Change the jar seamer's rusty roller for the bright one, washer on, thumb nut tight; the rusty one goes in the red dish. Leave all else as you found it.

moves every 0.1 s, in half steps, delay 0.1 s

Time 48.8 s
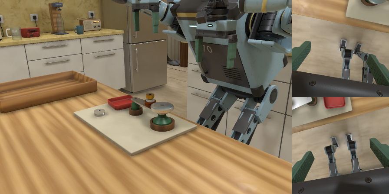C519 R498527512500600500442500581110e468486582 L548546450499600500441500581110e617504417

hold
B503503500
B511510500
B520518500
B527524500
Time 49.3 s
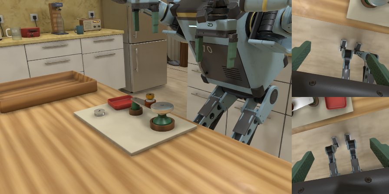C519 R497527507500600500442501581110e467486577 L547546445499600499441500581110e615504411

B530526500
B526523500
B518516500
B508507500
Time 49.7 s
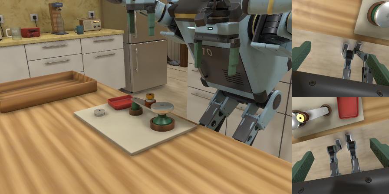C519 R493528491501600500442500581110e464486562 L544547429500600500441500581110e612504397

hold
hold
hold
hold
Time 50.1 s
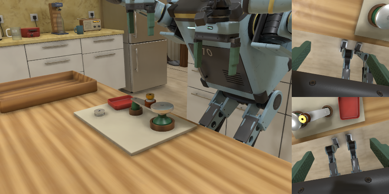C519 R493527492500600500442500581110e464486562 L544546430499600500441500581110e612504396

hold
hold
hold
R496506508500524500500 L490504507500544500500
R488516518500550500500 L476508514500588500500
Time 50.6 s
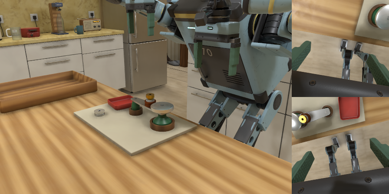C519 R493527492500600500442500581110e464486562 L544546430499600500441500581110e612504397

R476528536500560500500 L454514529500604500500e442504501
R467540551500560500500 L435518542500606500500e420498507
R461550563500560500500 L422524549500606500500e403502514
R459554567500560500460 L419526551500606500460e402512516
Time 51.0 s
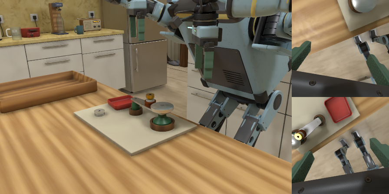C519 R487534500500600500484500599110e460488575 L533550436500600500518500598110e595505398

R458554565500560500460 L417526552500606500460e404512522
R459554567500560500460 L419528551501606502460e405512531
R459556567500560500460e497528577 L419528551501606502460
R461554563500560500468e501524572 L420528550501606502463
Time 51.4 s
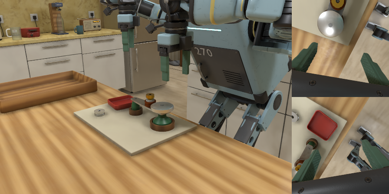C519 R479545513500600500523500597074e459493587 L517555446500600500577500564079e579507402

R466548553500560500500e503522561 L428526544499606503500
R473544543500558500500 L443528534500606500500
R483530529501556502500 L463522523501602502500
R490520514501550502500 L479516512501590502500
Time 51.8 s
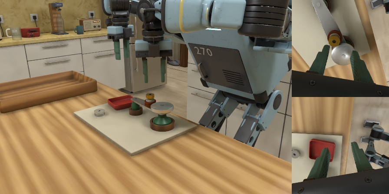C519 R472556525500600500567500574042e459499602 L501561456501600500598499481042e561512411

R496510505500530500500 L491508504499556503500
hold
L500500500500504500500
hold
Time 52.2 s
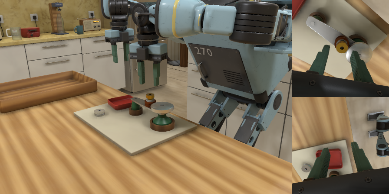C519 R471558526500600500580500560042e459500603 L499563457500600500586500449042e560514412

hold
L501510494500498500500
L503522491
L503536491500498500500
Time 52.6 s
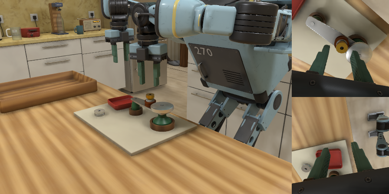C519 R471558527500600500580500561042e459500603 L499564456500600500586500450042e561515411

L502544492500498500500
L501540494
L500526500
L500512500
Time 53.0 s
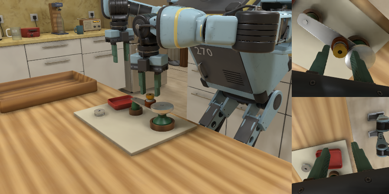C519 R471558526500600500579500561042e459500603 L499572455500600500587500450042e561520410

L500504500
hold
L500500500500500500460
L500500500500500500460
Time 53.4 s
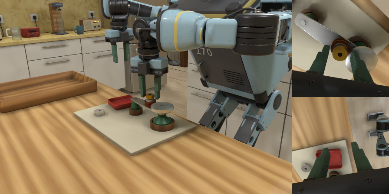C519 R471558526500600500579500561042e459500603 L499573455500600500587500450038e561520410

L500500500500500500462
hold
hold
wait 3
L502500499500486500500e502492499
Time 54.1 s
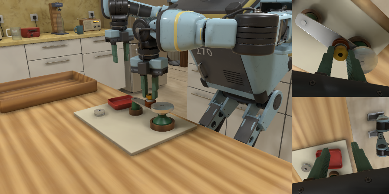C519 R471558526500600500579500561042e459500603 L499573455500600500587500450025e561520410

L502500499500468500500
L501500502500450500500
L501500502500434500500
L501500502500414500500e500496500
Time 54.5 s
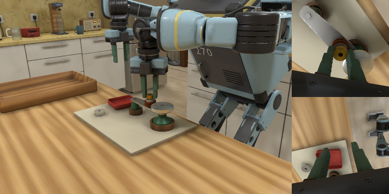C519 R471558526500600500579500561042e459500603 L499573455500600500597500475025e561519410

L501500502500398500500
L500500500500390500500
L500500500499388498500e500496500
L500500500499386498500
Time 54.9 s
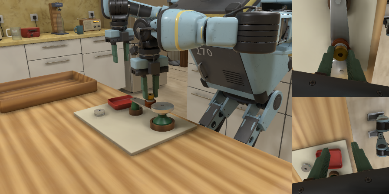C519 R471558526500600500579500561042e459500603 L499573455500600500588500548025e562519410

L500500500499386498500e500494500
Re502492499 L500500500500388500500
L500500500500388500500
L500500500499386498500
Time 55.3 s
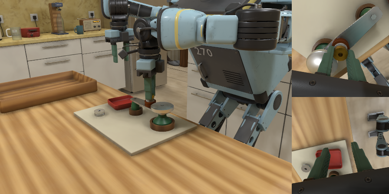C519 R471558526500600500579500561042e459500603 L499573455500600500523500597025e561517410

L500500500499386498500e498496501
L500500500500388500500
L499500498500388500500
L499500498499388498500e500494500
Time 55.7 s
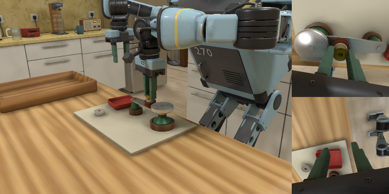C519 R471558527500600500579500561042e459500603 L499573455500600500443500582025e561517410

L501500497499386498500
L502500499499386498500
L501500497499388498500e499488503
L501500497499388498500
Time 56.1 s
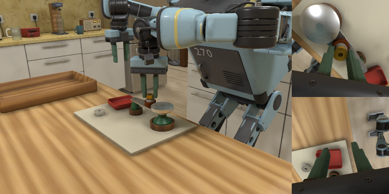C519 R471558527500600500580500561042e459500603 L499573455500600500400500503025e561516410

L502500499499394498500
L502500499499434498500
L502500499500476500500
hold
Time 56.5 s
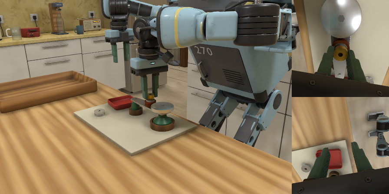C519 R471558527500600500579500561042e459499603 L499573455500600500411500454025e561515410

hold
L502500499501508497510
L502500499500522500500
L500500500500558500500
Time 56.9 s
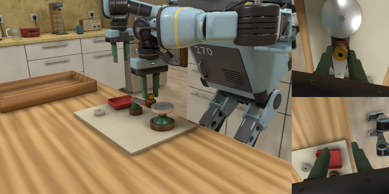C519 R471558526500600500579500561042e459499603 L499573455500600500408500460035e562515410

L500500500500594500500e497498502
L500500500500610500500
L500500500500612500500
L500500500502612499500
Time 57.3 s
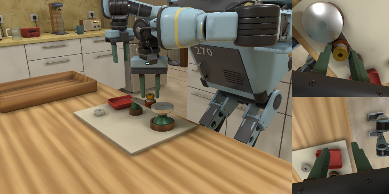C519 R471558526500600500579500561042e459499603 L499573455500600500406500533035e561516410

L500500500502612499500e497500502
R500500500 L498500501500612500500
L500498500501612502500
L501500502500612500500
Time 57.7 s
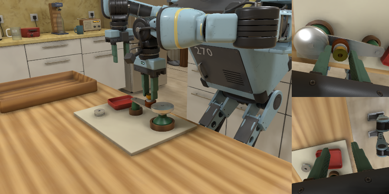C519 R471558527500600500579500561042e459499603 L499573455500600500461500592035e561517410

L500500500500612500500e500498500
L500500500500612500500
L499500498500612500500
L500500500500614500500
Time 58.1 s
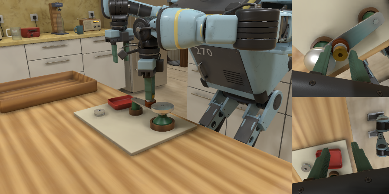C519 R471558527500600500579500561042e459500603 L499573455500600500532500595035e561517410

L500500500501614502500e500500500
L500500500501612502500
L500500500500612500500
L500500500500612500500e498502501
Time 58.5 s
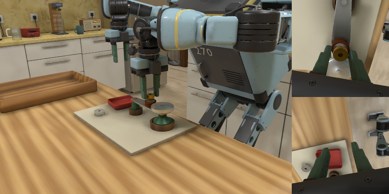C519 R471558526500600500579500561042e459500603 L499573455500600500592500540035e561518410

L500500500500612500500
L500500500500612500500
L500502500500612500500e498500501
L500500500501612502500
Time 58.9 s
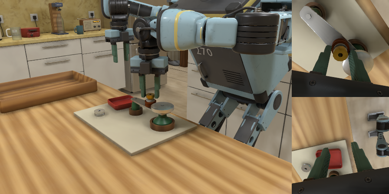C519 R471558526500600500579500561042e459500603 L499573455500600500586500449035e561519410

L500498500501612502500
L500500500500612500500e500502500
L500500500500612500500
L500500500500612500500
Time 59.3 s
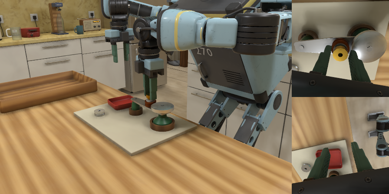C519 R471558526500600500579500561042e459499603 L499573455500600500521500402035e561520410

L500502500500606500500e500500500
L500500500500566500500
L500498500500524500500
hold
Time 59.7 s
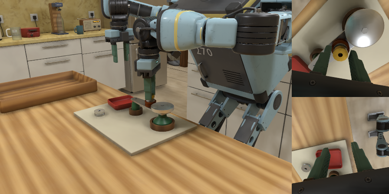C519 R471558526500600500579500561042e459499603 L499573455500600500470500404035e561520410

L500500500
L500500500500498500486
L500500500500492500500
L500500500500478500500
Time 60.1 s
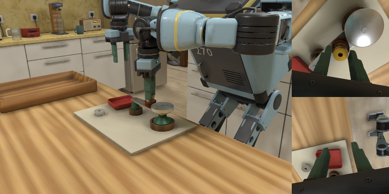C519 R471558526500600500579500561042e459499603 L499573455500600500471500404026e561520410

L500500500500444500500
L500500500500408500500
L500500500500390500500e502496499
L500500500500388500500
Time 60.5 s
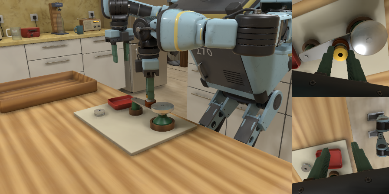C519 R471558526500600500579500561042e459499603 L499573455500600500520500402025e561520410

L500500500500388500500
L500500500500388500500e500494500
L500500500500388500500
L500500500499388498500
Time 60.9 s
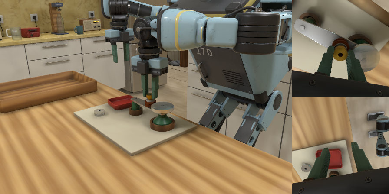C519 R471558526500600500579500561042e459500603 L499573455500600500591500458025e562519410

L500500500499388498500e500498500
L500500500500386500500
L500500500500386500500e500494500
L500500500499388498500
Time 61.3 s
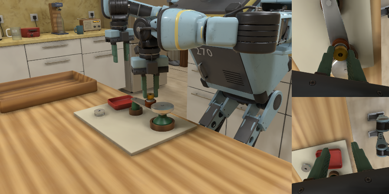C519 R471558526500600500579500561042e459500603 L499573455499600500595501530025e562519410

L500500500499388498500
L500500500500388500500e500496500
L500500500500388500500
L500500500500388500500e500494500
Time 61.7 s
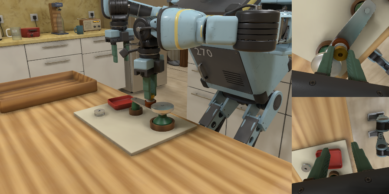C519 R471558526500600500579500561042e459500603 L499573455500600500542500591025e561518410

L500500500500388500500
L500500500499388498500e498490504
L500500500499388498500
L500500500500386500500
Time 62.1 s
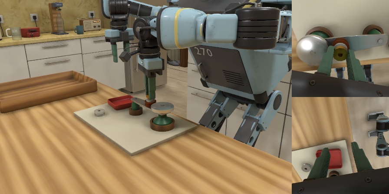C519 R471558526500600500579500561042e459500603 L499573455500600500461500592025e561517410

L500500500500386500500e498496501
L500500500500388500500
L500500500500388500500
L500500500499388498500e498494501
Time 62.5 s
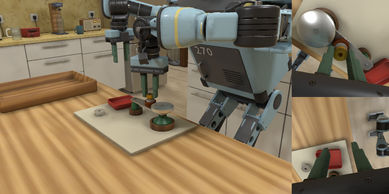C519 R471558526500600500579500561042e459499603 L499573455500600500403500523025e561516410

L500500500499388498500
L500500500499396498500
L500500500500434500500
L500500500500474500500
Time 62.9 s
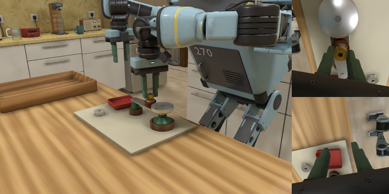C519 R471558526500600500579500561042e459500603 L499573455500600500409500458025e561515410

hold
hold
L500500500500508500510
L500500500500522500500e502496499
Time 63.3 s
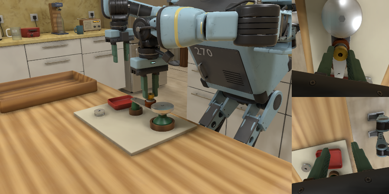C519 R471558526500600500579500561042e459500603 L499573455500600500411500455035e561515410

L500500500500558500500
L500500500500594500500
L500500500500610500500e502504499
L500502500500612500500
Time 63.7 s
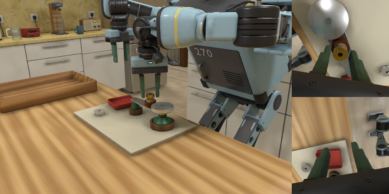C519 R471558526500600500579500561042e459500603 L499573455500600500400500503035e561516410

L500500500500612500500e502502499
L500500500500612500500
L500498500500612500500e500500500
L500500500502612499500
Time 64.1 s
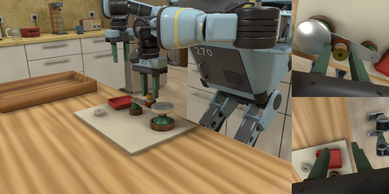C519 R471558526500600500579500561042e459500603 L499573455500600500435500576035e561517410

L500500500502612499500
L500502500500612500500e500502500
L500500500500614500500
L500500500500614500500
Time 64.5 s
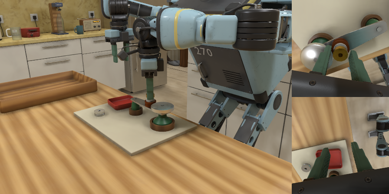C519 R471558526500600500579500561042e459500603 L499573455500600500512500599035e561518410

L500500500500612500500e500500500
L500500500501612502500
L500500500501612502500
L500500500500612500500e498500501
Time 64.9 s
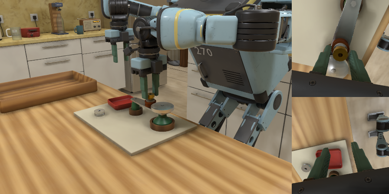C519 R471558526500600500579500561042e459500603 L499573455500600500582500557035e561518410

L500500500500612500500
L500500500500612500500
L500500500500612500500
L500500500500612500500e500500500
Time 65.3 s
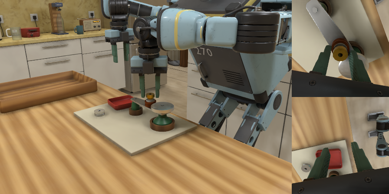C519 R471558526500600500579500561042e459500603 L499573455500600500598500478035e561519410

L500500500500612500500
L500500500500614500500
L500500500502614499500e500502500
L500500500503612501500
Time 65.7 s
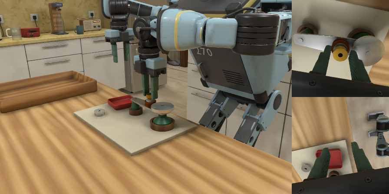C519 R471558526500600500579500561042e459500603 L499573455500600500539500408035e561520410

L500500500501612502500
L500500500500604500500e500498500
L500500500500566500500
L500500500500524500500
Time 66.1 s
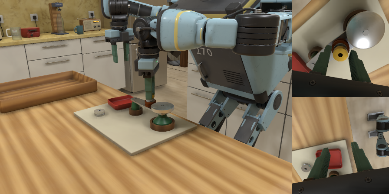C519 R471558526500600500579500561042e459500603 L499573455500600500474500403035e561520410

hold
L500500500500500500500
L500500500500498500486
L500500500500492500500
L500500500500478500500
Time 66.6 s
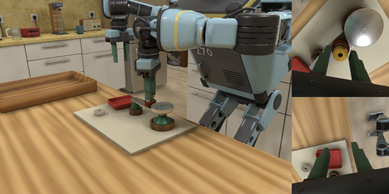C519 R471558526500600500579500561042e459500603 L499573455500600500471500404028e561520410

L500500500500444500500
L500500500500408500500e500496500
L500500500500390500500
L500500500500388500500
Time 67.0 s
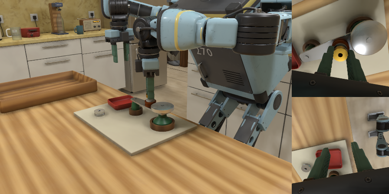C519 R471558526500600500579500561042e459500603 L499573455500600500530500405025e561520410

L500500500499388498500e498496501
L500500500499388498500
L500500500497388499500
L500500500497388499500e500496500
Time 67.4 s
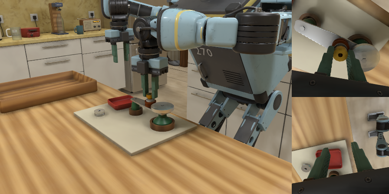C519 R471558526500600500579500561042e459500603 L499573455500600500591500458025e561519410

L500500500499386498500
L500500500500386500500e500494500
L500500500500388500500
L500500500499388498500
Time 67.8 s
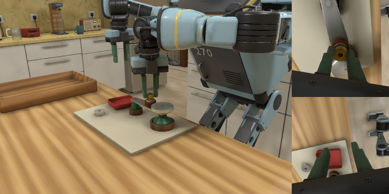C519 R471558526500600500579500561042e459500603 L499573455500600500592500539025e561518410

L500500500499388498500e500494500
L500500500500388500500
L500500500500386500500
L500500500500386500500e499490503
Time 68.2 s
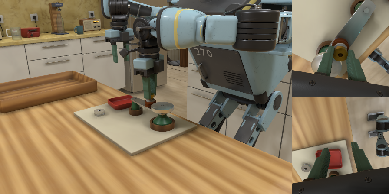C519 R471558526500600500579500561042e459500603 L499573455500600500533500594025e561518410

L500500500500388500500
L500500500499388498500
L500500500499388498500
L500500500500388500500e498490501
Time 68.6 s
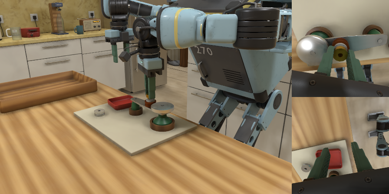C519 R471558526500600500579500561042e459499603 L499573455501600500452500588025e561517410

L500500500498388501500
L500500500499386498500
L500500500499388498500
L500500500500388500500e502494499
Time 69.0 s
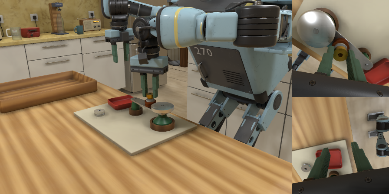C519 R471558526500600500579500561042e459500603 L499573455500600500403500523025e561516410

L500500500498388501500
L500500500499394498500
L500500500500434500500
L500500500500476500500
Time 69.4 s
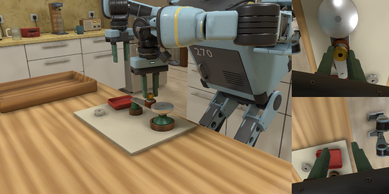C519 R471558526500600500579500561042e459500603 L499573455500600500410500456025e561515410

hold
hold
L500500500500508500510
L500500500500522500500
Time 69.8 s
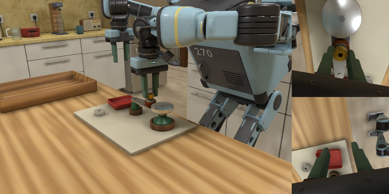C519 R471558526500600500579500561042e459500603 L499573455500600500410500456025e561515410

L500500500500558500500e500498500
L500500500500592500500
L501498502500608500500e500502500
L500498500500612500500
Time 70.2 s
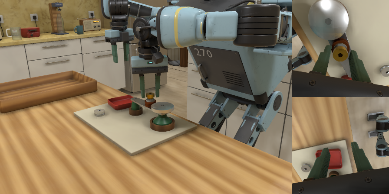C519 R471558526500600500579500561042e459500603 L499572455500600500401500513035e561515410

L500502500500614500500e500504500
L500502500502612499500
L500498500500612500500e500502500
L500500500500612500500
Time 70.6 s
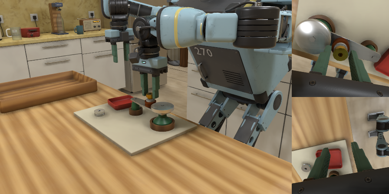C519 R471558526500600500579500561042e459500603 L499572455500600500435500576035e561516410

L500500500500614500500e500502500
L500502500502614499500
L500500500500612500500
L500500500500612500500e500502500
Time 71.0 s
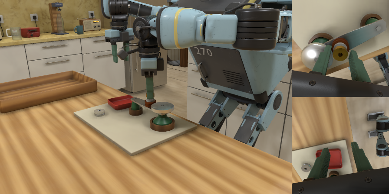C519 R471558526500600500579500561042e459500603 L499573455501600500513500599035e561517410

L500500500500612500500
L500500500500612500500
L500500500500612500500e500500500
L500500500502612499500
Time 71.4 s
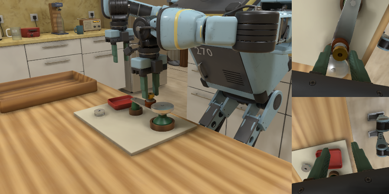C519 R471558526500600500579500561042e459500603 L499572455500600499588500548035e561518410

L500500500502612499500
L498500501501614502500e500500500
L500500500501614502500
L500500500500612500500
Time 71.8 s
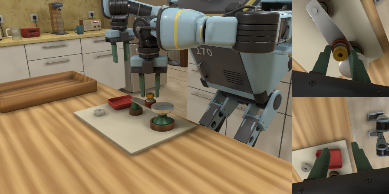C519 R471558526500600500579500561042e459499603 L499572455500600500594500467035e561519410

L500500500500612500500
L500500500500612500500e500500500
L500500500500612500500
L500500500500612500500
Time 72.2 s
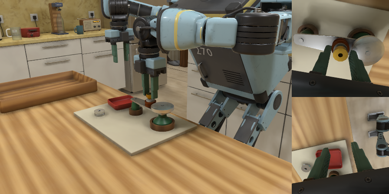C519 R471558526500600500579500561042e459499603 L499572455500600499539500408035e561520410

L500500500502614499500e502500499
L500500500503606501500
L500500500501566502500
L500500500500524500500
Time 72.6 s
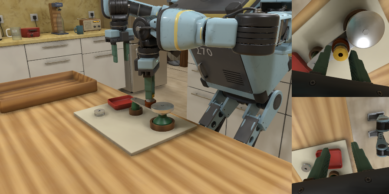C519 R471558526500600500579500561042e459499603 L499573455500600500473500404035e561520410

hold
hold
L500500500500492500486
L500500500500478500500
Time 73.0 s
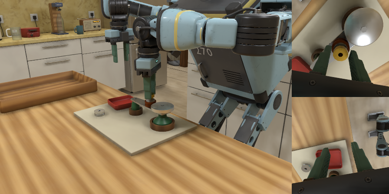C519 R471558526500600500579500561042e459499603 L499572455500600500471500404026e561520410

L500500500500442500500
L500500500500406500500e500494500
L500500500500390500496
L500500500500388500500
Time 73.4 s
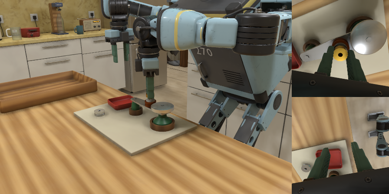C519 R471558526500600500579500561042e459500603 L499572455500600500529500404025e561520410

L500500500499388498500e498494501
L500500500499388498500
L500500500497388499500
L500500500497388499500e500498500
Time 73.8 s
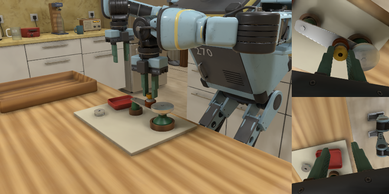C519 R471558526500600500579500561042e459500603 L499572455500600500590500457025e561519410

L500500500499388498500
L500500500500388500500e502494499
L500500500500386500500
L500500500499386498500
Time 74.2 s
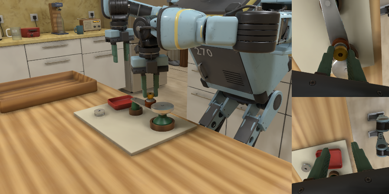C519 R471558526500600500579500561042e459500603 L499572455500600500592500538025e561518410

L500500500499388498500e500494500
L500500500500388500500
L500500500500388500500
L500500500500388500500e498490504
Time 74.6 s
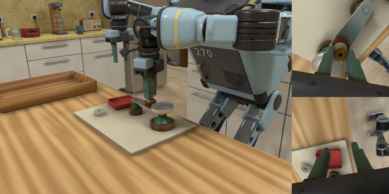C519 R471558527500600500579500561042e459500603 L499572455500600500543500590025e561518410

L500500500499388498500
L500500500499386498500
L500500500500386500500
L500500500500388500500e498490501
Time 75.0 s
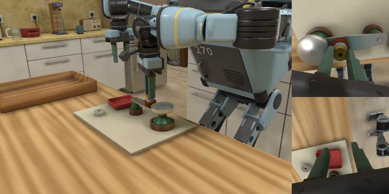C519 R471558526500600500579500561042e459499603 L499572455501600500462500593025e561517410

L500500500499388498500
L500500500497388499500
L500500500497388499500
L500500500500388500500e502494499
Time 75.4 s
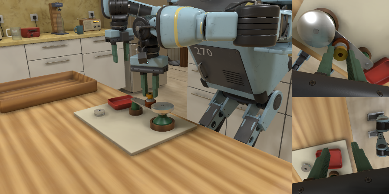C519 R471558526500600500579500561042e459500603 L499572455500600500403500525025e561516410

L500500500500386500500
L500500500499394498500
L500500500500434500500
L500500500500476500500
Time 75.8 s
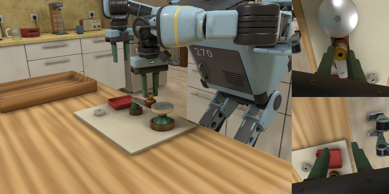C519 R471558526500600500579500561042e459500603 L499572455500600500409500459025e561515410

hold
hold
L500500500500508500510
L500500500500522500500
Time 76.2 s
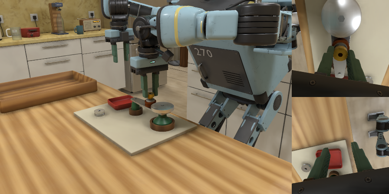C519 R471558526500600500579500561042e459500603 L499572455500600500410500457029e561515410

L500500500500558500500
L500500500500592500500
L500500500500608500500e500500500
L500500500500612500500
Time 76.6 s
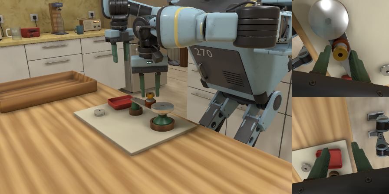C519 R471558526500600500579500561042e459500603 L499572455500600500400500504035e561516410

L500500500500612500500
L500502500502612499500
L500500500500614500500e500500500
L500500500500614500500
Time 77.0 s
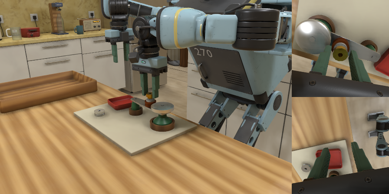C519 R471558526500600500579500561042e459500603 L499572455500600500444501583035e561517410

L500498500500612500500
L500500500502612499500
L500500500502612499500e500500500
L500500500500612500500
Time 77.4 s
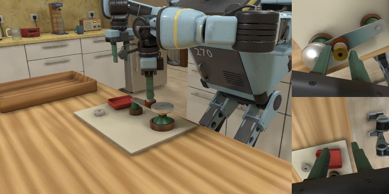C519 R471558526500600500579500561042e459500603 L499572455501600500524500597035e561518410

L500500500501612502500
L500502500501612502500e500502500
L500500500500612500500
L500498500500614500500
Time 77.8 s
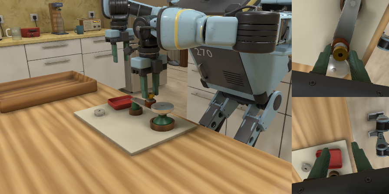C519 R471558526500600500579500561042e459500603 L499572455500600500588500548035e561519410

L500500500500614500500
L500500500500612500500e498500501
L500500500500612500500
L500500500500612500500
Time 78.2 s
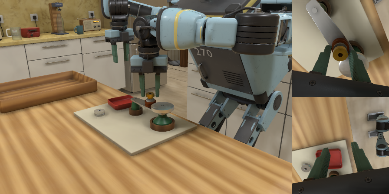C519 R471558526500600500579500561042e459500603 L499572455500600500597500476035e561520410

L500502500502612499500e500500500
L500500500503612501500
L500498500501612502500
L500500500500612500500
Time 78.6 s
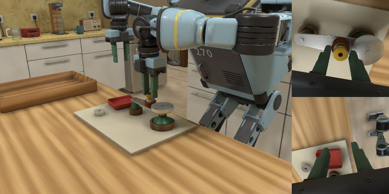C519 R471558526500600500579500561042e459500603 L499572455500600500538500408035e561520410

L500500500500614500500e498500501
L500500500500606500500
L500500500500566500500
hold
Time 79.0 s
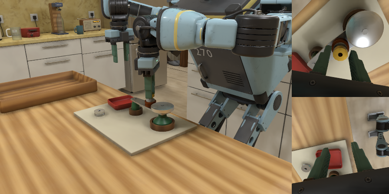C519 R471558526500600500579500561042e459500603 L499572455500600500470500405035e561521410

hold
L500500500500500500500
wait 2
L500500500500492500486
L500500500500478500500
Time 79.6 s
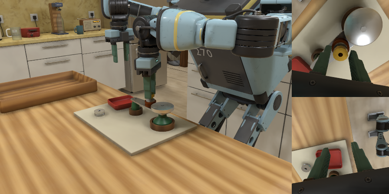C519 R471558526500600500579500561042e459500603 L499572455500600500469500405035e561521410

L500500500500442500500e502496499
L500500500500408500500
L500500500500392500500
L500500500500388500496e502494499
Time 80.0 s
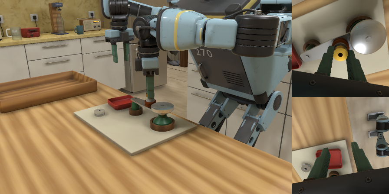C519 R471558526500600500579500561042e459500603 L499572455500600500518500402025e561521410

L500500500498388501500
L500500500498388501500
L500500500500386500500e502498499
L500500500500386500500
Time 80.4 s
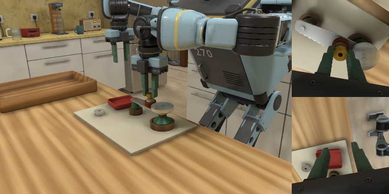C519 R471558526500600500579500561042e459500603 L499572455500600500590500457025e561520410

L500500500499388498500
L500500500499388498500e500496500
L500500500500388500500
L500500500500388500500e500494500
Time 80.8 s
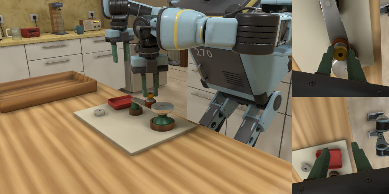C519 R471558526500600500579500561042e459500603 L499572455500600500596500528025e561520410

L500500500499388498500
L500500500499386498500e500494500
L500500500500386500500
L500500500500388500500
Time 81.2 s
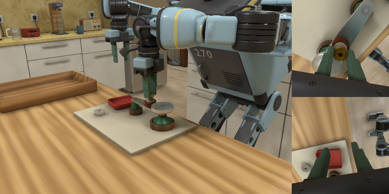C519 R471558527500600500579500561042e459501603 L499572455500600500534500594025e561518410

L500500500499388498500e498490504
L500500500499388498500
L500500500498388501500
L500500500498386501500e498494501
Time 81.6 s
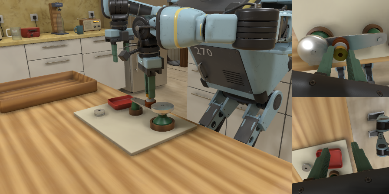C519 R471558526500600500579500561042e459499603 L499572455501600500463500593025e561517410

L500500500500386500500
L500500500500388500500
L500500500499388498500e498494501
L500500500499388498500
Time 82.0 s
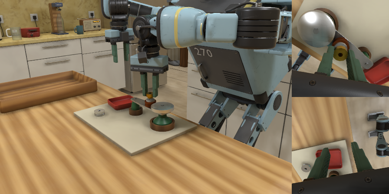C519 R471558526500600500579500561042e459500603 L499572455501600500403501525025e561516410

L500500500498388501500
L500500500498394501500e501488502
L500498500500434500500
L500496500500476500500
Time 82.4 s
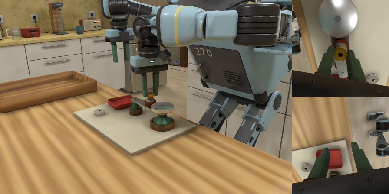C519 R471558526500600500579500561042e459500603 L499571455500600500409500459025e561515410

hold
hold
hold
R504500488 L500488500
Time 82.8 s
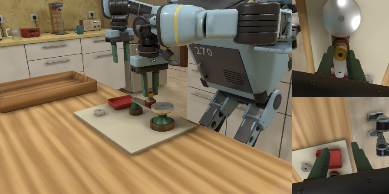C519 R471558526500600500579500561042e459499603 L499571455500600500411500455025e561514411

R511502473 L502478496
R523506448 L516476477
R530508426 L531478457
R534508411e494482400 L546478437
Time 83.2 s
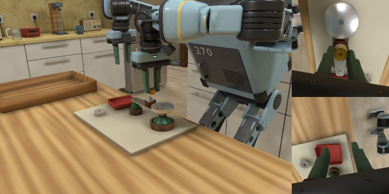C519 R475559516500600500579500561042e457498591 L503567450500600500411500455025e566512408

R536508407 L557480424
R538510406 L563482418e587494460
R538510406 L563482415e588494466
R538510406 L563484415e587498472
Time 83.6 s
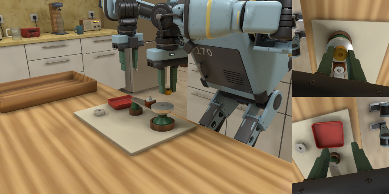C519 R483561496500600500579500561042e458495569 L516563433500600500411500455025e584511399

R538512406 L563484415e585502478
R536512405 L562486417e585504483
R538512406 L563488418e584502488
R538512406 L563488415
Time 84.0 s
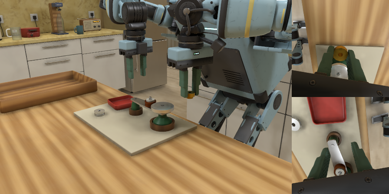C519 R491564476500600501579499561042e464497547 L529560416500600500410500455025e603512395

R534514409 L562488417
R529516419 L556492425
R525514434 L546496439
R517512457 L532500459
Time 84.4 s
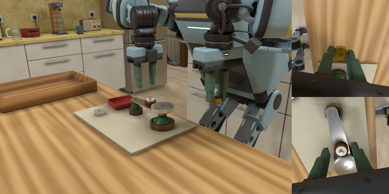C519 R497567460500600501579499561042e471500534 L540558401500600500411500455025e615513395

R509510474 L519504475
L508504490
R501502497
R500500500 L500500500
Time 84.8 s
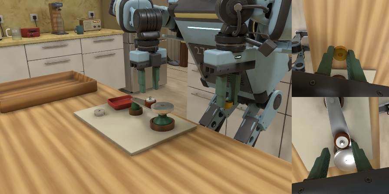C519 R499568455500600500579500561042e475502528 L544559396500600500411500455025e620515395

hold
R500502500
R501508502
R504518502
R505530504
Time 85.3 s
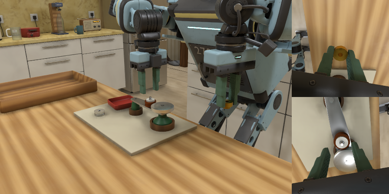C519 R500570455500600500579500561042e475503528 L544559396500600500411500455025e620515395

R504536502
R501532502
R501520502
R500508500
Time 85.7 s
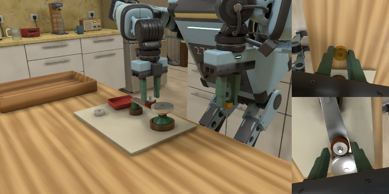C519 R500576456500600500579500561042e474506527 L544559396500600500411500455025e620515395

hold
hold
R500502500500500500479
hold
R500500500
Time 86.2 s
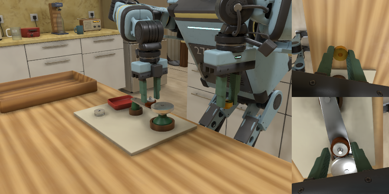C519 R500577456500600500579500561029e474507527 L544559396500600500411500455025e620515395

hold
hold
R500500500500500500494
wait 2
R500488500
R500474500
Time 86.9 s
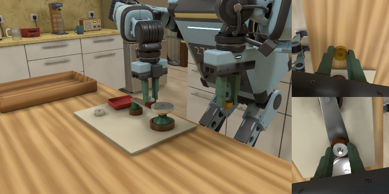C519 R500577456500600500579500561027e474507527 L544559396500600500411500455025e620515395

R500456500e505470504
R497448499
R484460494
R466482489
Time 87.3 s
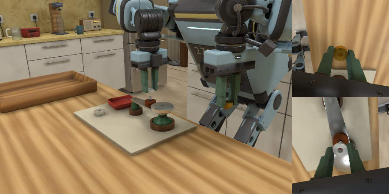C519 R499567455500600500579500561027e475501528 L544559396500600500411500455025e620515395

R447514483
R435542476
R433562476
R435570476
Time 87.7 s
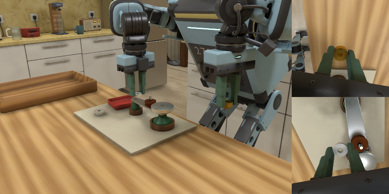C519 R486574451501600500580499561027e474508526 L544559396500600500411500455025e620515395

R445572480
R455570485
R472562490
R488554496
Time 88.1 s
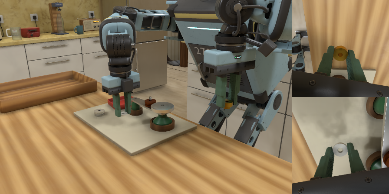C519 R476589447500600500579500561027e476518523 L544559396500600500411500455025e620515395

R497540499
R500526500
R502514499
hold
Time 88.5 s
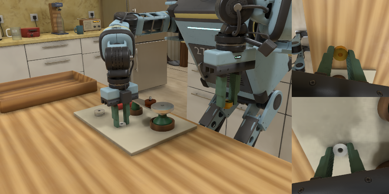C519 R476595447500600500579500561027e476522523 L544559396500600500411500455025e620515395

hold
R500500500500500500515
hold
hold
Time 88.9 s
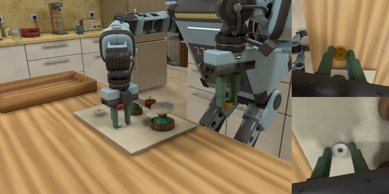C519 R476595447500600500579500561042e476522523 L544559396500600500411500455025e620515395

hold
R500494500
R500482500
R503460501500500500510
R508438502
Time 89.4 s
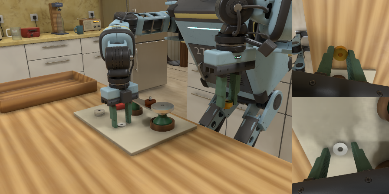C519 R476593447500600500579500561042e476521523 L544559396500600500411500455025e620515395

R520424508
R539422514e495440513
R558428521e497440514
R573440525 L500500500
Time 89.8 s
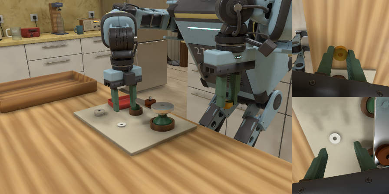C519 R482577449500600500579500561052e475508526 L544559396500600500411500455025e620514395

R574460527
R567478524
R551496518
R531508510
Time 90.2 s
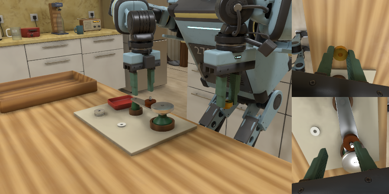C519 R497569455500600500579500561052e475502528 L544559396500600500411500455025e620515395

R515512504
hold
hold
hold
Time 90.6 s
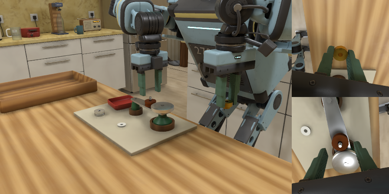C519 R500571456500600500580500561052e475503528 L544559396500600500411500455025e620515395

R500510500
R498522501
R498534501
R500540500
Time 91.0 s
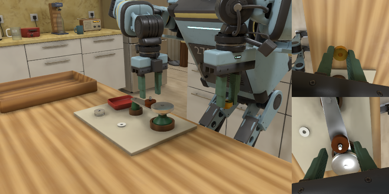C519 R500575456500600500580500561052e474505527 L544559396500600500411500455025e620515395

R500536500
R500524500
hold
hold
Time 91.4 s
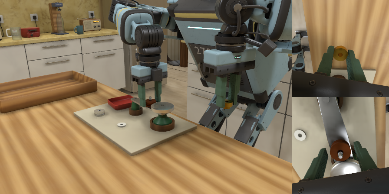C519 R500580456500600500579500561052e474508527 L544559396500600500411500455025e620515395

R500500500
R500500500500500500479
hold
hold
hold
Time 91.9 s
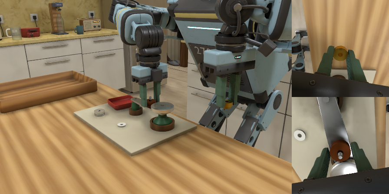C519 R500580456500600500579500561038e474508527 L544559396500600500411500455025e620515395

hold
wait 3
R500486500
R500470500
R500452500
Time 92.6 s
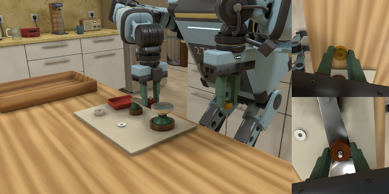C519 R500578456500600500579500561037e474508527 L544559396500600500411500455025e620515395

R500442500
R500442500
R496452505
R486474522
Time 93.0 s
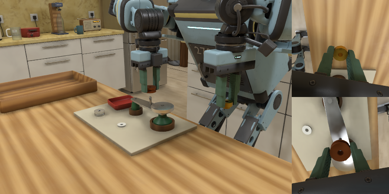C519 R500566456500600500579500561037e474501529 L544559396500600500411500455025e620515395

R471498542e474486540
R457518561
R449528574
R445534579
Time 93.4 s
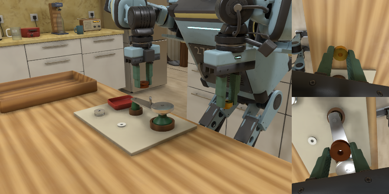C519 R493567466500600500579500561037e469499536 L544559396500600500411500455025e620515395

R445536579
R445538579
R447538578
R454536568e478512566
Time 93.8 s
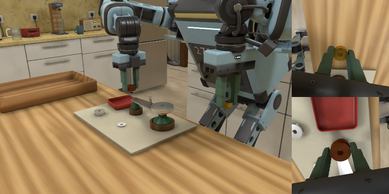C519 R481575483500600500579500561037e460503553 L544559396500600500411500455025e620515395

R464532554e486506551
R476524536e490508536
R486518522
hold
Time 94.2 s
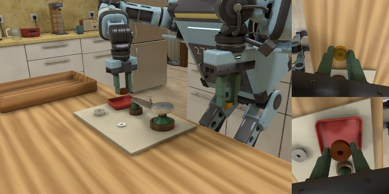C519 R474582493500600500579500561037e456506566 L544559396500600500411500455025e620514395

hold
hold
R500500500
hold
R498506501
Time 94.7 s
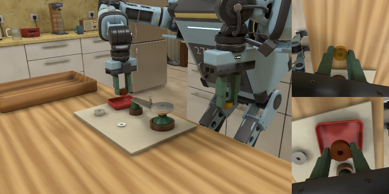C519 R474583494500600500579500561037e456506566 L544559396500600500411500455025e620515395

R498516501
R498530501
R500542500
R500542500
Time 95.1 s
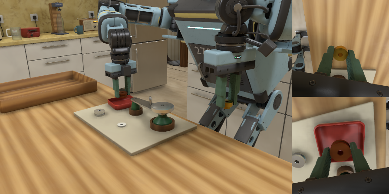C519 R473586494500600500580500561037e455508566 L544559396500600500411500455025e620515395

R501532502
R500518500
hold
hold
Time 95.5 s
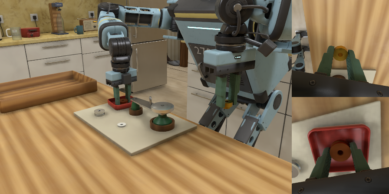C519 R473593494500600500579500561037e455512565 L544559396500600500411500455025e620515395

hold
R500502500500500500510
R500502500500500500509
hold
hold
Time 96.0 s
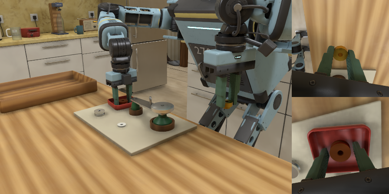C519 R473594494500600500579500561046e455512565 L544559396500600500411500455025e620515395

R500492500
R500480500
R499466498500502500506
R499460498
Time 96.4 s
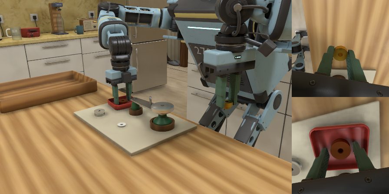C519 R473591494500600500580500561049e455511565 L544559396500600500411500455025e620515395

R488462486e505474494
R469474465e507484475
R453484445
R442490430
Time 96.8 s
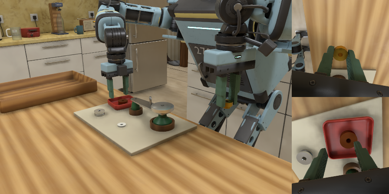C519 R467583487500600500580500560052e457508561 L544558396500600500411500455025e620514395

R439496428
R446502435
R460506452
R475510471
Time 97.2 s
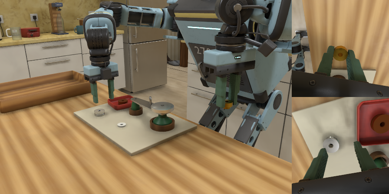C519 R456584473501600500580499560052e460512549 L544559396500600500411500455025e620514395

R485510486
hold
hold
hold
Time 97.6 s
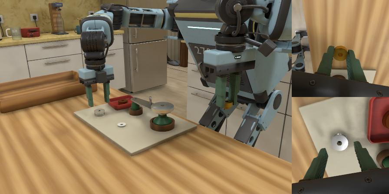C519 R455585472500600500580500560052e461513547 L544559396500600500411500455025e620514395

R498510501
R497522499
R497534499
R499538498
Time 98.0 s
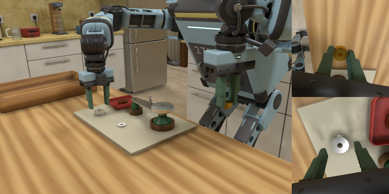C519 R454589472500600500580500560052e461515547 L544559396500600500411500455025e620514395

R500534500
R500522500
R500512500
hold
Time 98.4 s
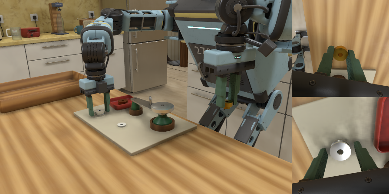C519 R454594472500600500580500560052e461518546 L544559396500600500411500455025e620514395

hold
R500498500500500500479
hold
hold
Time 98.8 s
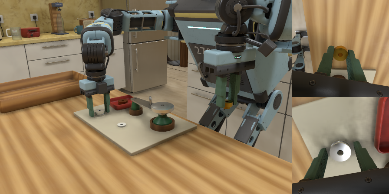C519 R454594472500600500580500560044e461518546 L544559396500600500411500455025e620514395

hold
hold
R500500500500500500494
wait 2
R500486500
R504470499
R520456494
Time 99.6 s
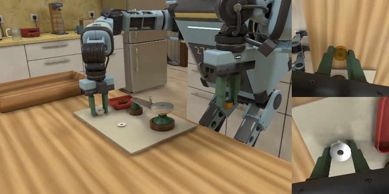C519 R454592472500600500580500560037e461517546 L544559396500600500411500455025e620514395

R540452484
R565448475e514462481
R583448469e518460470
R592450468e523464467
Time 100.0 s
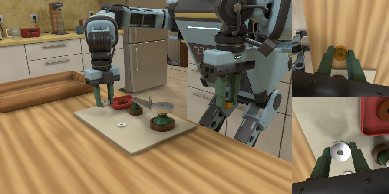C519 R465582468500600500580500560037e463510543 L544559396500600500411500455025e620515395

R595454469
R596458466
R596466466
R588472469
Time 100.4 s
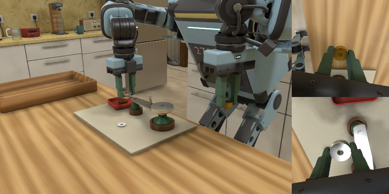C519 R485573461500600500580500560037e469504534 L544559396500600500411500455025e620515395

R577482474
R552494481
R529506490
R512506497500500500500
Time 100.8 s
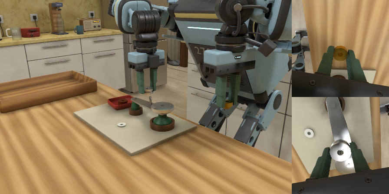C519 R499570456500600500580500560037e474503528 L544559396500600500411500455025e620515395

hold
hold
hold
R499502498
R499506498
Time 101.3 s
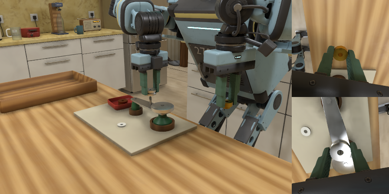C519 R500571456500600500580500560037e475503528 L544559396500600500411500455025e620515395

R500510500
R498510501
R498510501
R500510500
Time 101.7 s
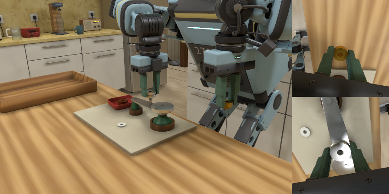C519 R500573456500600500580500560037e474504527 L544559396500600500411500455025e620515395

R500510500
R500510500
R501508502
R501508502
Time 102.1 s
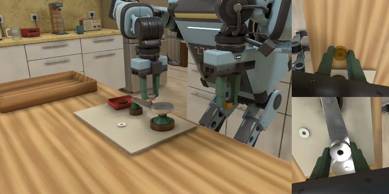C519 R500575456500600500580500560037e474506527 L544559396500600500411500455025e620515395

R500510500
R500510500
R500510500
R500508500
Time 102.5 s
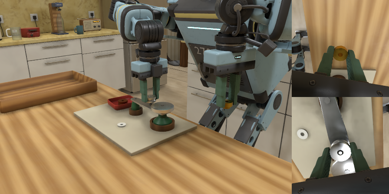C519 R500577456500600500580500560037e474507527 L544559396500600500411500455025e620515395

R500510500
R500510500
R500510500
R500508500
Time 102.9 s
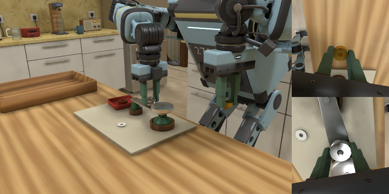C519 R500579456500600500580500560037e474508527 L544559396500600500411500455025e620515395

R500506500
hold
R500502500
hold
hold
R500500500
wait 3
R500500500500500500513
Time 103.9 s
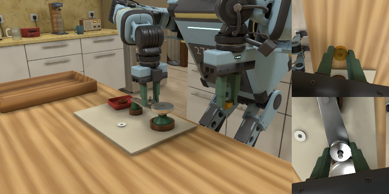C519 R500580456500600500580500560037e474508527 L544559396500600500411500455025e620515395

hold
hold
hold
R500496500
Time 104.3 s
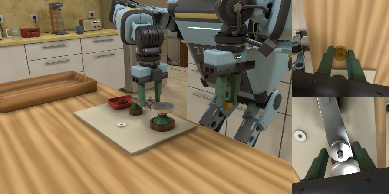C519 R500580456500600500580500560050e474508527 L544559396500600500411500455025e620515395

R500484500
R500470500500500500492
R501454502
R496450498
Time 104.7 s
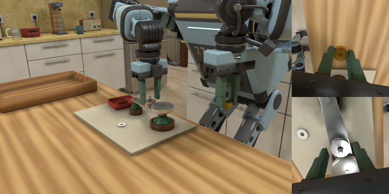C519 R500574456500600500580500560042e474505527 L544559396500600500411500455025e620515395

R484460494
R465482488
R440508480
R426534473
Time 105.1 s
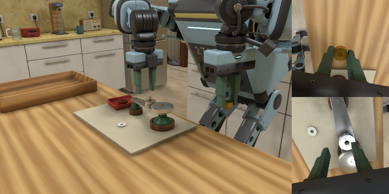C519 R493570453500600500580500560042e474505528 L544559396500600500411500455025e620515395

R423552473
R433558476
R449560482
R465554488
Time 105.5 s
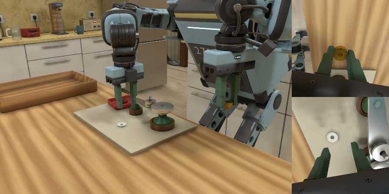C519 R478581448500600501580499560042e475514524 L544559396500600500411500455025e620515395

R484540494
R493524497
hold
R500502500
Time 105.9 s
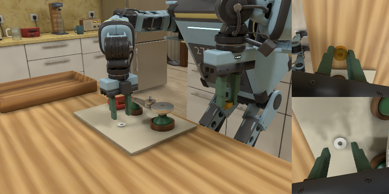C519 R476587447500600500580500560042e476518523 L544559396500600500411500455025e620515395

hold
hold
R500508500
R500516500
R500526500
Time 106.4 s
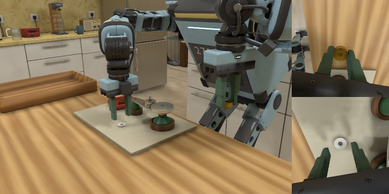C519 R476588447500600500580500560042e476518523 L544559396500600500411500455025e620515395

R500532500
R500528500
R500518500
R500508500
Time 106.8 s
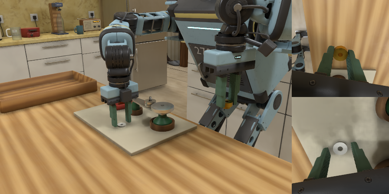C519 R476594447500600500580500560042e476522523 L544559396500600500411500455025e620515395

hold
hold
R500500500500500500479
hold
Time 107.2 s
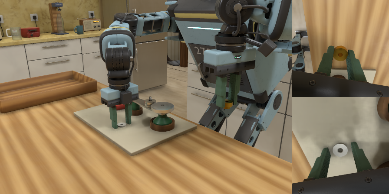C519 R476595447500600500580500560041e476523523 L544559396500600500411500455025e620515395

hold
hold
hold
hold
R500486500
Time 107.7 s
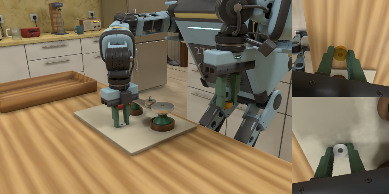C519 R476595447500600500580500560027e476523523 L544559396500600500411500455025e620515395

R502470499
R504444502
R511426505
R526414509e494440516
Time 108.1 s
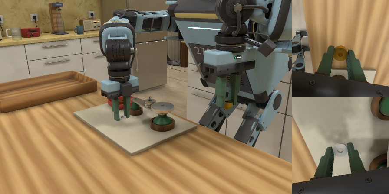C519 R477584448500600500580500560027e475516524 L544559396500600500411500455025e620515395

R545418515
R565434524
R577454527
R574478527
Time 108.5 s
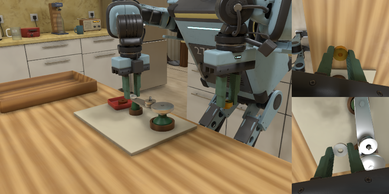C519 R490570452499600500580500560027e474505527 L544559396500600500411500455025e620515395

R565500524
R543512514
R522512507
R508510504
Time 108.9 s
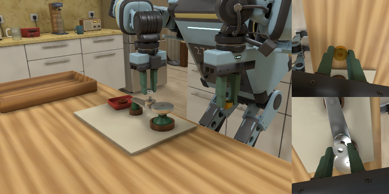C519 R500571456500600500580500560027e474504528 L544559396500600500411500455025e620515395

hold
R500500500
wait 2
R500504500
R500510500
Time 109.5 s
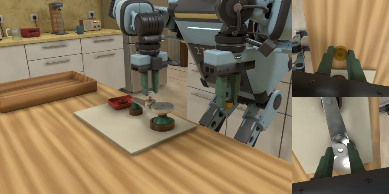C519 R500571456500600500580500560027e474504528 L544559396500600500411500455025e620515395

R500512500
R500512500
R500512500
R500512500
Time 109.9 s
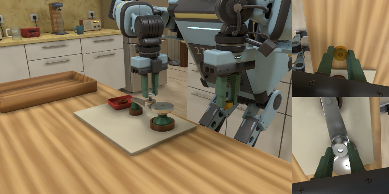C519 R500574456500600501580500560027e474506527 L544559396500600500411500455025e620515395

R500510500498498501500
R500510500
R500510500500500500500
R500510500
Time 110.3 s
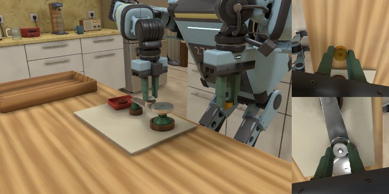C519 R500576456499600500579501561027e474507527 L544559396500600500411500455025e620515395

R500508500
hold
hold
R500502500500500500513
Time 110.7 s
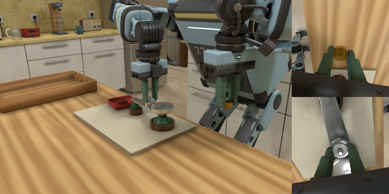C519 R500577456500600500580500561027e474507527 L544559396500600500411500455025e620515395

hold
hold
hold
R501494502
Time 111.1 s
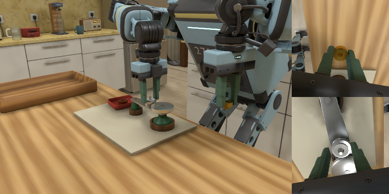C519 R500577456500600500580500560040e474507527 L544559396500600500411500455025e620515395

R501482502
R500466500
R499458503
R491458518e492470520 L495500506
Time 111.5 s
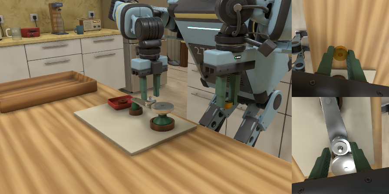C519 R500572456500600500580500561040e474504528 L544559396500600500411500455025e620515395

R482466544e476470543 L486500519
R470472569e462474565 L469502540500502500500
R465476587e454478585 L452504564
R462478594e456482591 L441506580
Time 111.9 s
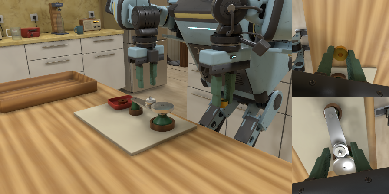C519 R495565467499600500580501561040e467498541 L539559402500600500410500456025e613514395

R462484596e461486595 L438508586502502499500
R462486596e467488598 L435506589
R462488596e471496600 L435506589501502502500
R462488596e478496602 L433506587
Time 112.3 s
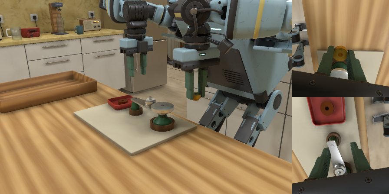C519 R487562488500600500580501561040e459496562 L526561421501600500410501457025e595512396

R462490596 L433508587
R462492596 L435510589500502500500
R461494595 L435510589
R465496590 L438512583500502500500e413496540
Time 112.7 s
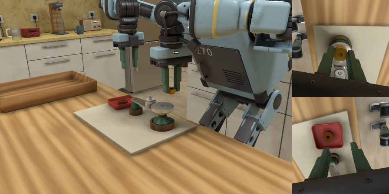C519 R480560506500600499580501561040e457497579 L513562437500600500409500458025e580512401

R469498579e508510586 L443512573
R476500560 L458510555501502502500
R483502536 L473508535
R494510519 L488514518
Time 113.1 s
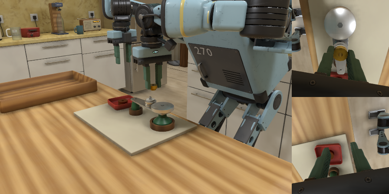C519 R473559523500600499580501561040e458500600 L500565454500600500409500459025e563511410

L495504506
hold
hold
R500500500 L500502500
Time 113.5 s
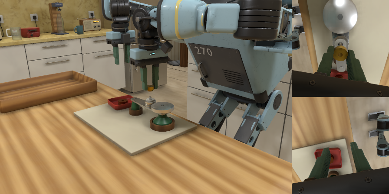C519 R472560525500600500580500561040e458501601 L499566455500600501409500459025e562512411

L499506498
L501510497
L502510499
L500510500
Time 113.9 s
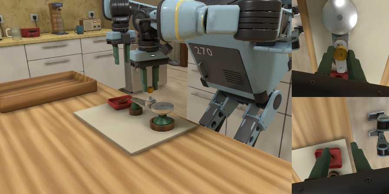C519 R472560525500600500580500561040e458501601 L499567455500600501409500459025e562512411

L500510500
L500510500
L500508500
L500508500
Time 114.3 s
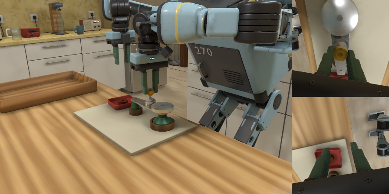C519 R472560525500600500580500561040e458501601 L499570455500600500409500459025e562514410

L501510502
L501510502
L500510500
L500508500
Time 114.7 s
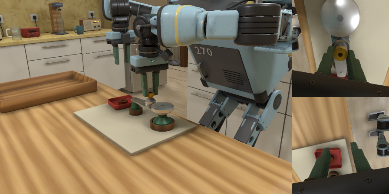C519 R472560525500600500580500561040e458501601 L499572455500600501409500459025e562515410

hold
hold
L500504500499508498500
L500504500500522500500
L500504500500558500500
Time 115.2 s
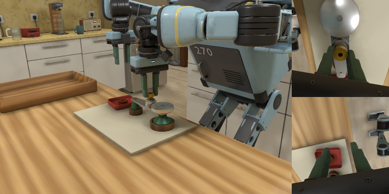C519 R472560525500600500580500561040e458501601 L499572455500600500408500461025e561515410

L500504500500594500500
L500504500500610500500
L500504500500612500500e498502501
L500504500500614500500
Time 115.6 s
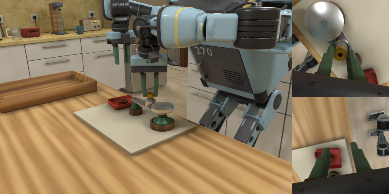C519 R472560525500600500580500561040e458501601 L499572455500600500404500529025e561517410

L500504500500614500500
L500502500500614500500
L500502500502614499500e498500501
L500502500502614499500
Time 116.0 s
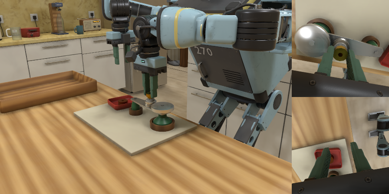C519 R472560525500600500580500561040e458501601 L499572455500600500457500590025e561518410

L500502500500612500500
R500500500 L500502500501612502500e498502501
L500502500501614502500
L500502500500614500500
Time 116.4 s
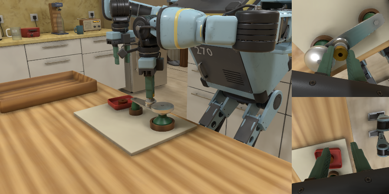C519 R472560525500600500580500561040e458501601 L499572455500600500538500592025e561518410

L500502500500612500500
L500502500500612500500e500502500
L500502500500612500500
L500502500502612499500
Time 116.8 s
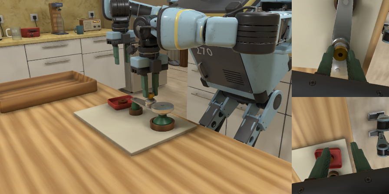C519 R472560525500600500580500561040e458500601 L499572455500600499594500533025e561519410

L500502500502612499500e498498501
L500502500500614500500
L500502500501614502500
L500502500501612502500
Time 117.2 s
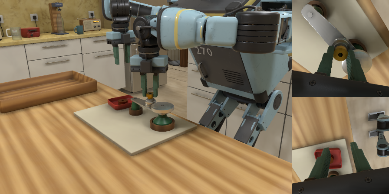C519 R472560525500600500580500561040e458501601 L499572455500600500588500452025e561520410

L500502500500612500500e500500500
L500502500500612500500
L500502500500612500500
L500502500500612500500e500502500
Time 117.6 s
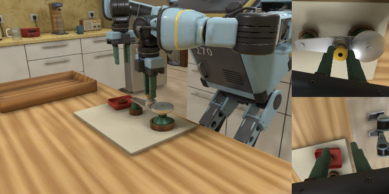C519 R472560525500600500580500561040e458501601 L499572455500600500534500406025e561520410

L500502500502606499500
L500500500502568499500
hold
hold
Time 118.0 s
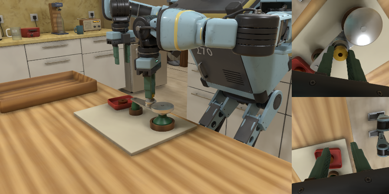C519 R472560525500600500580500561040e458501601 L499572455500600500465500406025e561520410

hold
L500502500501492502510
L500502500501478502500
L500500500500442500500e500496500
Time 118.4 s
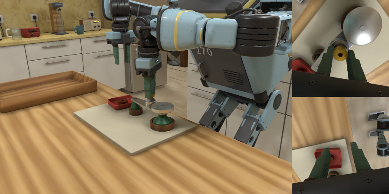C519 R472560525500600500580500561040e458501601 L499572455500600500466500406032e561521410

L500498500499408498500
L500500500500392500500
L500500500500388500500e500496500
L500500500500388500500
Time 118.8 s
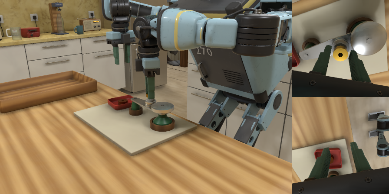C519 R472560525500600500580500561040e458501601 L499572455499600500534500406035e562520410

L500500500500388500500
L500500500500388500500e500496500
L500500500499386498500
L500500500499386498500
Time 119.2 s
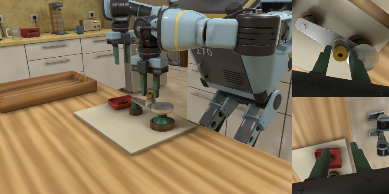C519 R472560525500600500580500561040e458501601 L499572455499600500592500462035e561519410

L500500500500388500500e500496500
L500500500500388500500
L500498500500388500500
L500500500500388500500e500496500
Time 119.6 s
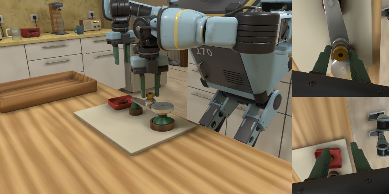C519 R472560525500600500580500561040e458501601 L499572455500600500590500543035e561519410

L500500500500388500500
L500500500500388500500e500496500
L501500502500388500500
L500500500500386500500e500496500
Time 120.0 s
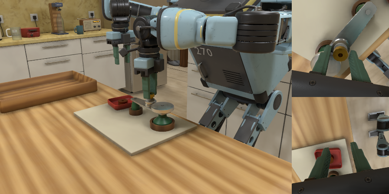C519 R472560525500600500580500561040e458501601 L499572455500600500539501592035e561519410

L500502500502386499500
L500500500502388499500e502496499
L500500500499388498500
L500500500499388498500
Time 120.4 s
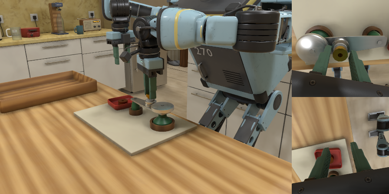C519 R472560525500600500580500561040e458501601 L499572455500600500448500585035e561518410

L500500500500388500500e502494499
L500500500500388500500
L500498500500388500500
L500500500500388500500e501490502
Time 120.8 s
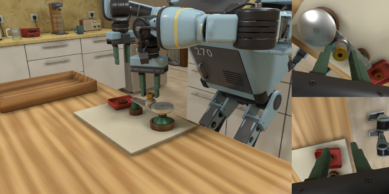C519 R472560525500600500580500561040e458501601 L499572455500600500404500529035e561517410

L500500500499394498500
L500500500500432500500
L501504502500476500500
hold
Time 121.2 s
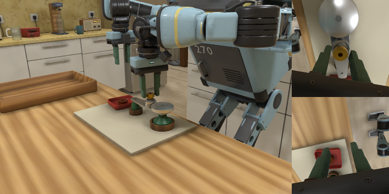C519 R472560525500600500580500561040e458500601 L499573455500600501408501460035e561516410

hold
L500500500500508500486
L499500498500522500500
L500500500500558500500
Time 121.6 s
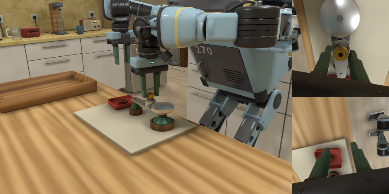C519 R472560525500600500580500561040e458500601 L499572455500600500407500463026e561516410

L500500500500592500500
L500500500500608500496e500500500
L500500500501612502500
L500500500501614502500
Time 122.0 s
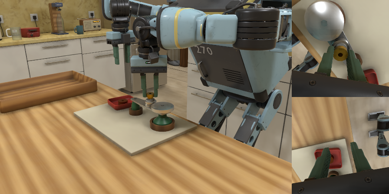C519 R472560525500600500580500561040e458500601 L499572455500600500402500518025e561517411

L500500500500612500500e500502500
L500500500500612500500
L500500500501612502500
L500500500501612502500e500500500
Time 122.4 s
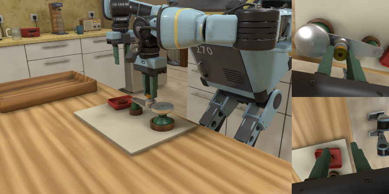C519 R472560525500600500580500561040e458500601 L499572455500600500448500585025e561518410

L500500500500614500500
L498500501500614500500
L498500501502612499500e500502500
L498500501502612499500
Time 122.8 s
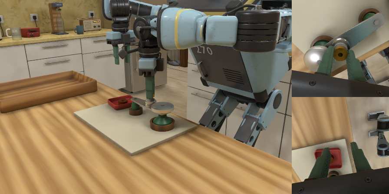C519 R472560525500600500580500561040e458500601 L499572455500600499528500596025e561518410

L498500501501612502500
L498500501501612502500e502500499
L498500501500614500500
L498500501500614500500
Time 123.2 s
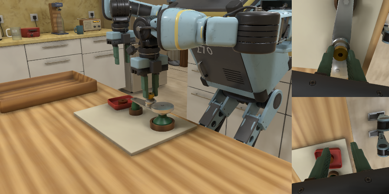C519 R472560525500600500580500561040e458500601 L499573455500600500594500534025e561519410

L499500503503612501500e500502500
L501500502503612501500
L501500502501612502500
L501500502500612500500e498500501
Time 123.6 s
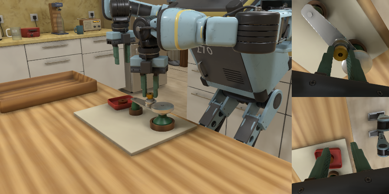C519 R472560525500600500580500561040e458500601 L499573455500600500588500453025e562519410

L500500500500612500500
L500500500503614501500
L500500500503614501500e502500499
L500500500501612502500
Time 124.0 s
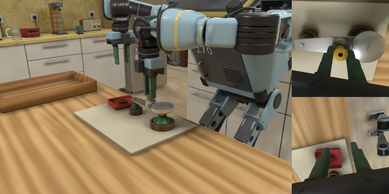C519 R472560525500600500580500561040e458500601 L499573455500600500534500406025e561520410

L500500500501604502500
L500500500500566500500
L500500500500524500500
hold
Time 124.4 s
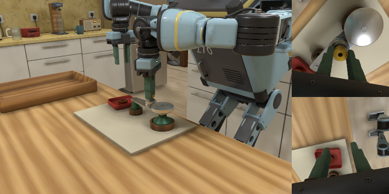C519 R472560525500600500580500561040e458500601 L499573455500600500465500406025e561520410

hold
L500500500500492500510
L500500500500476500500
L500500500500442500500e500494500
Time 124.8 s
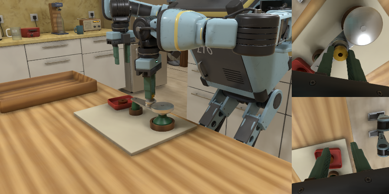C519 R472560525500600500580500561040e458500601 L499573455500600500467500406028e561520410

L500500500500408500500
L500500500500390500500
L500500500500388500500e500496500
L500500500499388498500
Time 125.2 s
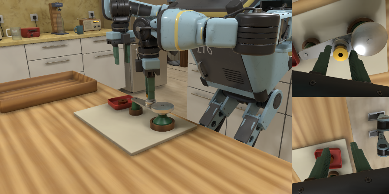C519 R472560525500600500580500561040e458500601 L499573455500600500535501406035e562519410

L500500500499388498500
L500502500500388500500e500498500
L500500500500388500500
L500498500500386500500
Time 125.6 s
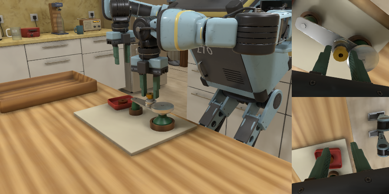C519 R472560525500600500580500561040e458500601 L499573455500600500593500463035e562519410

L500500500499386498500e498496501
L500500500499388498500
L500500500500388500500
L500500500500388500500e502496499
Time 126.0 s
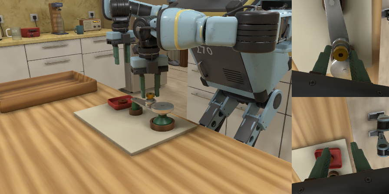C519 R472560525500600500580500561040e458500601 L499573455500600500594500535035e561519410

L502500499500388500500
L500500500500386500500
L500500500499386498500e498496501
L500500500499388498500
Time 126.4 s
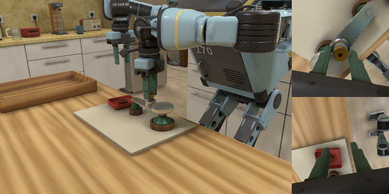C519 R472560525500600500580500561040e458500601 L499573455500600500537500593035e562519410

L500500500500388500500
L500500500500388500500e503498498
L500500500500388500500
L498500501500388500500e502496499
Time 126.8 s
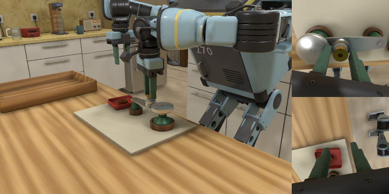C519 R472560525500600500580500561040e458500601 L499573455500600500447500585035e561518410

L501500502500388500500
L500500500500388500500e502496499
L500500500500386500500
L500500500500386500500e502496499
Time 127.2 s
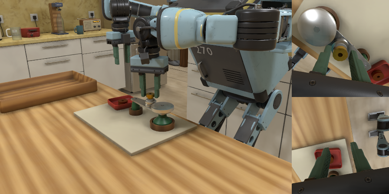C519 R472560525500600500580500561040e458500601 L499573455500600500402500517035e561517410

L500500500499396498500
L500500500499434498500
L500500500500476500500
hold
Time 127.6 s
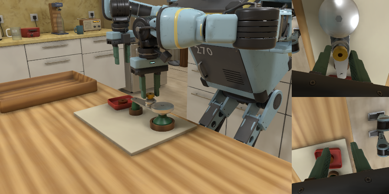C519 R472560525500600500580500561040e458500601 L499573455500600500409500459035e561517410

hold
L500500500500508500486
L500500500500522500500
L500500500500558500500e502498499
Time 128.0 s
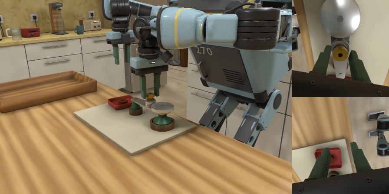C519 R472560525500600500580500561040e458500601 L499573455500600500409500459031e561517410

L500500500500592500500
L500500500500608500500e502502499
L500500500503612501496
L500500500503614501500e500502500
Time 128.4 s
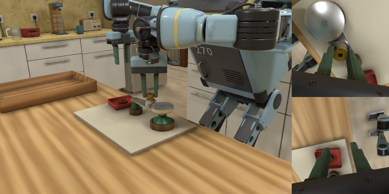C519 R472560525500600500580500561040e458500601 L499573455500600500404500527025e561518410

L500500500500612500500
L500500500500612500500
L500500500501612502500e500502500
L500500500501612502500
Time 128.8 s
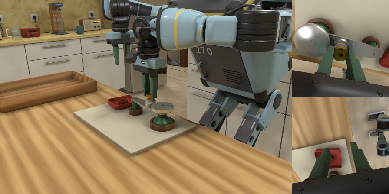C519 R472560525500600500580500561040e458500601 L499573455501600500446500584025e561518410

L500500500500612500500e502500499
L500500500500614500500
L500500500500614500500e502500499
L500500500500612500500
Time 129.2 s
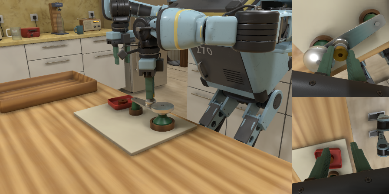C519 R472560525500600500580500561040e458500601 L499573455500600500537500593025e561519410

L500500500502612499500e500500500
L500500500503612501500
L500500500501612502500
L500500500500612500500e502498499
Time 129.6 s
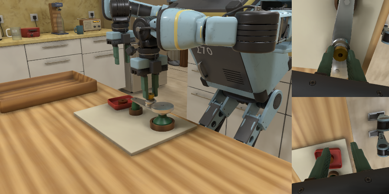C519 R472560525500600500580500561040e458500601 L499573455500600500589500545025e561519410

L500500500500614500500
L500500500500614500500
L500500500500612500500e500500500
L500500500501612502500
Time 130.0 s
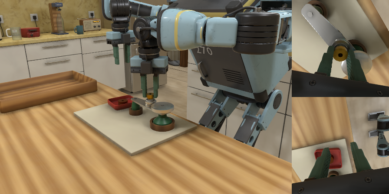C519 R472560525500600500580500561040e458500601 L499573455500600500593500464025e561519410

L500500500501612502500
L500500500500612500500e500500500
L500500500500612500500
L500500500503614501500
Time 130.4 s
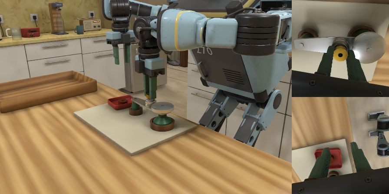C519 R472560525500600500580500561040e458500601 L499573455500600500526500403025e561520410

L500500500502606499500e500500500
L500500500500566500500
L500500500500524500500
hold
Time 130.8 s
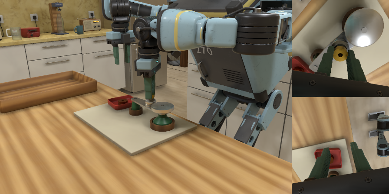C519 R472560525500600500580500561040e458500601 L499573455500600500466500406025e561520410

hold
L500500500500492500510
L500500500500478500500
L500500500500442500500
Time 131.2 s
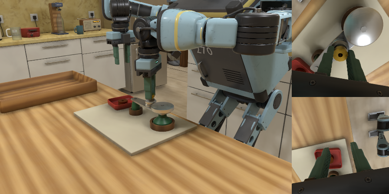C519 R472560525500600500580500561040e458500601 L499573455500600500468500405028e561520410

L500500500500408500500e502496499
L500500500500392500500
L500500500500388500500
L500502500500386500500e500498500
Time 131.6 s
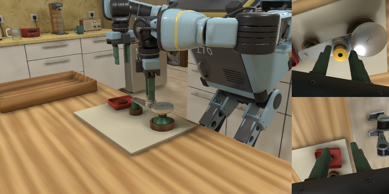C519 R472560525500600500580500561040e458500601 L499573455500600500526500403035e562519410

L500500500499388498500
L500498500499388498500
L500500500500388500500e500496500
L500500500500388500500
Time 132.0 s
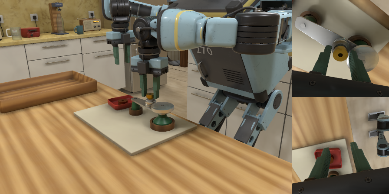C519 R472560525500600500580500561040e458500601 L499573455500600500593500464035e561519410

L500500500499388498500
L500500500499386498500e500500500
L500500500500386500500
L500500500500388500500e502496499
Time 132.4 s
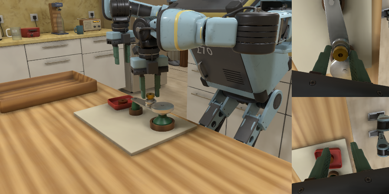C519 R472560525500600500580500561040e458500601 L499573455500600500589500545035e561519410

L500502500500388500500
L500500500499388498500
L500500500499388498500e500496500
L500500500500388500500
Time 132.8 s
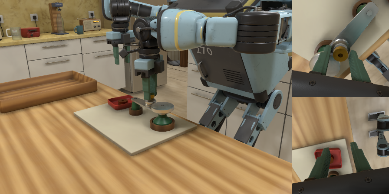C519 R472560525500600500580500561040e458500601 L499573455500600500536500593035e561519410

L500500500500388500500e502496499
L500500500500388500500
L500498500500386500500e502496499
L500500500500386500500
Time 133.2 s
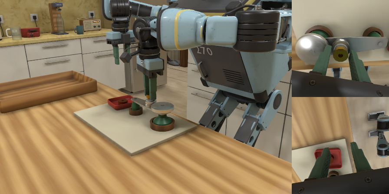C519 R472560525500600500580500561040e458500601 L499573455500600500446500584035e561518410

L500500500499388498500e502496499
L500500500499388498500
L500500500500388500500e502496499
L500500500500388500500
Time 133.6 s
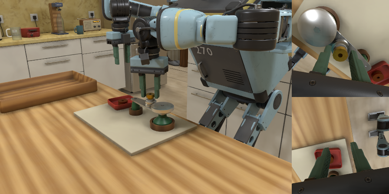C519 R472560525500600500580500561040e458500601 L499573455500600500401500517035e561517410

L500500500500396500500
L500500500500434500500
L500500500500476500500
L500500500500496500500
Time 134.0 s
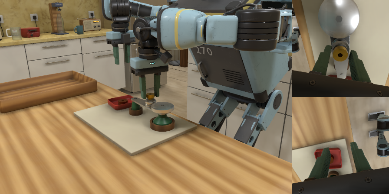C519 R472560525500600500580500561040e458500601 L499573455500600501409500459035e562518410

hold
L500500500500502500486
L500500500500508500500e500494500
L500500500500522500500e500494500
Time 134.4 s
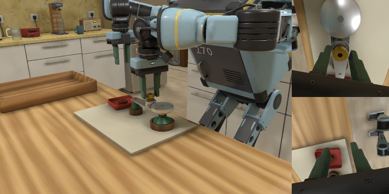C519 R472560525500600500580500561040e458500601 L499573455500600501409500458026e562517410

L500500500500558500500
L500500500500592500500
L500500500500608500496e500502500
L500500500500612500500
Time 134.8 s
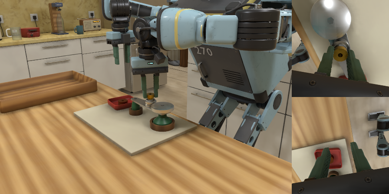C519 R472560525500600500580500561040e458500601 L499573455500600500400500506025e561518410

L500500500501612502500e500500500
L500500500501612502500
L500500500500612500500e502502499
L500500500500614500500
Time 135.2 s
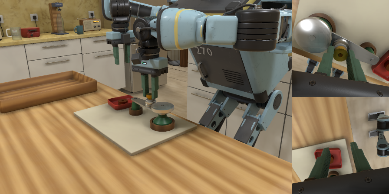C519 R472560525500600500580500561040e458501601 L499573455500600500430500571025e561518410

L500500500501614502500e502502499
L500500500501612502500
L500500500500612500500e502500499
L500500500500612500500
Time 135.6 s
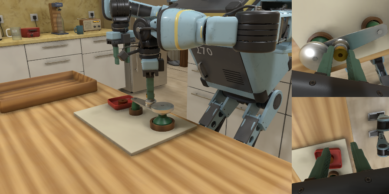C519 R472560525500600500580500561040e458500601 L499573455500600500516500599025e561519410

L500500500502612499500e502500499
L500500500500612500500
L500500500500614500500e502500499
L500500500500614500500
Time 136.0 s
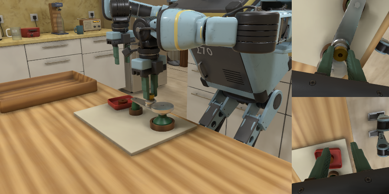C519 R472560525500600500580500561040e458500601 L499573455500600500584500554025e561519410

L500500500500612500500e502500499
L500500500501612502500
L500500500502612499500e502500499
L500500500500612500500
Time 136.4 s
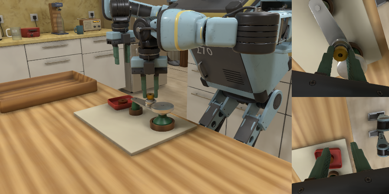C519 R472560525500600500580500561040e458500601 L499573455500600500599500484025e561519410

L500500500501612502500
L500500500501614502500e502500499
L500500500500614500500
L500500500500612500500
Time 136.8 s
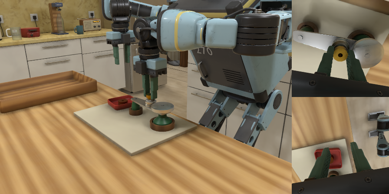C519 R472560525500600500580500561040e458500601 L499573455500600500545500411025e561520410

L500500500503612501500e502500499
L500500500503604501500
L500500500500566500500
L500500500500524500500
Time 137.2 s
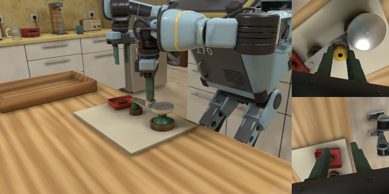C519 R472560525500600500580500561040e458500601 L499573455500600500471500404025e561520410

hold
hold
L500500500500492500510
L500500500500478500500
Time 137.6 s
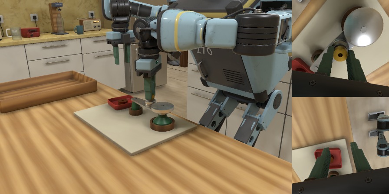C519 R472560525500600500580500561040e458500601 L499573455500600500467500406027e561520410

L500500500500442500500
L500500500500406500500e502496499
L500500500500390500500
L500500500500388500500
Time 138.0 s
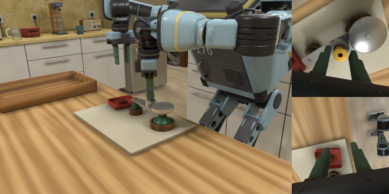C519 R472560525500600500580500561040e458500601 L499573455500600500517500401035e562520410

L500502500499388498500e500496500
L500500500499388498500
L498498501500388500500
L500500500500388500500e502498499
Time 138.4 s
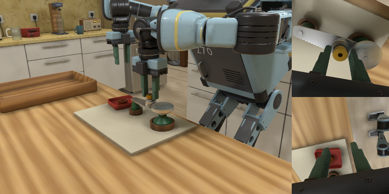C519 R472560525500600500580500561040e458500601 L499573455500600500578500438035e561519410

L500502500499386498500
L500500500499388498500
L500500500500388500500e502498499
L500500500500388500500
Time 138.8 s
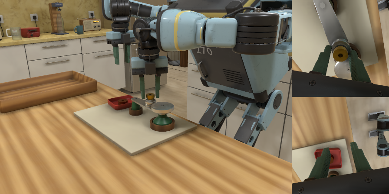C519 R472560525500600500580500561040e458500601 L499573455500600500596500527035e561519410

L500500500500388500500
L500500500499388498500e500496500
L500500500499386498500
L500500500500386500500
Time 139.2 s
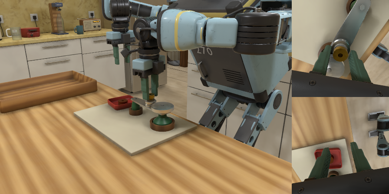C519 R472560525500600500580500561040e458500601 L499573455500600500545500589035e561519410

L500500500500388500500e503498498
L500500500500388500500
L500500500500388500500e500494500
L500500500499388498500
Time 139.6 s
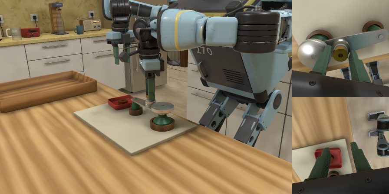C519 R472560525500600500580500561040e458500601 L499573455500600500474500596035e561519410

L500498500499388498500
L501500502500388500500e502498499
L500500500500386500500
L500500500500386500500e503496498
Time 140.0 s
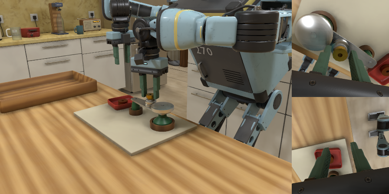C519 R472560525500600500580500561040e458500601 L499573455500600500407500536035e561518410

L500500500500388500500
L500500500500396500500
L500500500500434500500e502496499
L500502500500476500500
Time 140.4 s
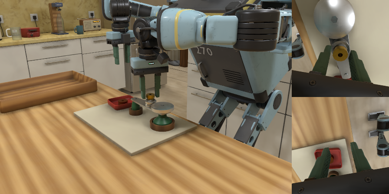C519 R472560525500600500580500561040e458500601 L499573455500600501408500460035e562518410

L500500500
L500500500500500500500
hold
L500500500500502500465
L500500500500508500500
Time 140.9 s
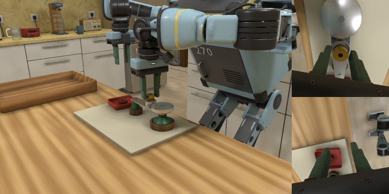C519 R472560525500600500580500561040e458500601 L499573455500600500410500456033e562517410

L500500500500520500500
L500500500500554500500
L500500500500586500500e500502500
L500500500500600500500
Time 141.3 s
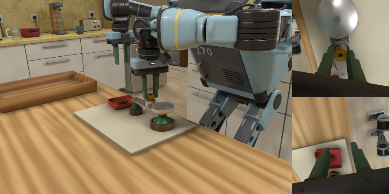C519 R472560525500600500580500561040e458500601 L499573455500600500401500483025e561518410

L500500500500604500500e502500499
L500500500501604502500
L500500500501604502500e502502499
L500500500501604502500
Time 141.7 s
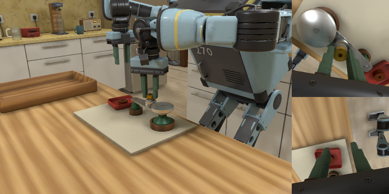C519 R472560525500600500580500561040e458500601 L499573455500600500417500556025e561518410

L500500500501604502500e502500499
L500500500501604502500
L500500500503606501500
L500500500503606501500e502502499
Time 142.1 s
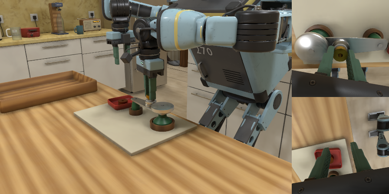C519 R472560525500600500580500561040e458500601 L499573455500600500471500596025e561518410

L500500500501600502500
L500500500501576502500
L500500500502554499500
L500500500502542499500
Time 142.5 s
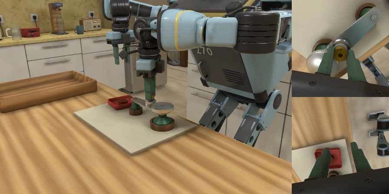C519 R472560525500600500580500561040e458500601 L499574455500600500543500590025e561519410

L500500500500540500500e502496499
L500500500500540500500
L500500500500540500500
L500500500502540499500
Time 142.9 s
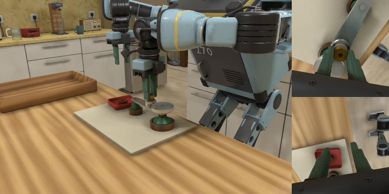C519 R472560525500600500580500561040e458500601 L499574455500600500565500576025e561519410

L500500500502540499500
L500500500500540500500
L500500500501540502500e503496498
L500500500500542500500
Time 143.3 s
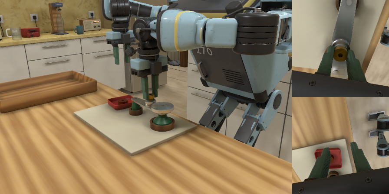C519 R472560525500600500580500561040e458500601 L499574455500600500586500550025e561519410

L500500500500540500500
L500500500500530500500
L500500500500500500500
hold
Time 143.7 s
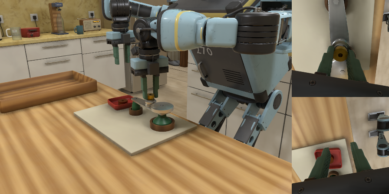C519 R472560525500600500580500561040e458500601 L499574455500600500595500531025e561519410

hold
hold
hold
L500500500500500500519
hold
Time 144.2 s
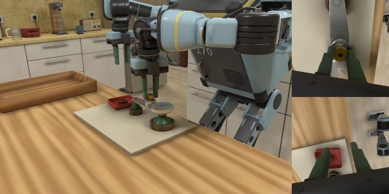C519 R472560525500600500580500561040e458500601 L499574455500600500594500534027e561519410

hold
hold
hold
L500492500
L500480500500498500526
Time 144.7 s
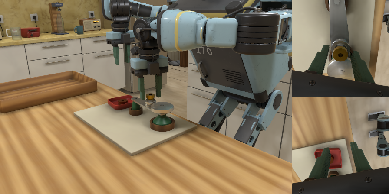C519 R472560525500600500580500561040e458500601 L499574455500600500594500534044e561519410

L500466500
L502458499500500500500
L516456491
L538462481
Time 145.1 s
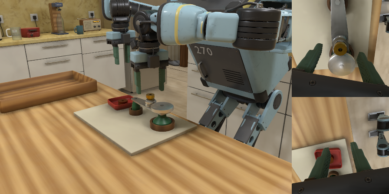C519 R472560525500600500580500561040e458500601 L500566455500600500594500534070e563515410

L557462470e553478468
L573460462e572474463
L583460458
L584462457
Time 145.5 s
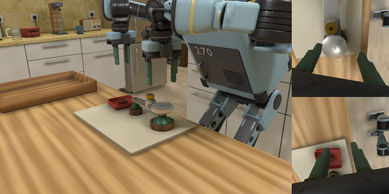C519 R472559525499600500580500561040e458499601 L513557448499600500594501534070e577511402

L579472460
L568474465
L551486475
L533496485
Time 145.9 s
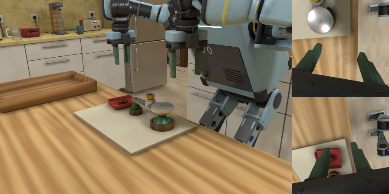C519 R472560525500600500580500561040e458500601 L528552441499600500594501534070e590510398

L516502491
L505502497
hold
hold
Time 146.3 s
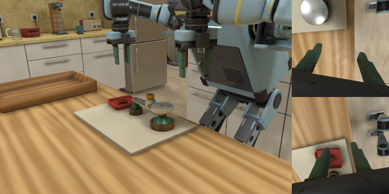C519 R472560525500600500580500561040e458500601 L532551439500600500594500534070e595511397

hold
hold
hold
hold
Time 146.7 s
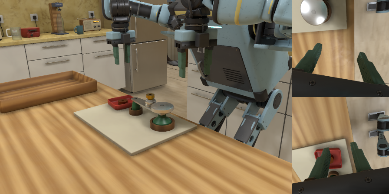C519 R472560525500600500580500561040e458499601 L532551439500600500594500534070e595511397

hold
hold
hold
hold
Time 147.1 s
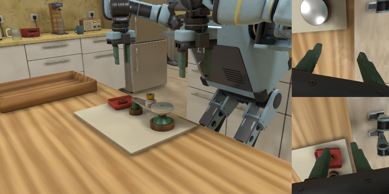C519 R472560525500600500580500561040e458499601 L532551439500600500594500534070e595511397

done
